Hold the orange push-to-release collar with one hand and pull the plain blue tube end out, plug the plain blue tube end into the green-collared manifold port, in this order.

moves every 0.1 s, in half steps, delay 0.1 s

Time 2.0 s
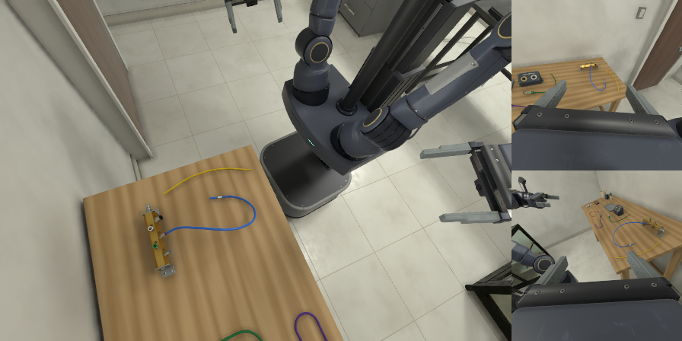C565 R507602401523533409404522484110e567570477 L584593291406533500500500600110e645571369

hold
B505502500
B516507500
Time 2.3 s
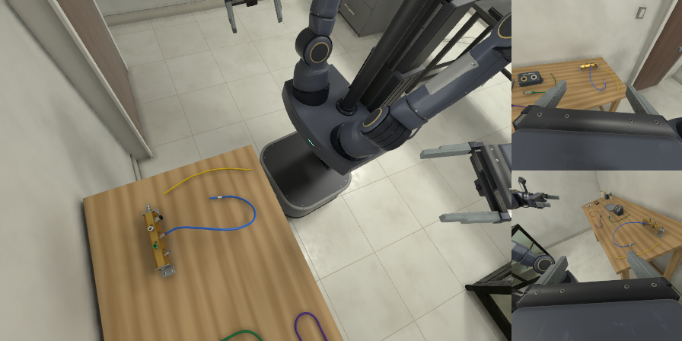C565 R507602401523533409404522484110e567570477 L584592290406533500500500600110e644571368

B530512500
B542517500
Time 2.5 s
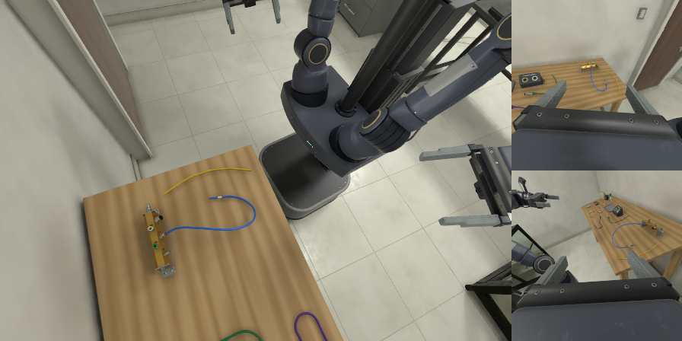C565 R503602397523533409404522484110e563570472 L581592286406533500500500600110e640571363

B548520500
B548520500
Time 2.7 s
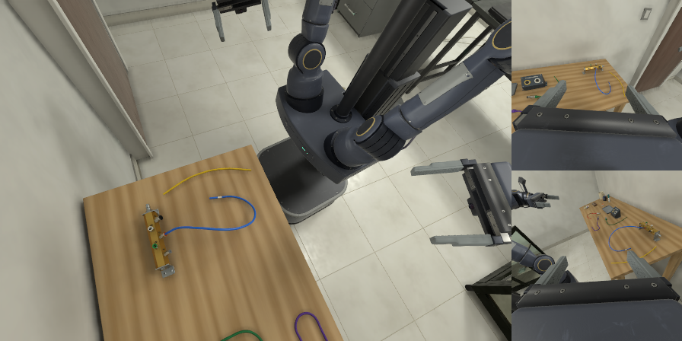C565 R496602387523533409404522484110e556570463 L573593276406533500500500600110e633571354

B540517501
B531513501
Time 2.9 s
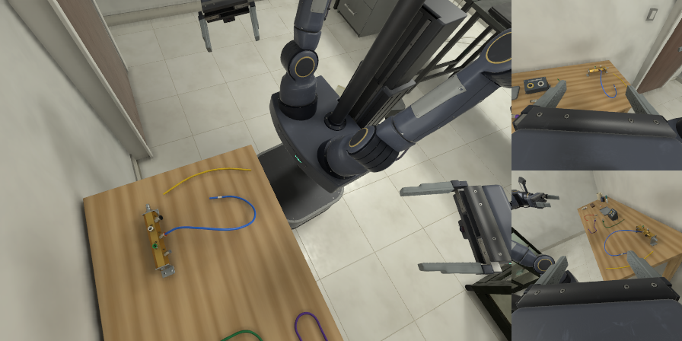C565 R490602379523533409404522484110e550570455 L567593268406533500500500600110e628571346

B514506500
hold
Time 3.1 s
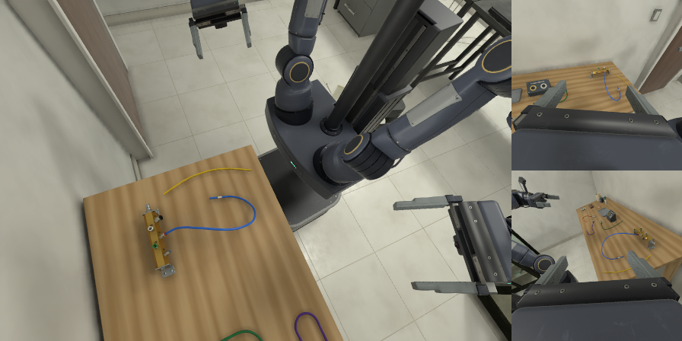C565 R487602375523534409404522484110e548570451 L564593264406533500500500600110e625571343

hold
hold
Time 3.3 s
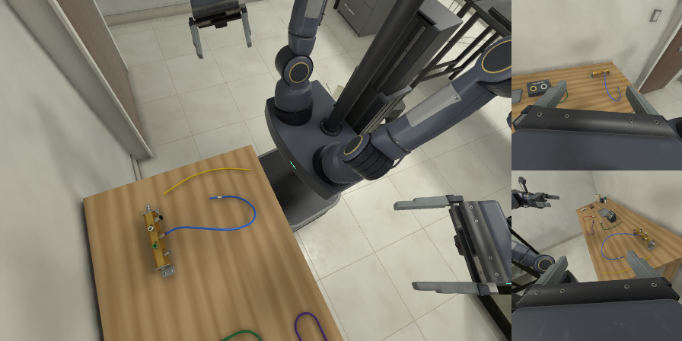C565 R488602376523533409404522484110e548570452 L566592265406533500500500600110e625571343

hold
hold
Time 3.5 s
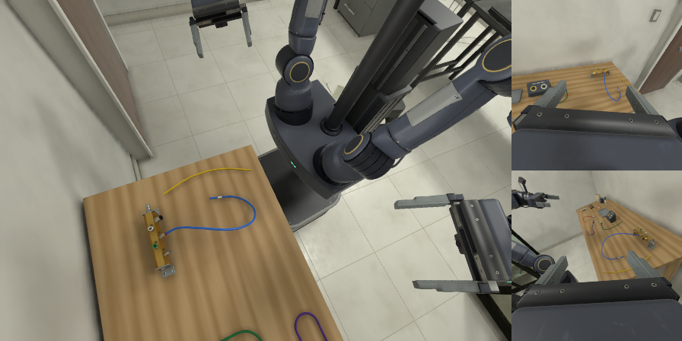C565 R487602376523533409404522484110e548570452 L565593265406533500500500600110e625571343

hold
hold
L498498500
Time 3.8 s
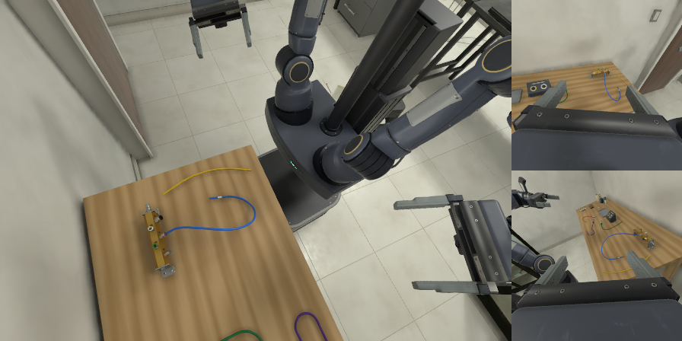C565 R488602376523533409404522484110e548570452 L565593265406533500500500600110e625571343

L492498497
L483498492500498502500
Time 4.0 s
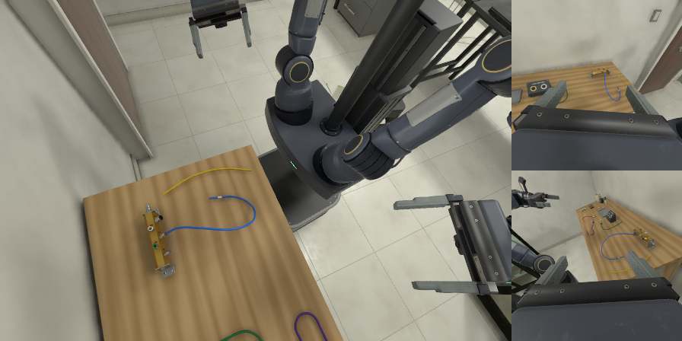C565 R488602376523533409404522484110e548570452 L564592265406533500500500600110e625571343

L471496487502498502500
L459494484502496502500e485494487
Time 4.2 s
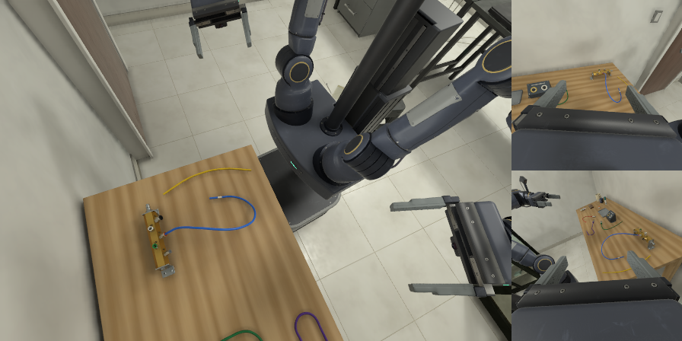C565 R488602376523533409404522484110e548570452 L561592263405532499499500600110e625570342

L448492481502496502500e481492484
L440494480504494504500e482492478
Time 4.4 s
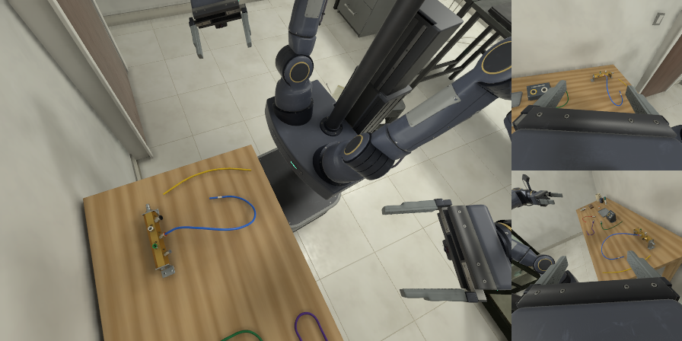C565 R488602376523533409404522484110e548570452 L556591261405532498497499600110e623570340

L430494477507494507500e480492474
L420494474509494509500e479492470
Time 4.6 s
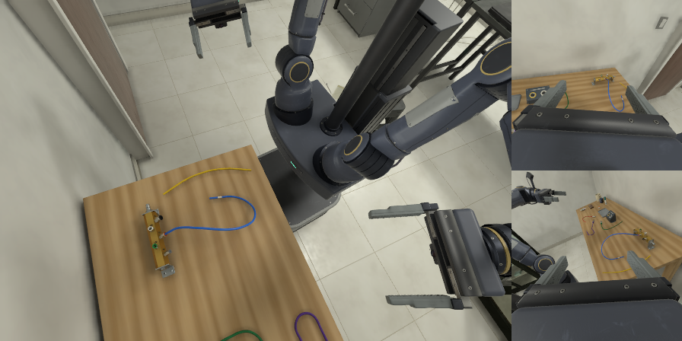C565 R488602376523533409404522484110e548570452 L549591259405530497495496600110e621569337

L412494473511492509500e477492466
L408498475513490509500e475494463
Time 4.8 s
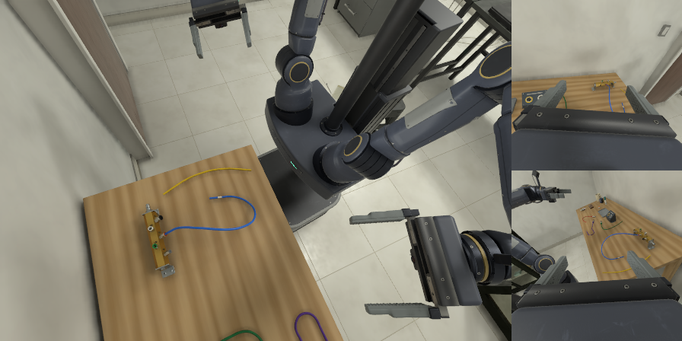C565 R487602376523533409404522484110e548569452 L539590256404527496493492599110e618568333

L400500476517490512500e474496459
L397504480521490514500e474498453
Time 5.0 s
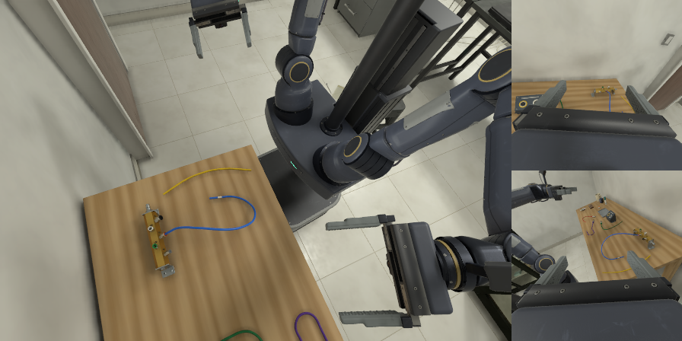C565 R487602376523533409404522484110e548570452 L529591253403524494490486598110e615567329

L397506482525488514500e477500452
L397510484529486515500e477502448
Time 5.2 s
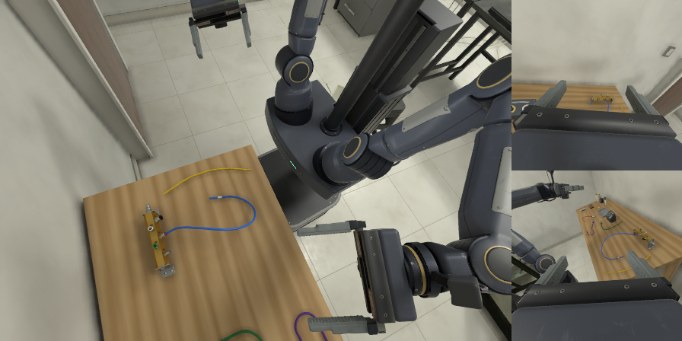C565 R487602376523533409404522484110e548570452 L517591251402519492487476596110e613567323

L401514486533484515500e477506446
L402520491539484516500e478508442
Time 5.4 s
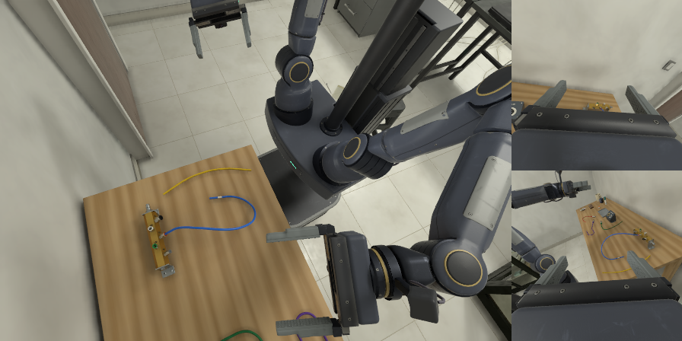C565 R487602376523533409404522484110e548570452 L506593249402515489484464592110e610568317

L408524495545484514500
L418526500549484513500
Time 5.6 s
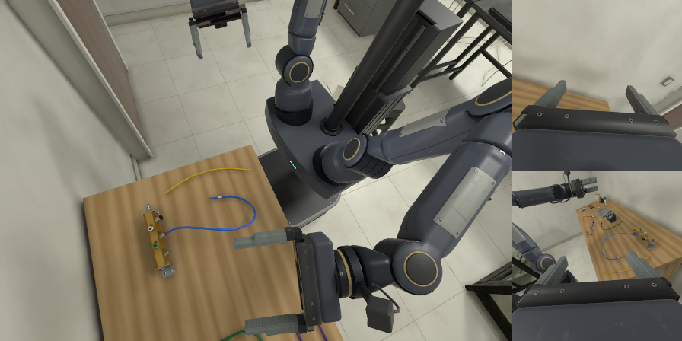C565 R487602376523533409404522484110e548569452 L496596249402512485481449584110e608569310

L423528505551482511500e486522438
L435528508553482509500e492526437
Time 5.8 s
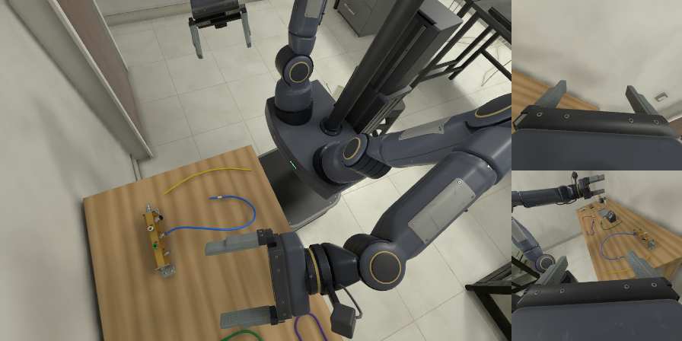C565 R487602376523533409404522484110e548570452 L488599249402511482479434572110e606571304

L445532511560482508500e496530433
L452532519560484506500e496532435
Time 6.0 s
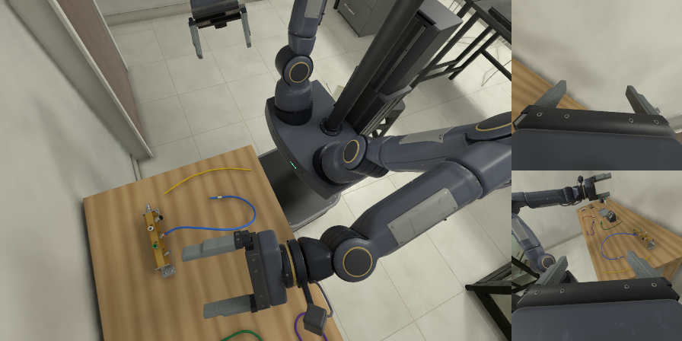C565 R487602376523533409404522484110e548569452 L481602250403513478477419554110e606575297

L462534518558486502500e498538436
L472536517557486497500e501548430
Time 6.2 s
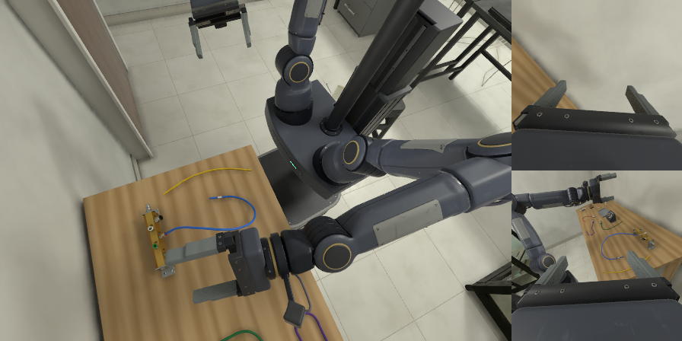C565 R487602376523533409404522484110e548569452 L477606252404517476475409534110e605579290

L481540510553488491500e502560422
L487548507548494485500e498570417
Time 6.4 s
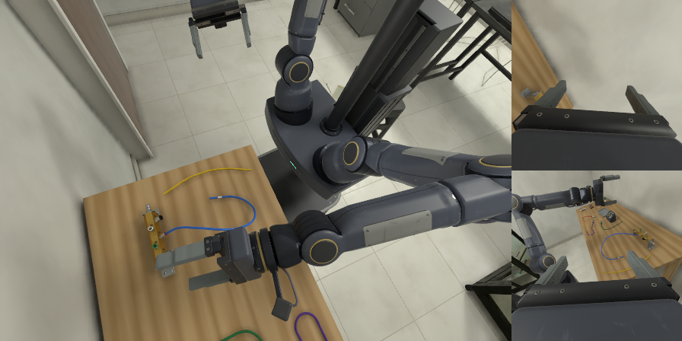C565 R487602376523533409404522484110e548569452 L474610253406524475472405514110e606585282

L491556507538504480500
L497556508530510479500
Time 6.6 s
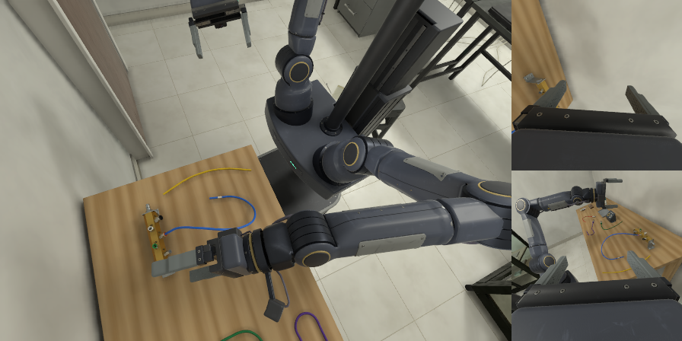C565 R487602376523533409404522484110e548569452 L473616253408535481465406499110e605593273

L501554514524518480500
L502550520520524482500
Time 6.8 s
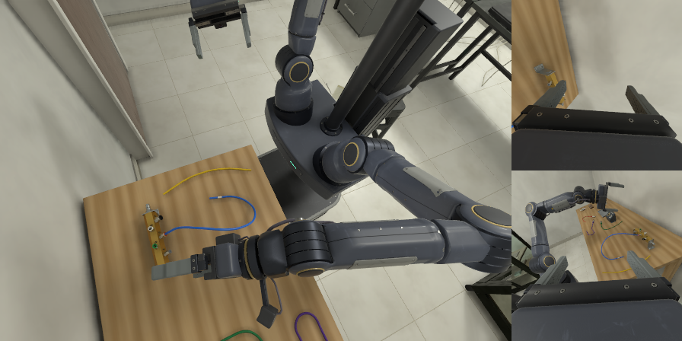C565 R487602376523533409404522484110e547569452 L473622255410543490458410493110e604601266

L504546524518528484500
L507540531517530488500
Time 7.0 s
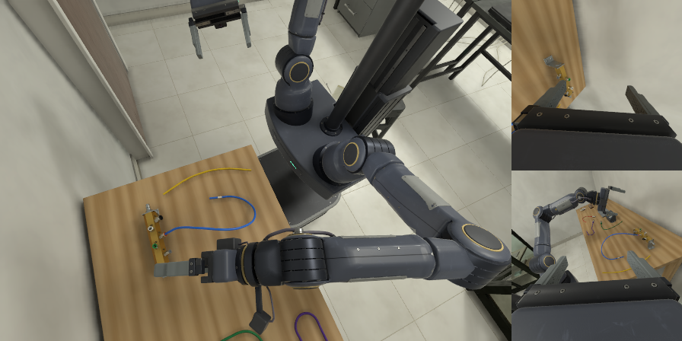C565 R487602375523533409404522484110e547569452 L473628257413549502451413492110e602610261

L509532533517532492500
L511526533515532495500e484558476
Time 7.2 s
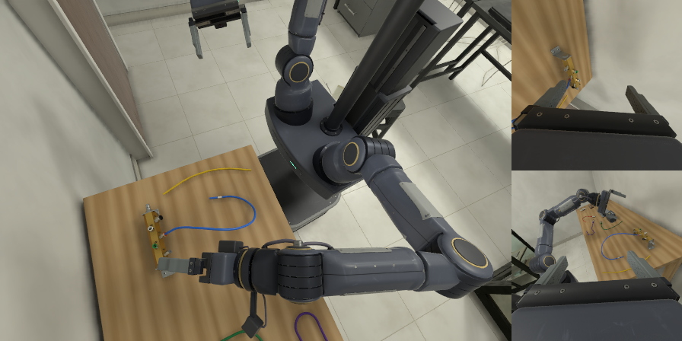C565 R487602376523533409404522484110e548569452 L474632260415551515447415492110e600618257

L511520531512530499500
L511512529512528501500
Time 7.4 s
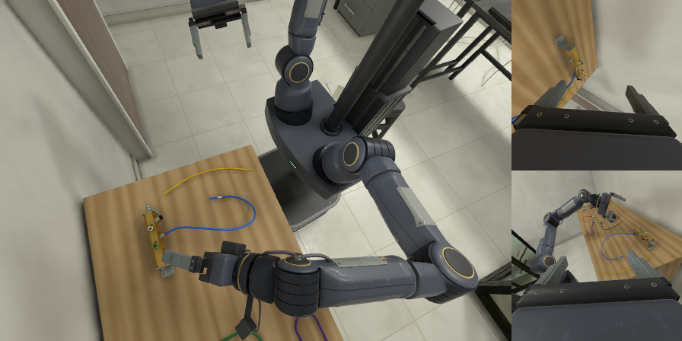C565 R487602376523533409404522484110e548570452 L475634264418550527446416494110e599623255

R502498502 L512508525512524501500
L512506521510520503500
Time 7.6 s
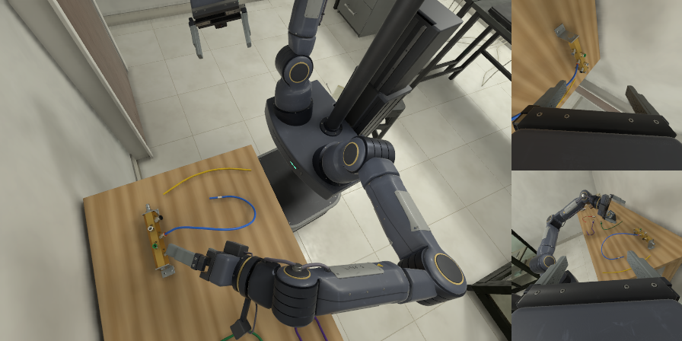C565 R487602376523533409404522484110e548570452 L476635266421549537446416495110e598628254

L510504517506516503500
L507502513504512502500
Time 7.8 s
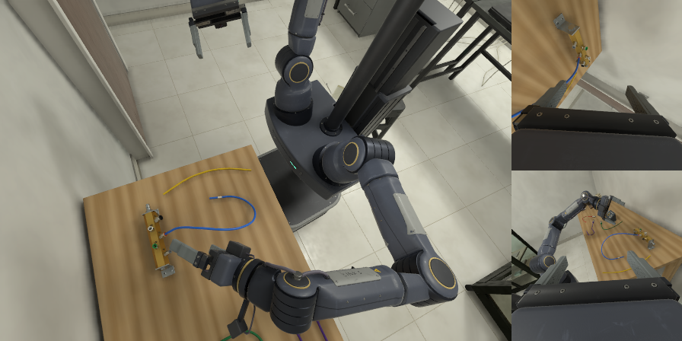C565 R487602376523533409404522484110e548570452 L477636268423547543447415497110e597631253

L505498511
L504498504502502500500
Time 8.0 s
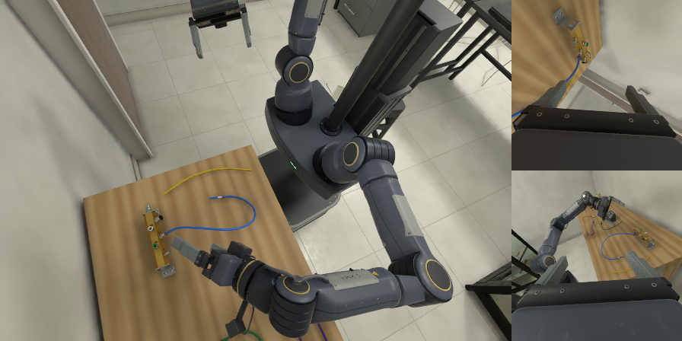C565 R487602376523533409404522484110e548570452 L478636269424546545447415497110e597632252

L502498502500502500500
hold
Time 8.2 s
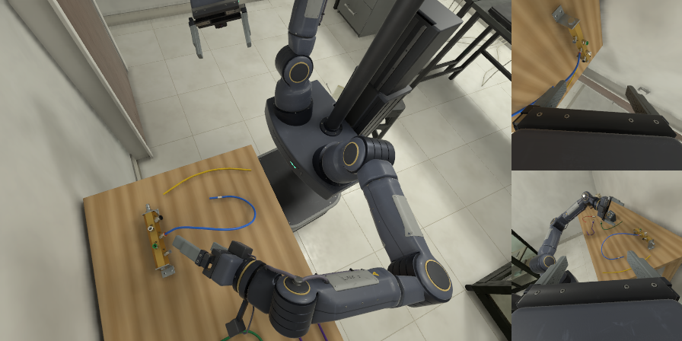C565 R487602376523533409404522484110e548570452 L478636269424546546447415497110e596633252

hold
hold
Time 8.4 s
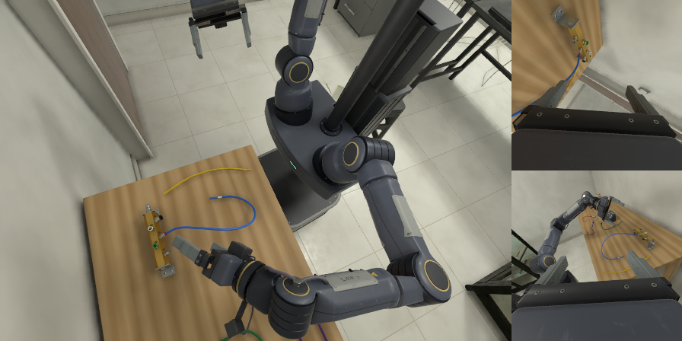C565 R487602376523533409404522484110e548570452 L478636269424546546447415498110e596633252

hold
hold
L502496502
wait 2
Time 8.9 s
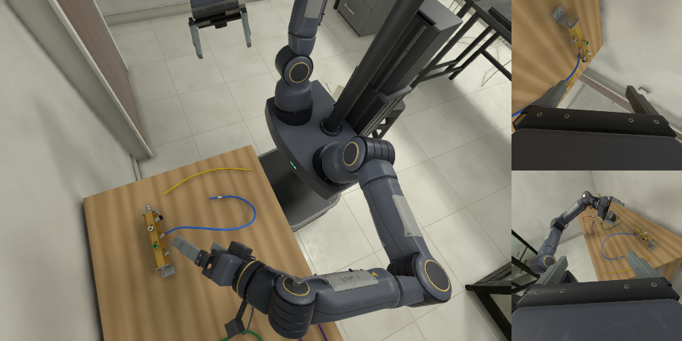C565 R487602376523533409404522484110e548570452 L478635269424546546447415498110e596632252

L502498502
hold
R497504492500500504489 L500500502500500500490
R489516469503498512500 L498506504
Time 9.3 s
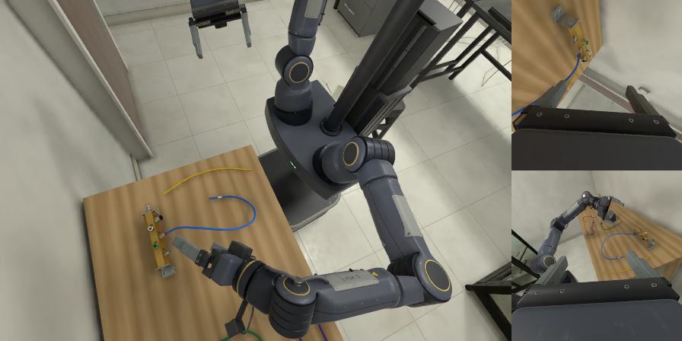C565 R487602375523534409404521484110e547570452 L478635269424546546447415498110e596632252

R482528442504494522479 L493514507500500500480
R473540423505492531500 L491520509
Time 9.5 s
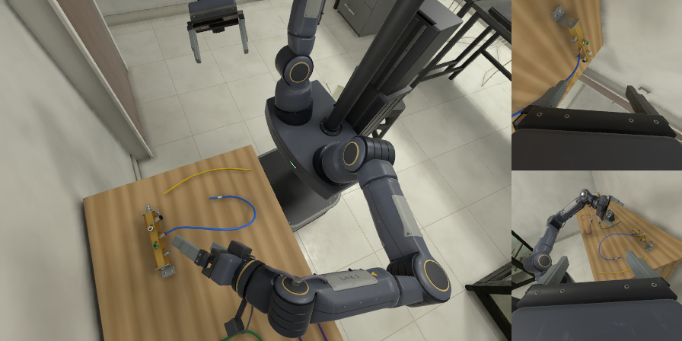C565 R485605369522537410403514482092e543569451 L477637270424546546447415498100e596633252

R468548415505494535486 L491522509500500500479
R466552410506494537500 L491522509
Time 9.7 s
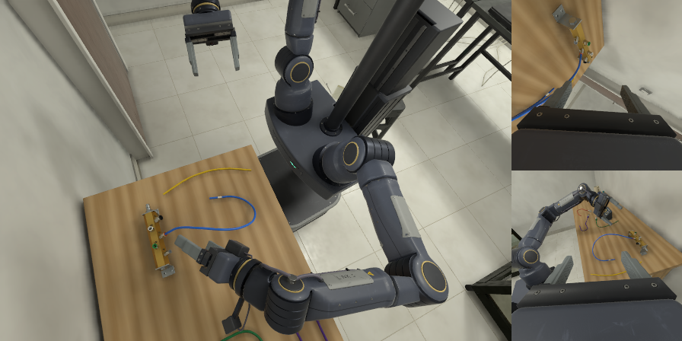C565 R481611359520541411402502479078e536569450 L476640270424546546447415498079e595634252

R468554413506492537489 L491522509500500500490
R468556413506492537500 L491522507
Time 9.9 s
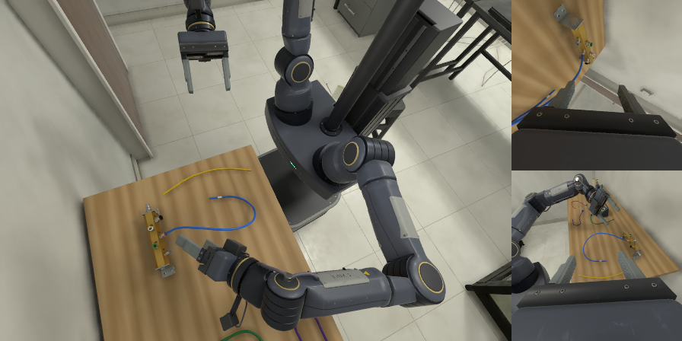C565 R478616349517546413404490476066e528570447 L475642271424546546447415497069e595635252

R468558413506494537490 L491522507500500500490
R468560415504494537500 L493522507
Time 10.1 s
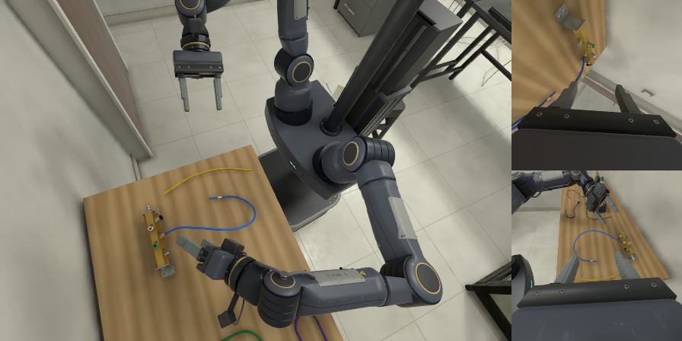C565 R475623340513550414406478473056e520570443 L474645272424546546447415497059e594637252

R468562415504492539489 L491524509500500502489
R468560419506494539500 L491522509
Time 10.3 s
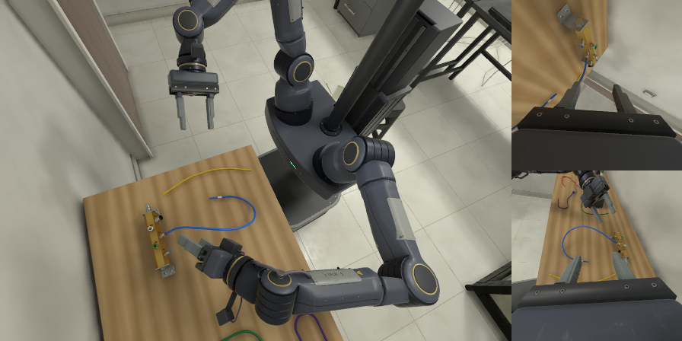C565 R471630331509553416411466469045e512572438 L473647272424545546448415497048e593638251

R468560419506494539490 L491522509500500500490
R470562421506492539500 L491522507
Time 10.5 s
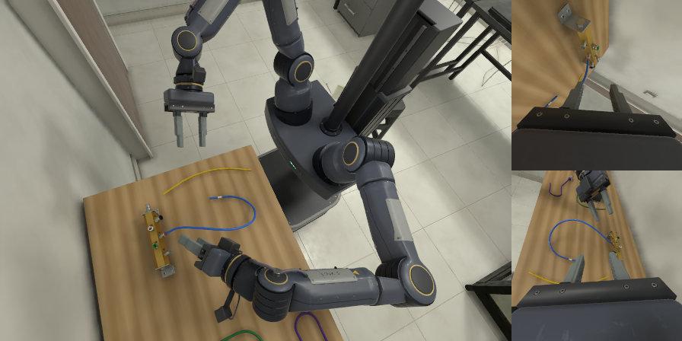C565 R468636321503556417418454466035e505574432 L472650273424545546448415497038e593640251

R469558427506492539489 L489522509500500500490
R471558429506494539500 L489522509
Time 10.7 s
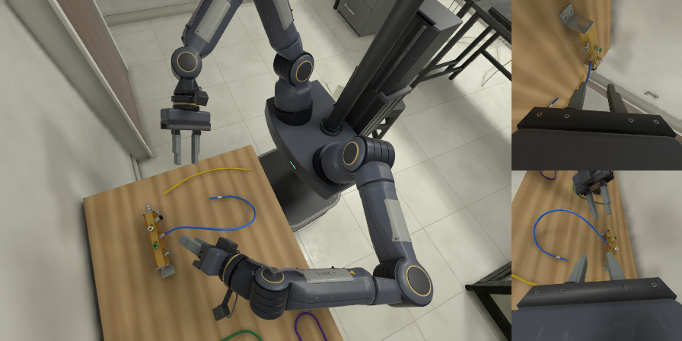C565 R464643313498558419426444462024e499577424 L470653274424545546448415497028e592641251

R472554433506494537500 L489522509
R474552437506492539500 L489520511
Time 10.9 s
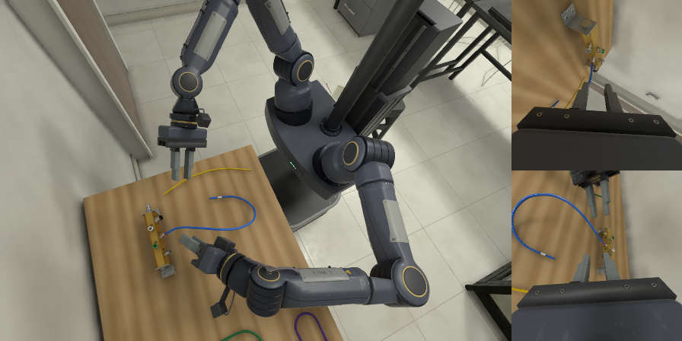C565 R462649306492559420435436459024e496579417 L469655274424545546448415497028e591642251

R475546443506492539500 L489520511
R475544447506492539500 L487520511
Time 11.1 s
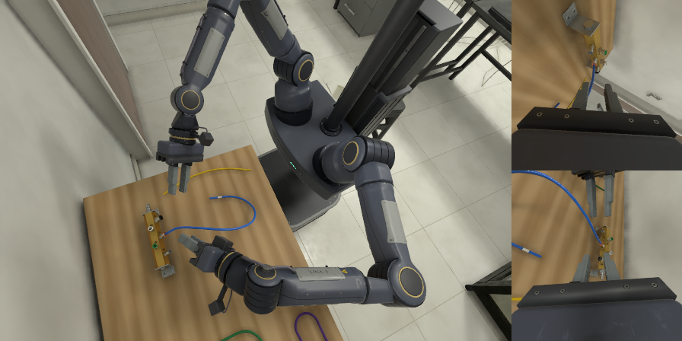C565 R459654299487560421446429455024e493582409 L468658276424545546448415497028e590643251

R478536454505494535500 L487516511
R483530464505494531500 L487512511
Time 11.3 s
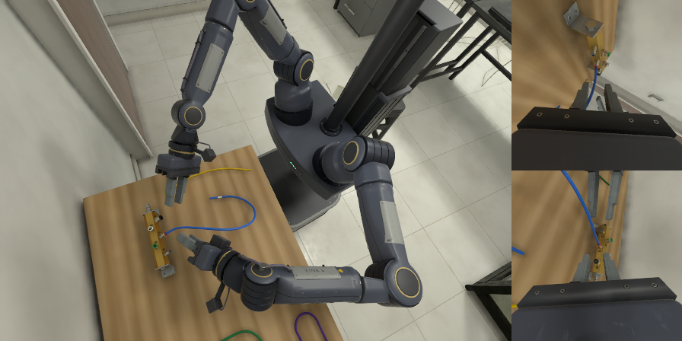C565 R456658294481559422457423452024e492584403 L466660276424545546448415497028e588644251

R489522473503496526500 L489510511
R492514483502496520500 L491506507
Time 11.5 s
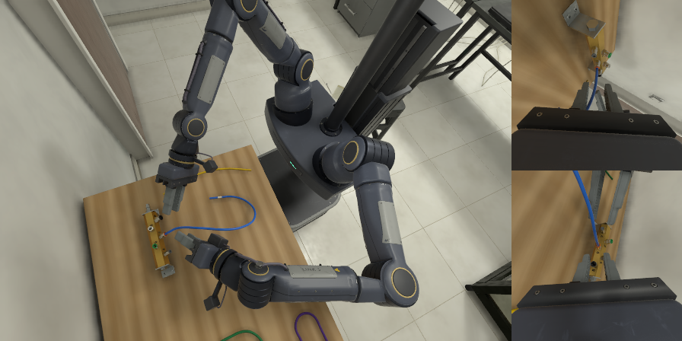C565 R455661290477558422466420450024e493585398 L465661277424545546448415497028e587645251

R493506491501498514500 L495502506
R498500498 L498500504
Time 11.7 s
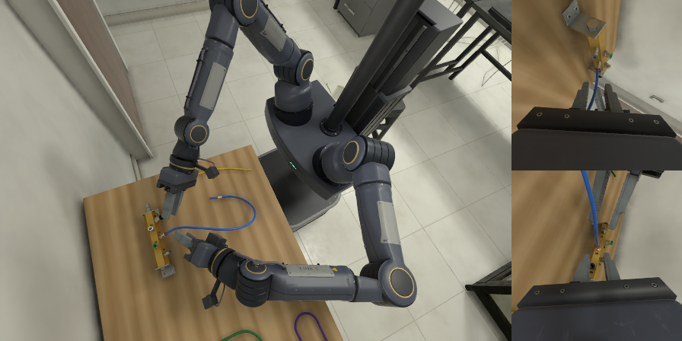C565 R454662289475557422471419450024e493586397 L464661278424545546448415497028e587645251

hold
hold
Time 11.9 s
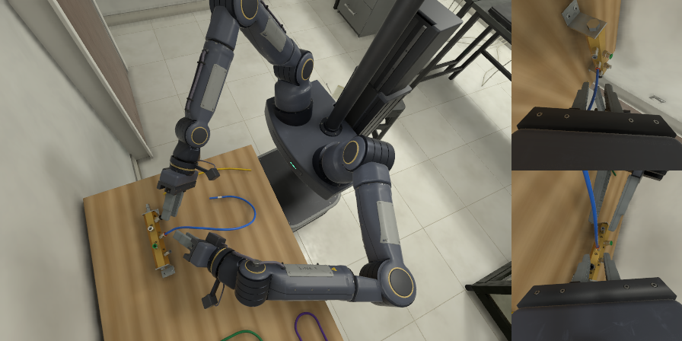C565 R454662289474557422471418450024e493586396 L464662278424545546448415497028e586645251

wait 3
R500498504
hold
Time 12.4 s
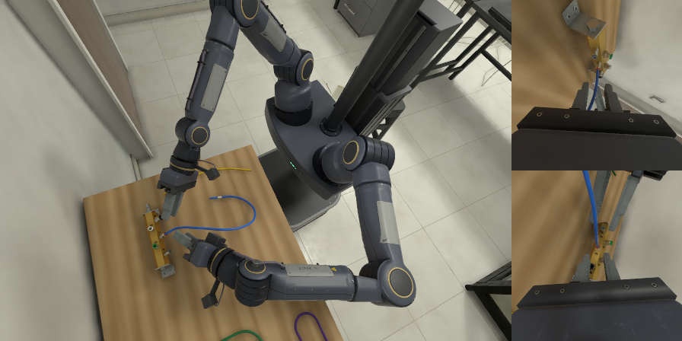C565 R454662289474557422471418450024e493586396 L464662278424545546448415497028e586645251

hold
hold
R497506488500500500490 L498500504500500500492
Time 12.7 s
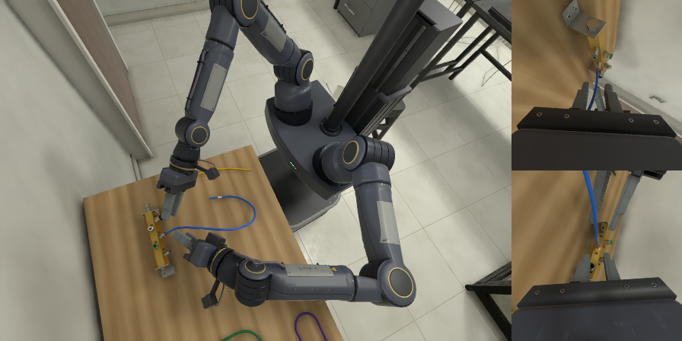C565 R454662289474557422471418450024e493586397 L464662278424545546448415497028e586645251

R493514473 L493502507500500500485
R493520469 L489504509
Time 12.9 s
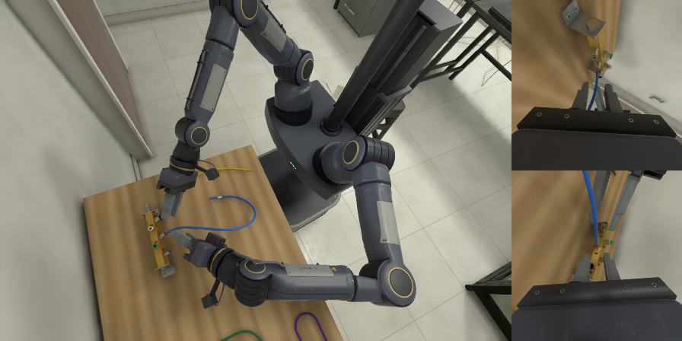C565 R454663287474557422471419450024e492588394 L463662278424545546448415497028e586645251

R494516475 L487506511
R496512483500500500488 L487508511
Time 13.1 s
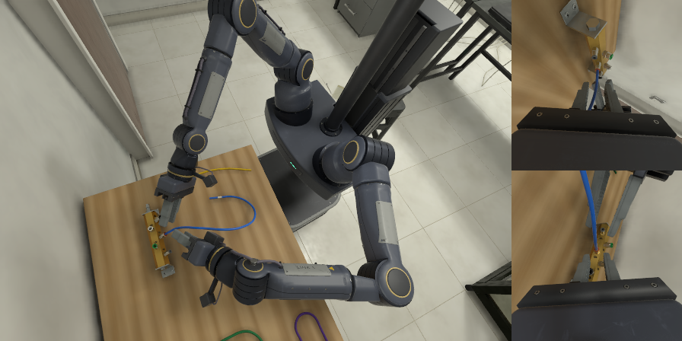C565 R453665283474557422471419450014e492590390 L462662279424545546448415497024e584645251

R497508488 L485508513
R497506492 L485506513
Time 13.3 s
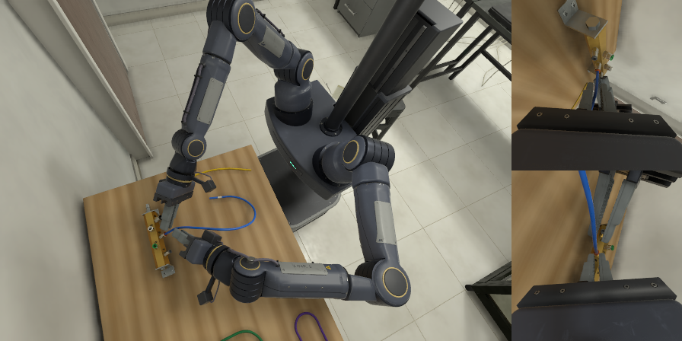C565 R452667282474558422471419449007e491591389 L460664280424545546448415497013e583646252

R496504496 L487506511
L489506509
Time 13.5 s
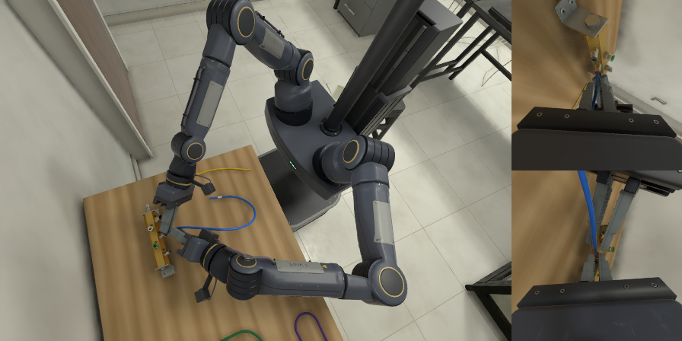C565 R452667280474558422471419449007e491592388 L459664281424545546448415497013e581646252

R498500502 L491504509
R496502500 L493502507
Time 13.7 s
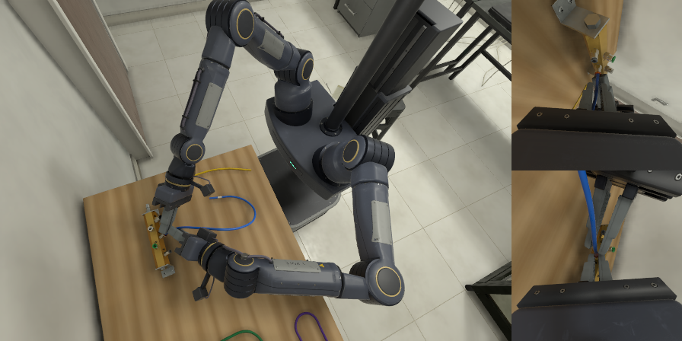C565 R452668280474558422471419449007e491592388 L457665281424545546448415497013e580646252

R494504497 L493502505
R496504496
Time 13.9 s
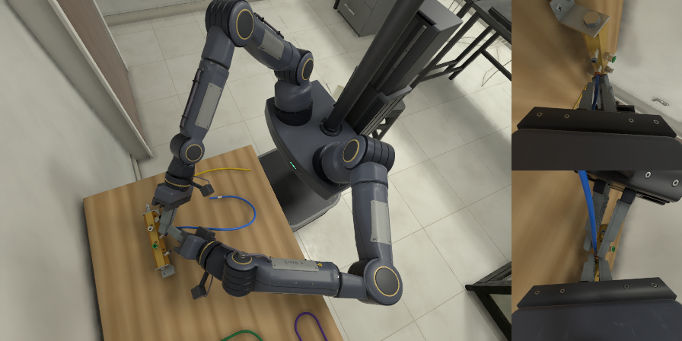C565 R451668280474558422471419449007e490592388 L457666282424545546448415497013e579646252

R495506493 L498500504
R495506493
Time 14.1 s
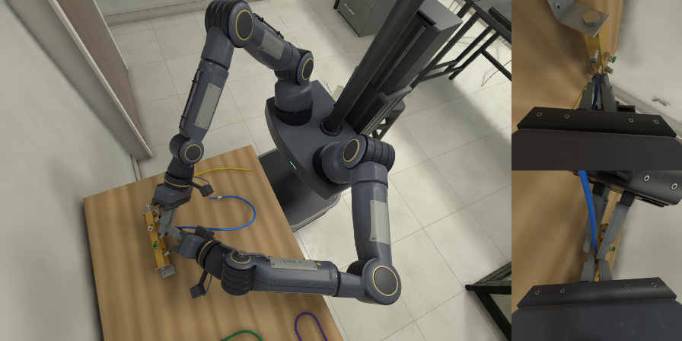C565 R451668280474558422471419449007e490593387 L456666282424545546448415497013e579646252

L500500502500500500487
L500500500
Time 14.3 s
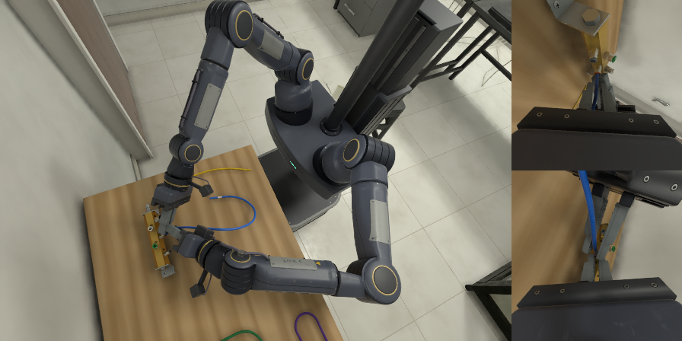C565 R451668280475558422471419449007e490593387 L456666283424545546448415497013e579647252

hold
hold
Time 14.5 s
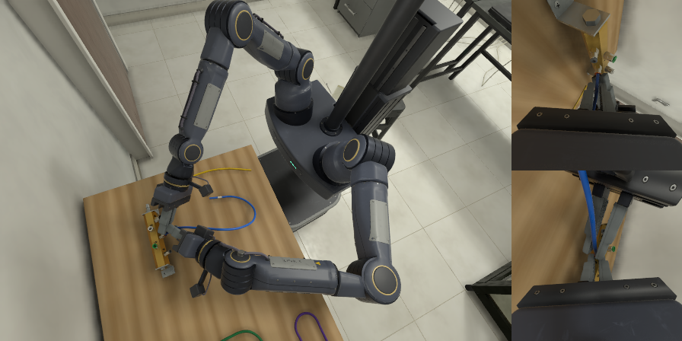C565 R451668280475558422471419449007e490593387 L456666283424545546448415497005e579647252

hold
hold
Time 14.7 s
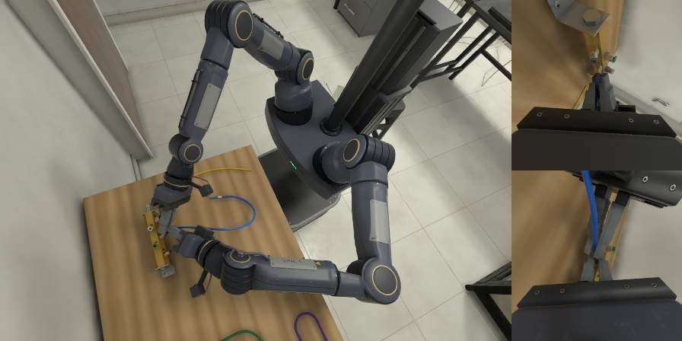C565 R451668280475558422471419449007e490593387 L456666283424545546448415497005e579647252

hold
hold
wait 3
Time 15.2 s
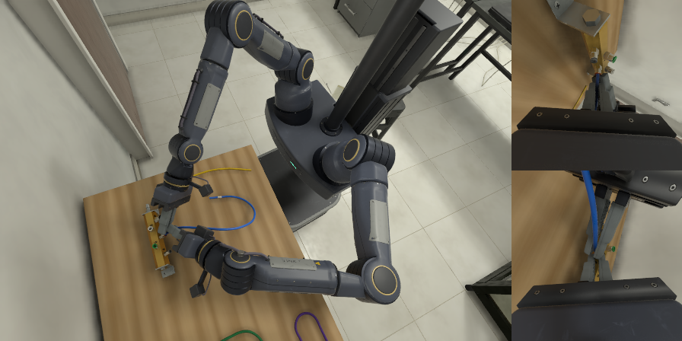C565 R451668280475558422471419449007e490593387 L456666283424545546448415497005e579647252

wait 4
L504496500
L506496501
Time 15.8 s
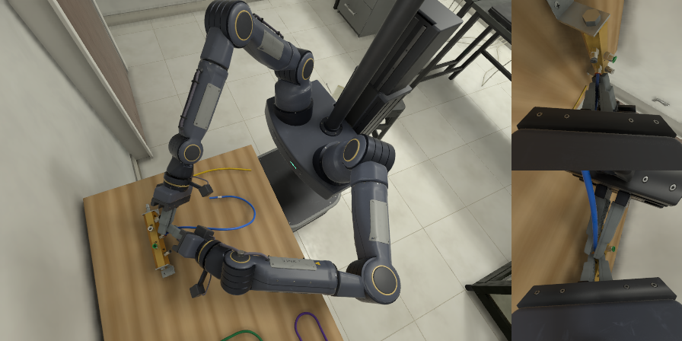C565 R451668280475558422471419449007e490593387 L456666283424545546448415497005e579647252

L508494503
L510492503
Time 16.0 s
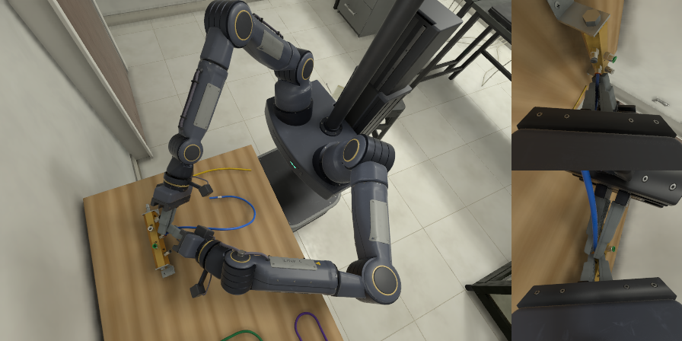C565 R451668280475558422471419449007e490593388 L456666283424545546448415497005e579646252

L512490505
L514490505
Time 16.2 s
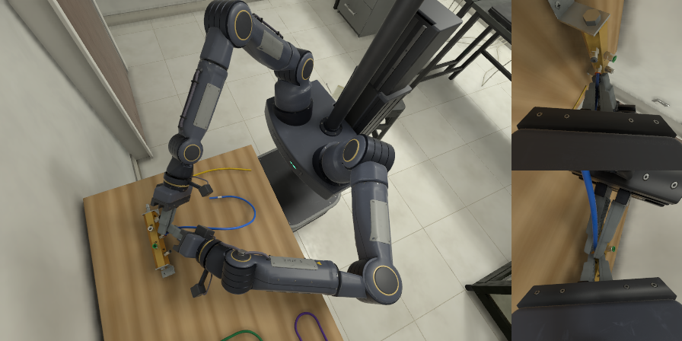C565 R451668280475558422471419449007e490593388 L457666283424546546447415497005e580646252

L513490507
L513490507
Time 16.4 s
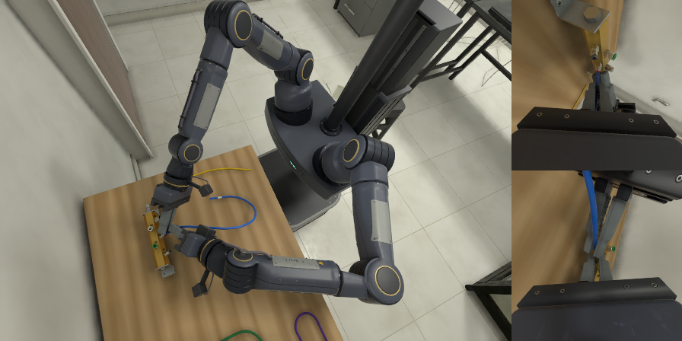C565 R451668280475558422471419449007e490593388 L458665283424545546448415497006e581646252

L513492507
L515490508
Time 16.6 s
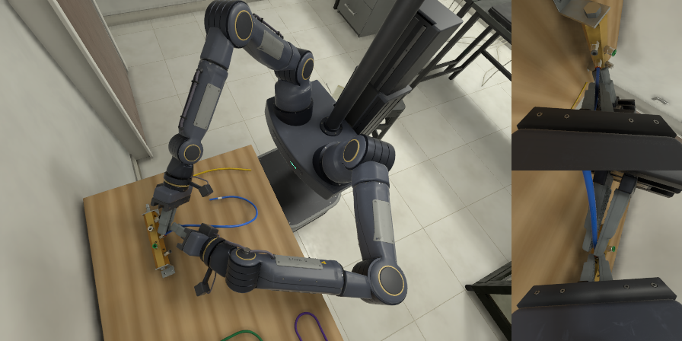C565 R451668280475558422471419449007e490593387 L460664284424545546448415497007e582645252

L513490507
L508494505
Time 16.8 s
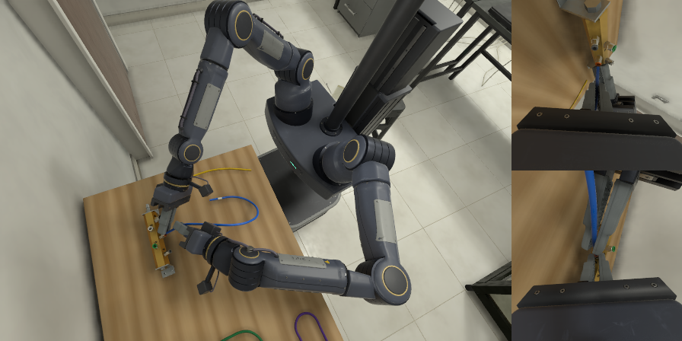C565 R451668280475558422471419449007e490593387 L461663284424545546448415497005e583644252

L504498502
hold
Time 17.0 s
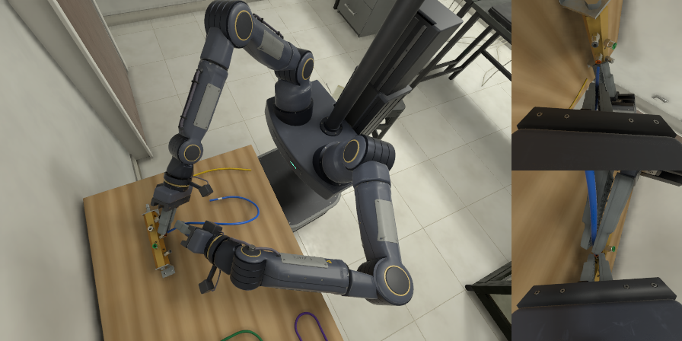C565 R451668280475558422471419449007e490593387 L461663285424545546448415497005e584644252

hold
R498502498500500502508 L500496502502498496500
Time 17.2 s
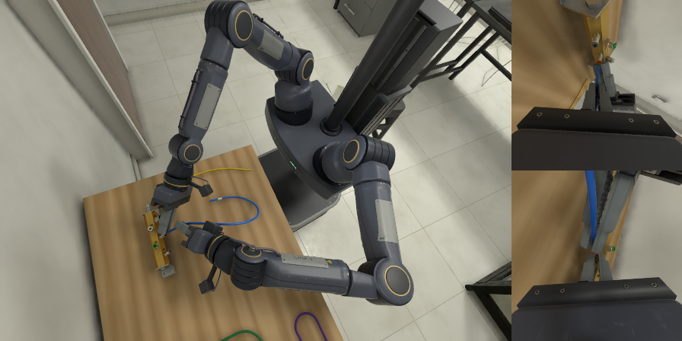C565 R451668280475558422471419449007e490593387 L461663285424545546448415497005e584644252

R499496506 L502492502505496492500
R500484522500496500500 L502486502507494489500
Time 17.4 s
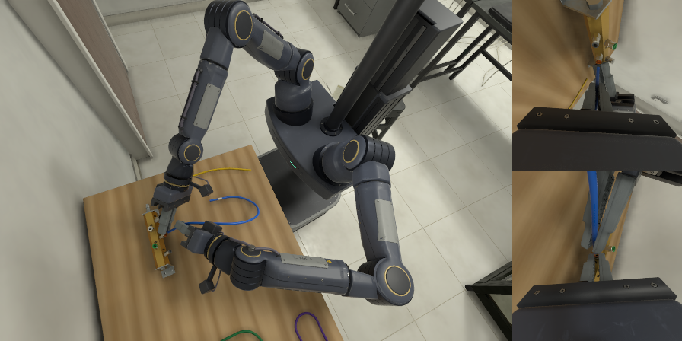C565 R451668280475558422471419449007e490593388 L461662285424546546445416495005e584642252

R497470536500490500500 L502480502512492483500
R492464543500484500500 L500474502516490479500
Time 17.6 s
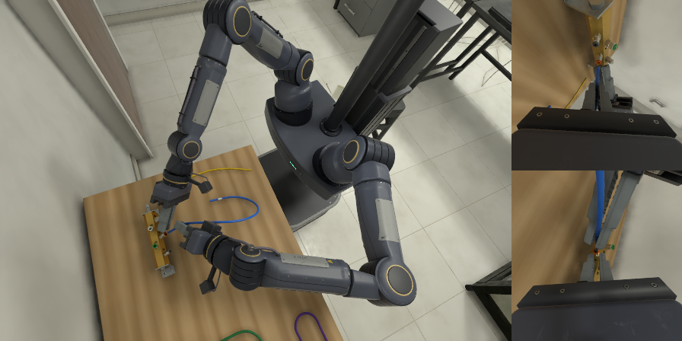C565 R450665284478558422473419448015e488592393 L461660284426549546441420489005e583638252

R484466541500478500500 L496472498518488476500
R476472536500474500500 L491474493519486474500
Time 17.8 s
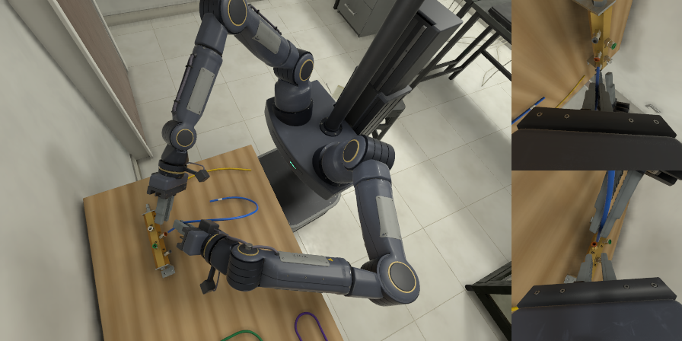C565 R449662288484558420477419446015e485592400 L461658284428552546435426481005e581634253

R470472535498474500500 L487474489521486474500
R475478528498476500500 L483476486521486474500
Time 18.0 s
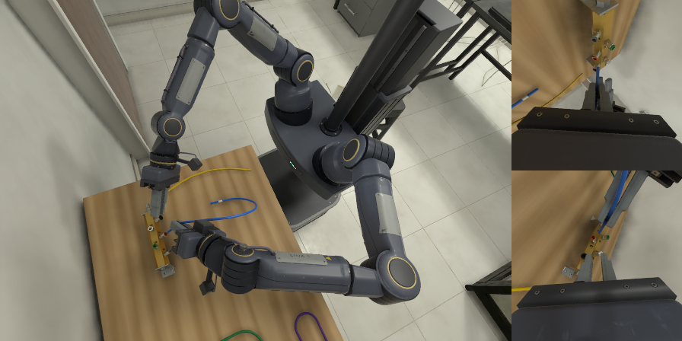C565 R446659291491558419482419444015e480595405 L460655283431555547429435473005e578630254

R482484520500482500500 L481478484519486474500
R491492509 L481480484519488474500
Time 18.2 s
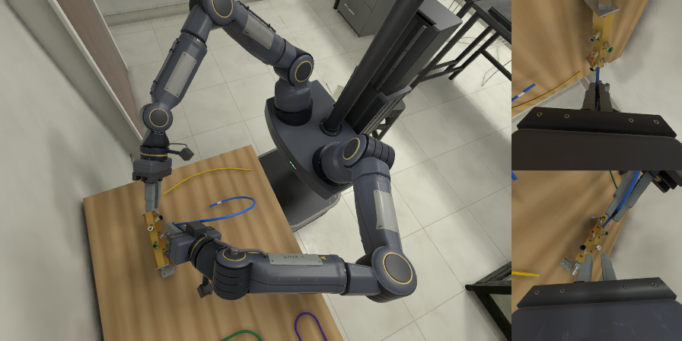C565 R443657293497558418486419443015e478597408 L457653281434559547425445464005e574627256

R498496504 L482482482519488474500
L478486482521486474500
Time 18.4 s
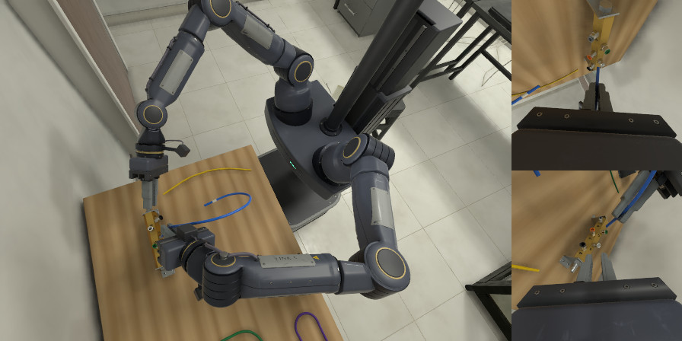C565 R443657294498558418487419443015e478597408 L455651279438561549422455457005e569625258

L476490482521486474500
L478496482518486476500
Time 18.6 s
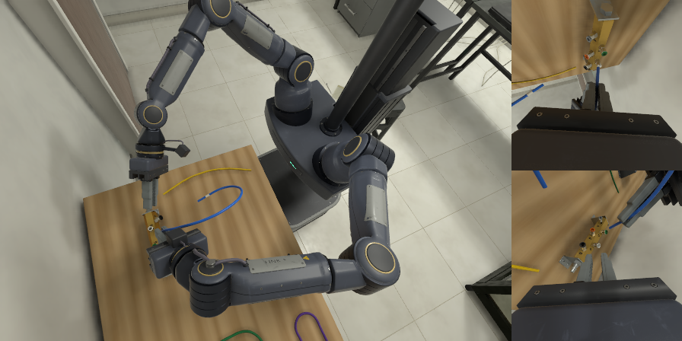C565 R443657294498558418487419443015e478597408 L453650277442563551420467450005e563625260

L479498484518486476500e440510522
L481504486519486474500e435520524
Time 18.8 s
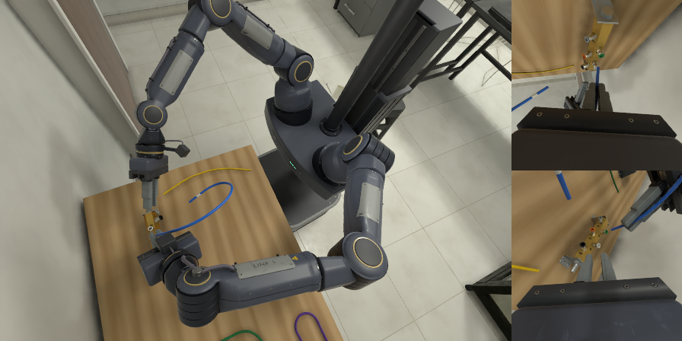C565 R443657294498558418487419443015e478597408 L450650274445565552420478444005e558625262

L481508488519488474500
L487512491516488477500
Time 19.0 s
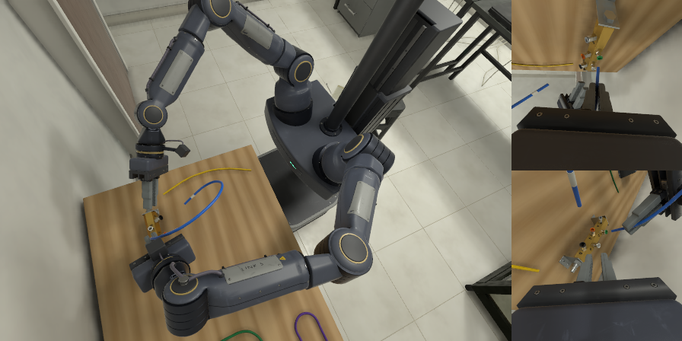C565 R443657294498558418487419443015e478597408 L448651273449566555421490439005e551627265

L492510495514492483500
L496506498507496491500
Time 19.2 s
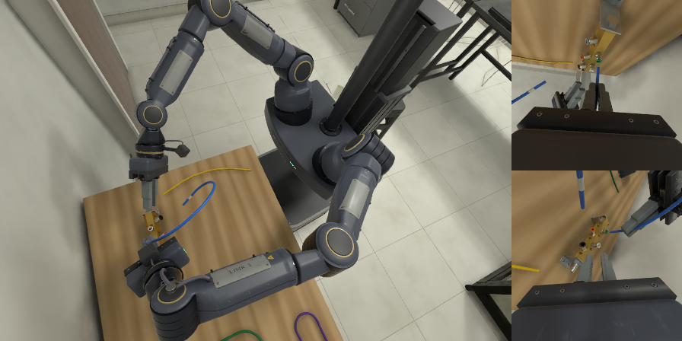C565 R443657294498558418487419443015e478597408 L447652272452567557423498436005e547628268

hold
hold
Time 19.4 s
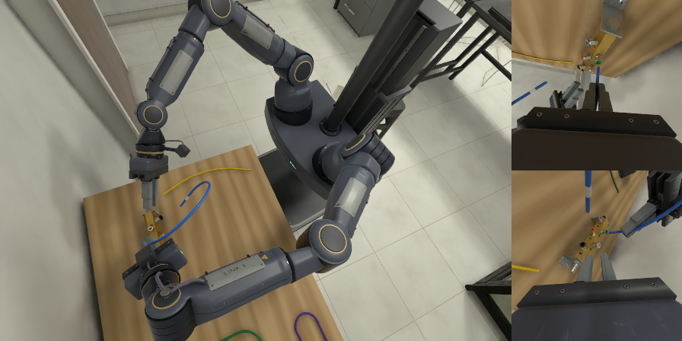C565 R443657294498558418487419443015e478597408 L447653272452567557423500436005e546629269

hold
hold
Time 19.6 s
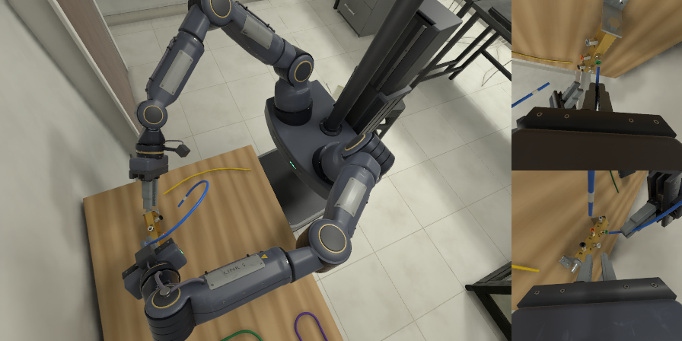C565 R443657294498558418487419443015e478597408 L447653272452567557423500436005e546629269

hold
L504498502
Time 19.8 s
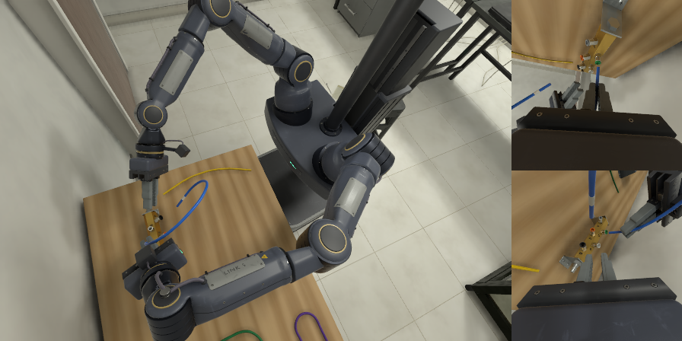C565 R443657294498558418487419443015e478597408 L447653272452567557423500436005e546629269

hold
hold
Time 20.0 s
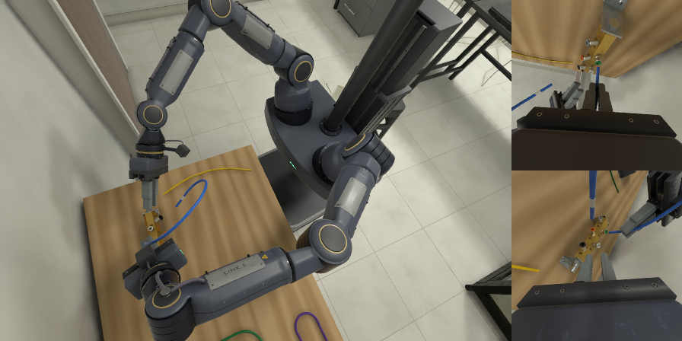C565 R443657294498558418487419443015e478597408 L447653272452567557423500436005e546629268

hold
hold
hold
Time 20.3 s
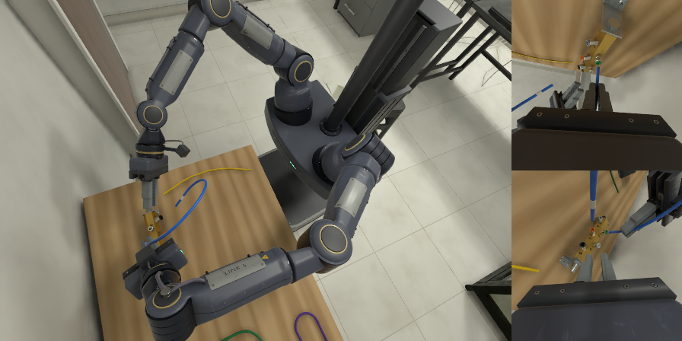C565 R443657294498558418487419443015e478597408 L447653272452567557423500436005e546629268

L502502502498500500500
L504506502496500498500
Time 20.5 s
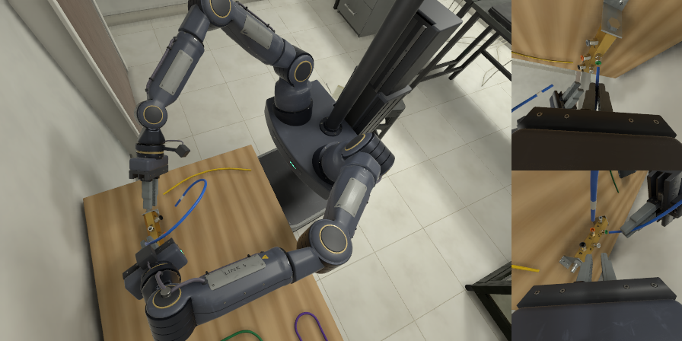C565 R443657294498558418487419443015e478597408 L447653272452567557423500436005e546629268

L504506502496500498500
L502504502
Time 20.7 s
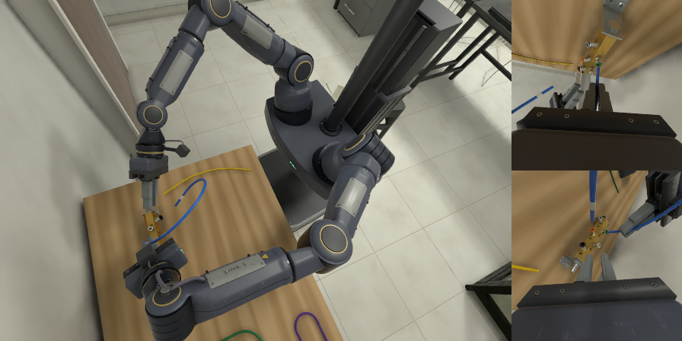C565 R443657294498558418487419443015e478597408 L447654272453569556423500436005e546628268

L502504502
L502506502
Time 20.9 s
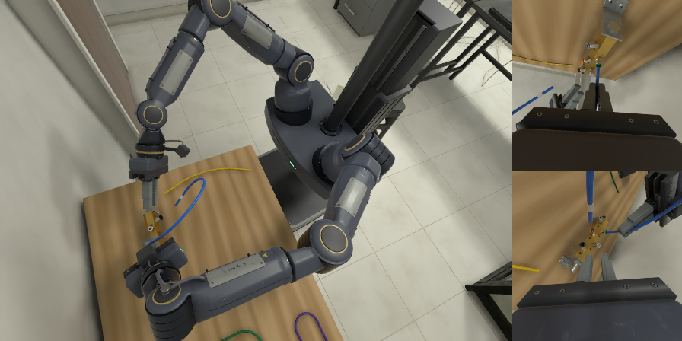C565 R443657294498558418487419443015e478597408 L447654272453569556423500436005e546629268

L502508502
L502510502
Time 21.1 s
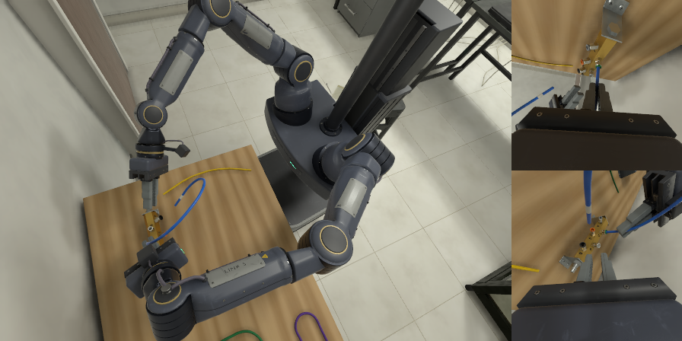C565 R443657294498558418487419443015e478597408 L447655272453569555423499436005e546629268

hold
hold
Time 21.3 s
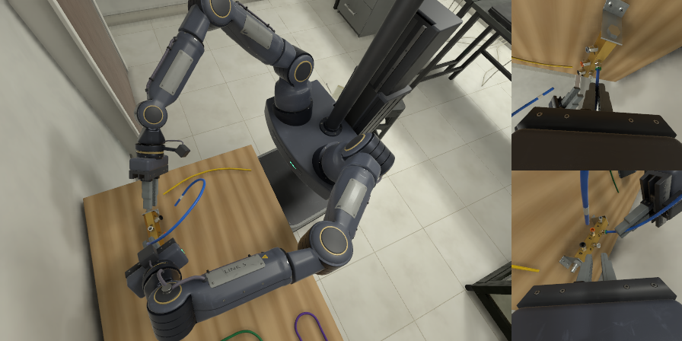C565 R443657294498558418487419443015e478597408 L447656272453569556423499436005e547630268

hold
L502504502
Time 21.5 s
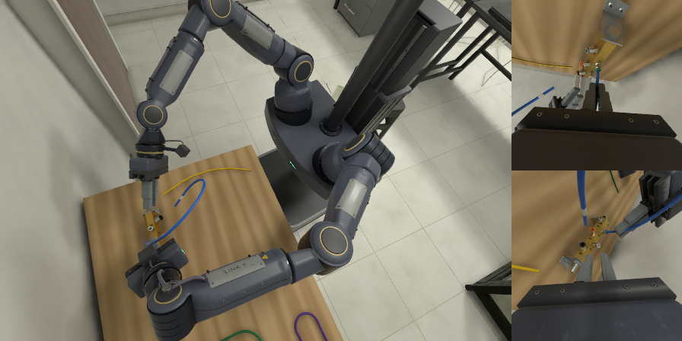C565 R443657294498558418487419443015e478597408 L447656272453569556423499436005e547629268

L502510502
L502514502
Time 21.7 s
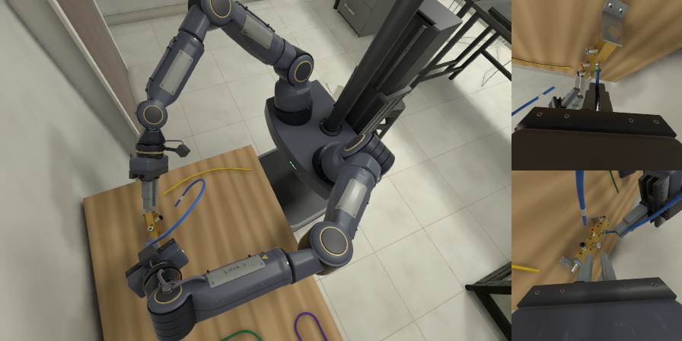C565 R443657294498558418487419443015e478597408 L447657272453569556423499436005e547630267

L502514502
L502520502
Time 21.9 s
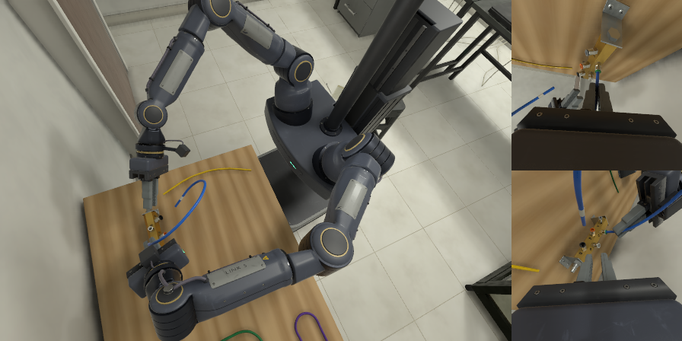C565 R443657294498558418487419443015e478597408 L447658272452568556423499436005e547630267

L502522502
R500498502500498500500 L502520502
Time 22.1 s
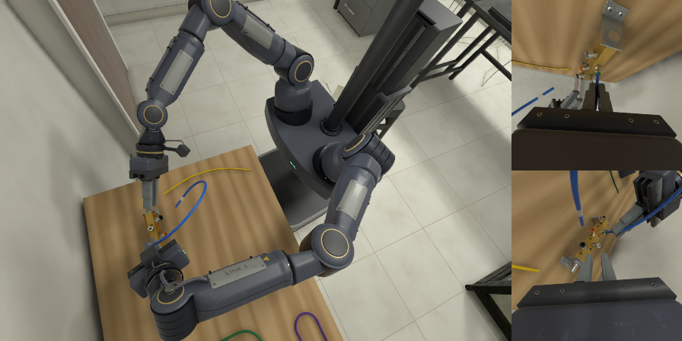C565 R443657294498558418487419443015e478597408 L447659272452568556423499436005e547631267

L502522502
hold
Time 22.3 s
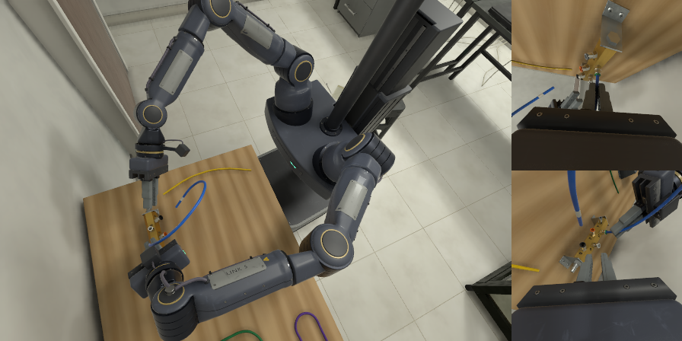C565 R443657294498558418487419443015e477597408 L447659272452567556423499436005e548631266

R502500500
L502514502
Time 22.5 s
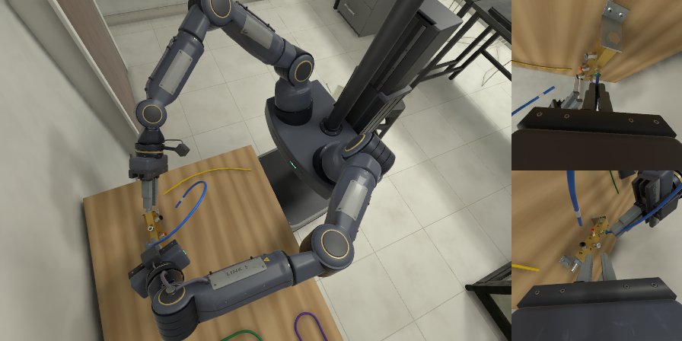C565 R443657294498558418487419443015e477597408 L447659272452567556423499436005e548632266

L502504502
L502498502
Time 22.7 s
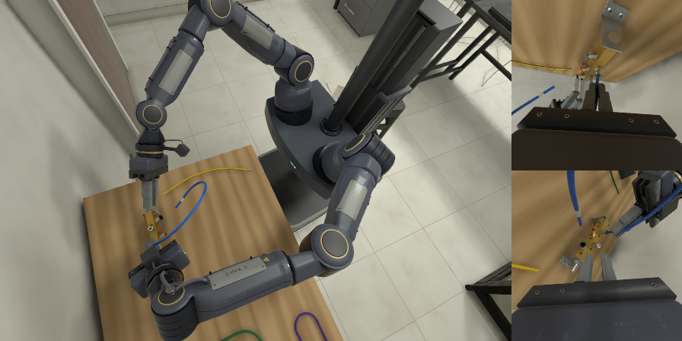C565 R443657294498558418487419443015e477598408 L447659272452568556423499436005e547631267

L502492502
L502490502
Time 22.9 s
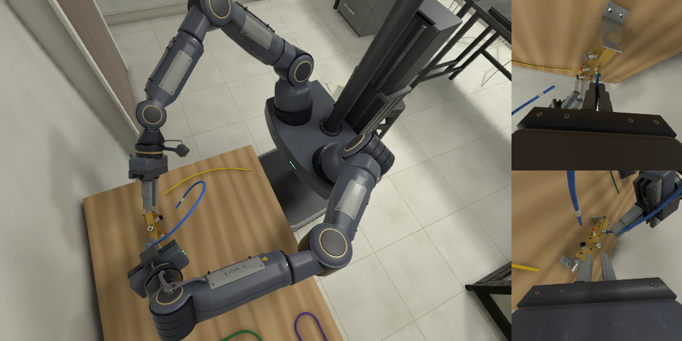C565 R443657294498558418487419443015e477597408 L447659272453569556423500436005e547631267

hold
hold
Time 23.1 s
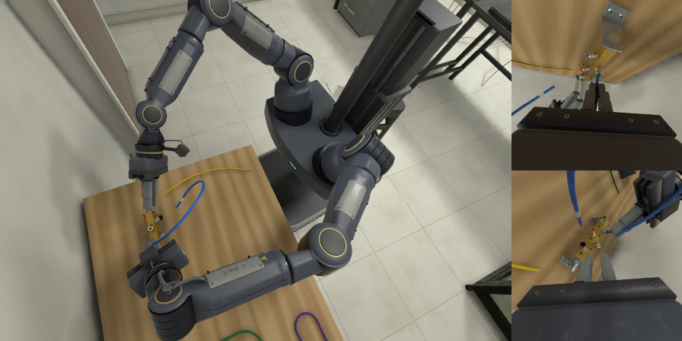C565 R443657294498558418487419443015e477597408 L447659272454569555423500436005e547631267

hold
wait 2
L502494502
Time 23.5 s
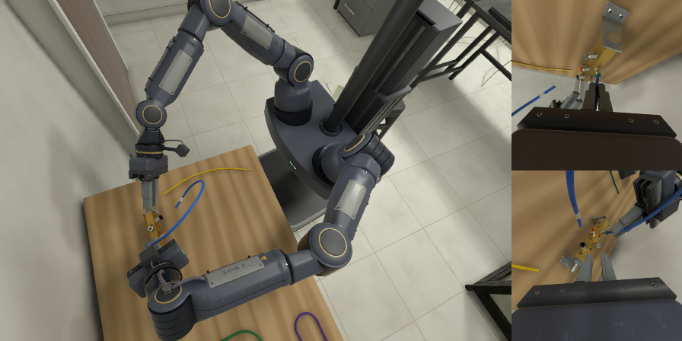C565 R443657294498558418487419443015e477597408 L447659272454569555423500436005e547631267

L502496502500500502515
L502498502
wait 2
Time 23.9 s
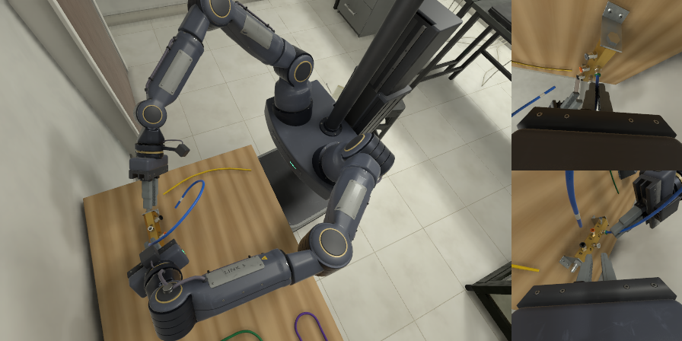C565 R443657294498558418487419443015e477597408 L447659272453569555423499436005e547631267

hold
hold
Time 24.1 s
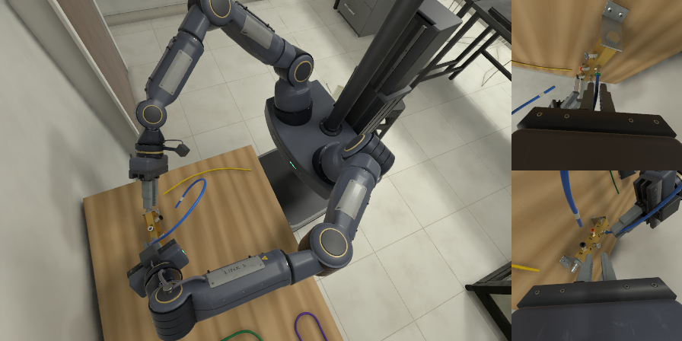C565 R443657294498558418487419443015e477597408 L447658272453569555423499436020e547631267

R500498502500500500530 L504500500
R501492508 L509492495
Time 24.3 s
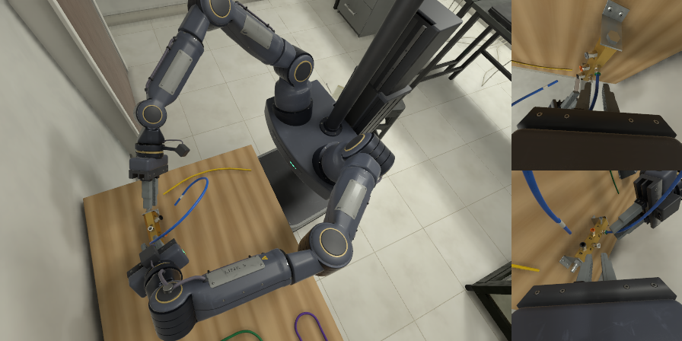C565 R443657294498558418487419443015e477597408 L447659272453569555423499436020e547631267

R502484516 L515482489500500500525
R505472527 L524468478
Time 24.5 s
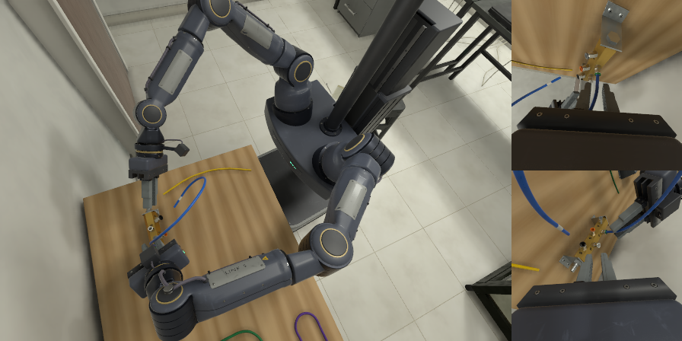C565 R443656295498558418487419443015e478596410 L448658271453569555423499436027e548630267

R508462537 L533456471
R514456546 L545446472
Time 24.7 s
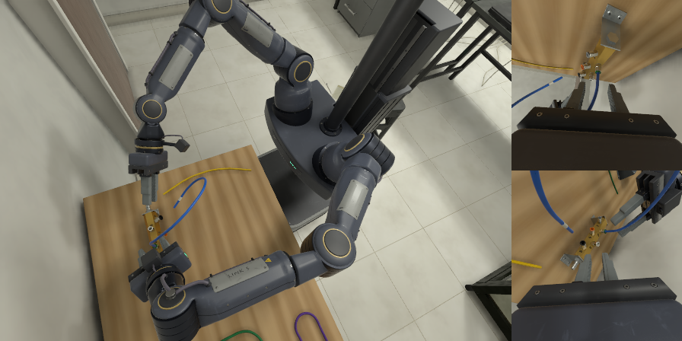C565 R443653298498558418487419443034e480593413 L450654268453569555423499436045e549628266

R515454550 L552444481
R516460542 L553448491
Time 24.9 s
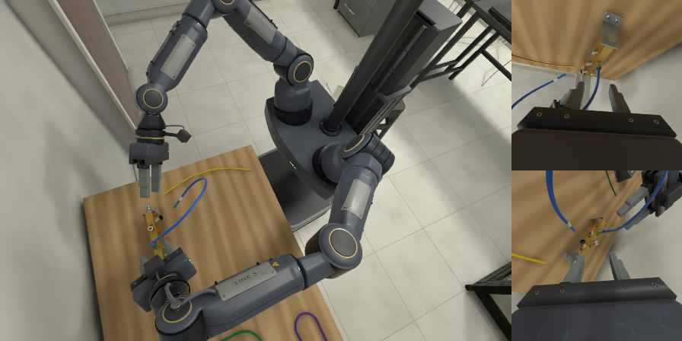C565 R445648303498558418487419443045e483590418 L455648265453569555423499436045e554625265

R515468536 L551456497
R514478525 L540468502
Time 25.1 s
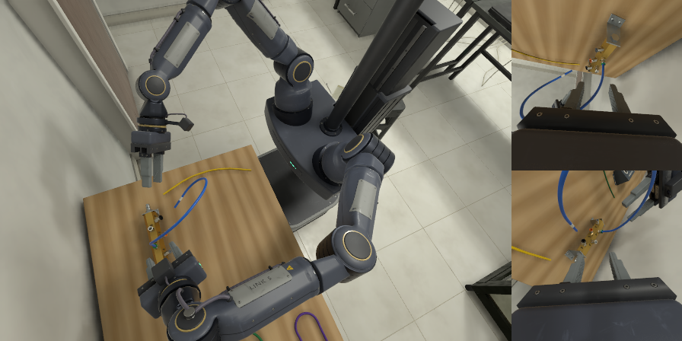C565 R446644307498558418487419443045e485587421 L461643264453569555423499436045e559622263

R508484519 L528478505
R505492511 L514490505
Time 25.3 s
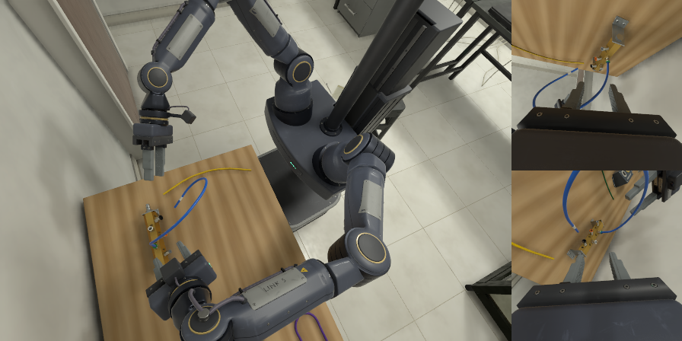C565 R448642309498558418487419443045e486586423 L465640265453569555423499436045e562620262

L506494503
hold
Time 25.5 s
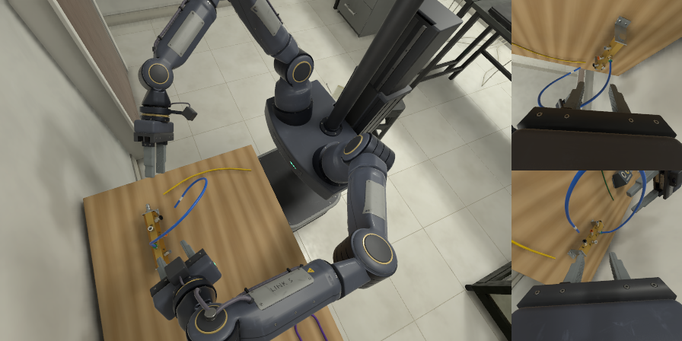C565 R448642310498558418487419443045e487586424 L466639265453569555423499436045e563620262

hold
hold
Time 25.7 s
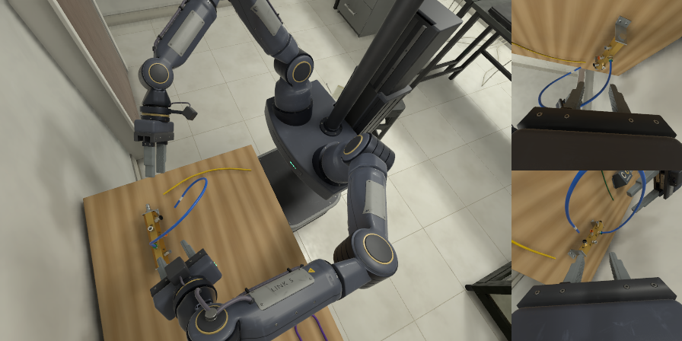C565 R448642310498558418487419443045e487586423 L466639265453569555423499436045e563620262

hold
L502500502
Le498510498
hold
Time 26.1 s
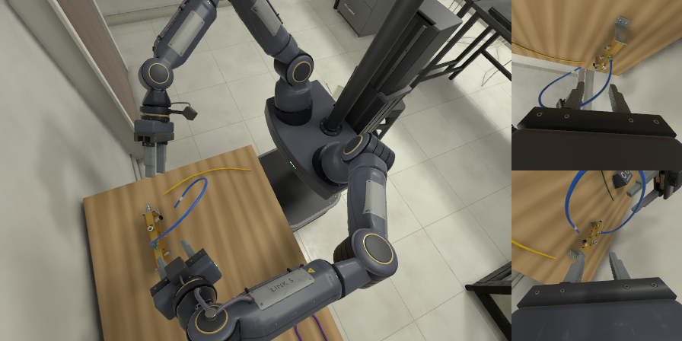C565 R448642310498558418487419443045e487586423 L466639265453569555423499436045e563621262

hold
hold
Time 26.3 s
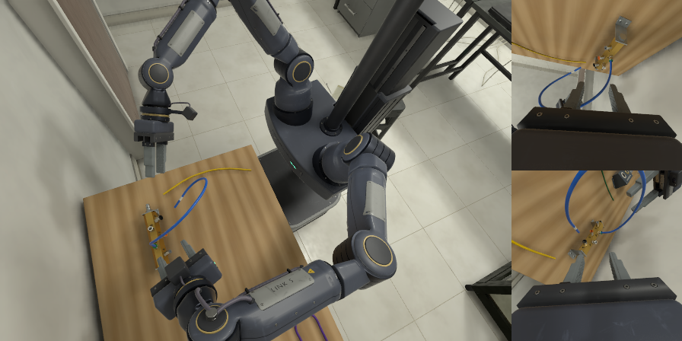C565 R448642310498558418487419443045e486586423 L466639265453569555423499436045e563621262

hold
hold
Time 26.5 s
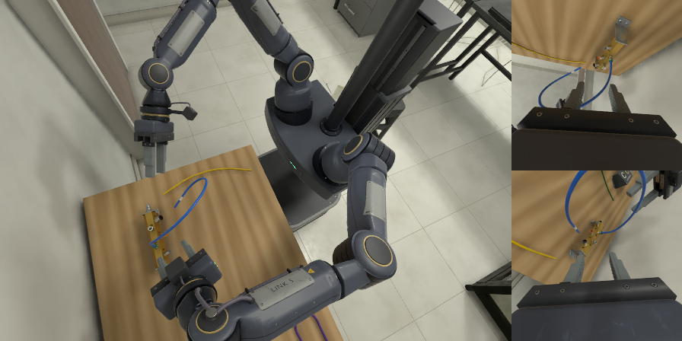C565 R448642310498558418487419443045e486586423 L466639265453569555423499436045e563621262

hold
hold
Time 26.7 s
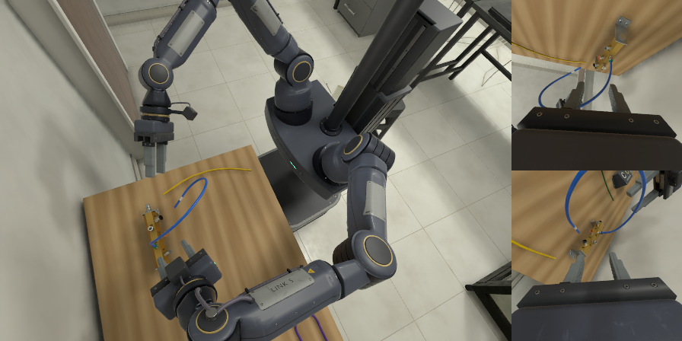C565 R448642310498558418487419443045e486586423 L466639265453569555423499436045e563621262

hold
hold
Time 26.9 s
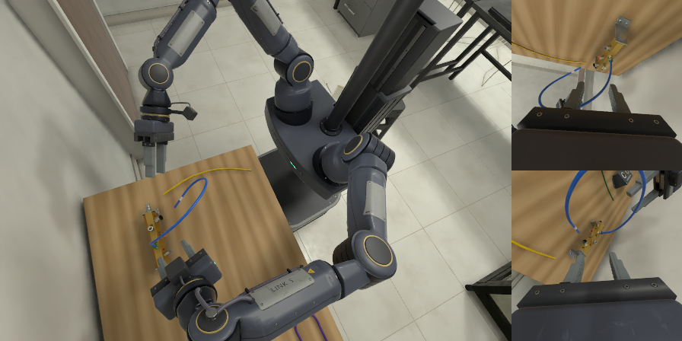C565 R448642310498558418487419443045e486586423 L466639265453569555423499436045e563621262

done
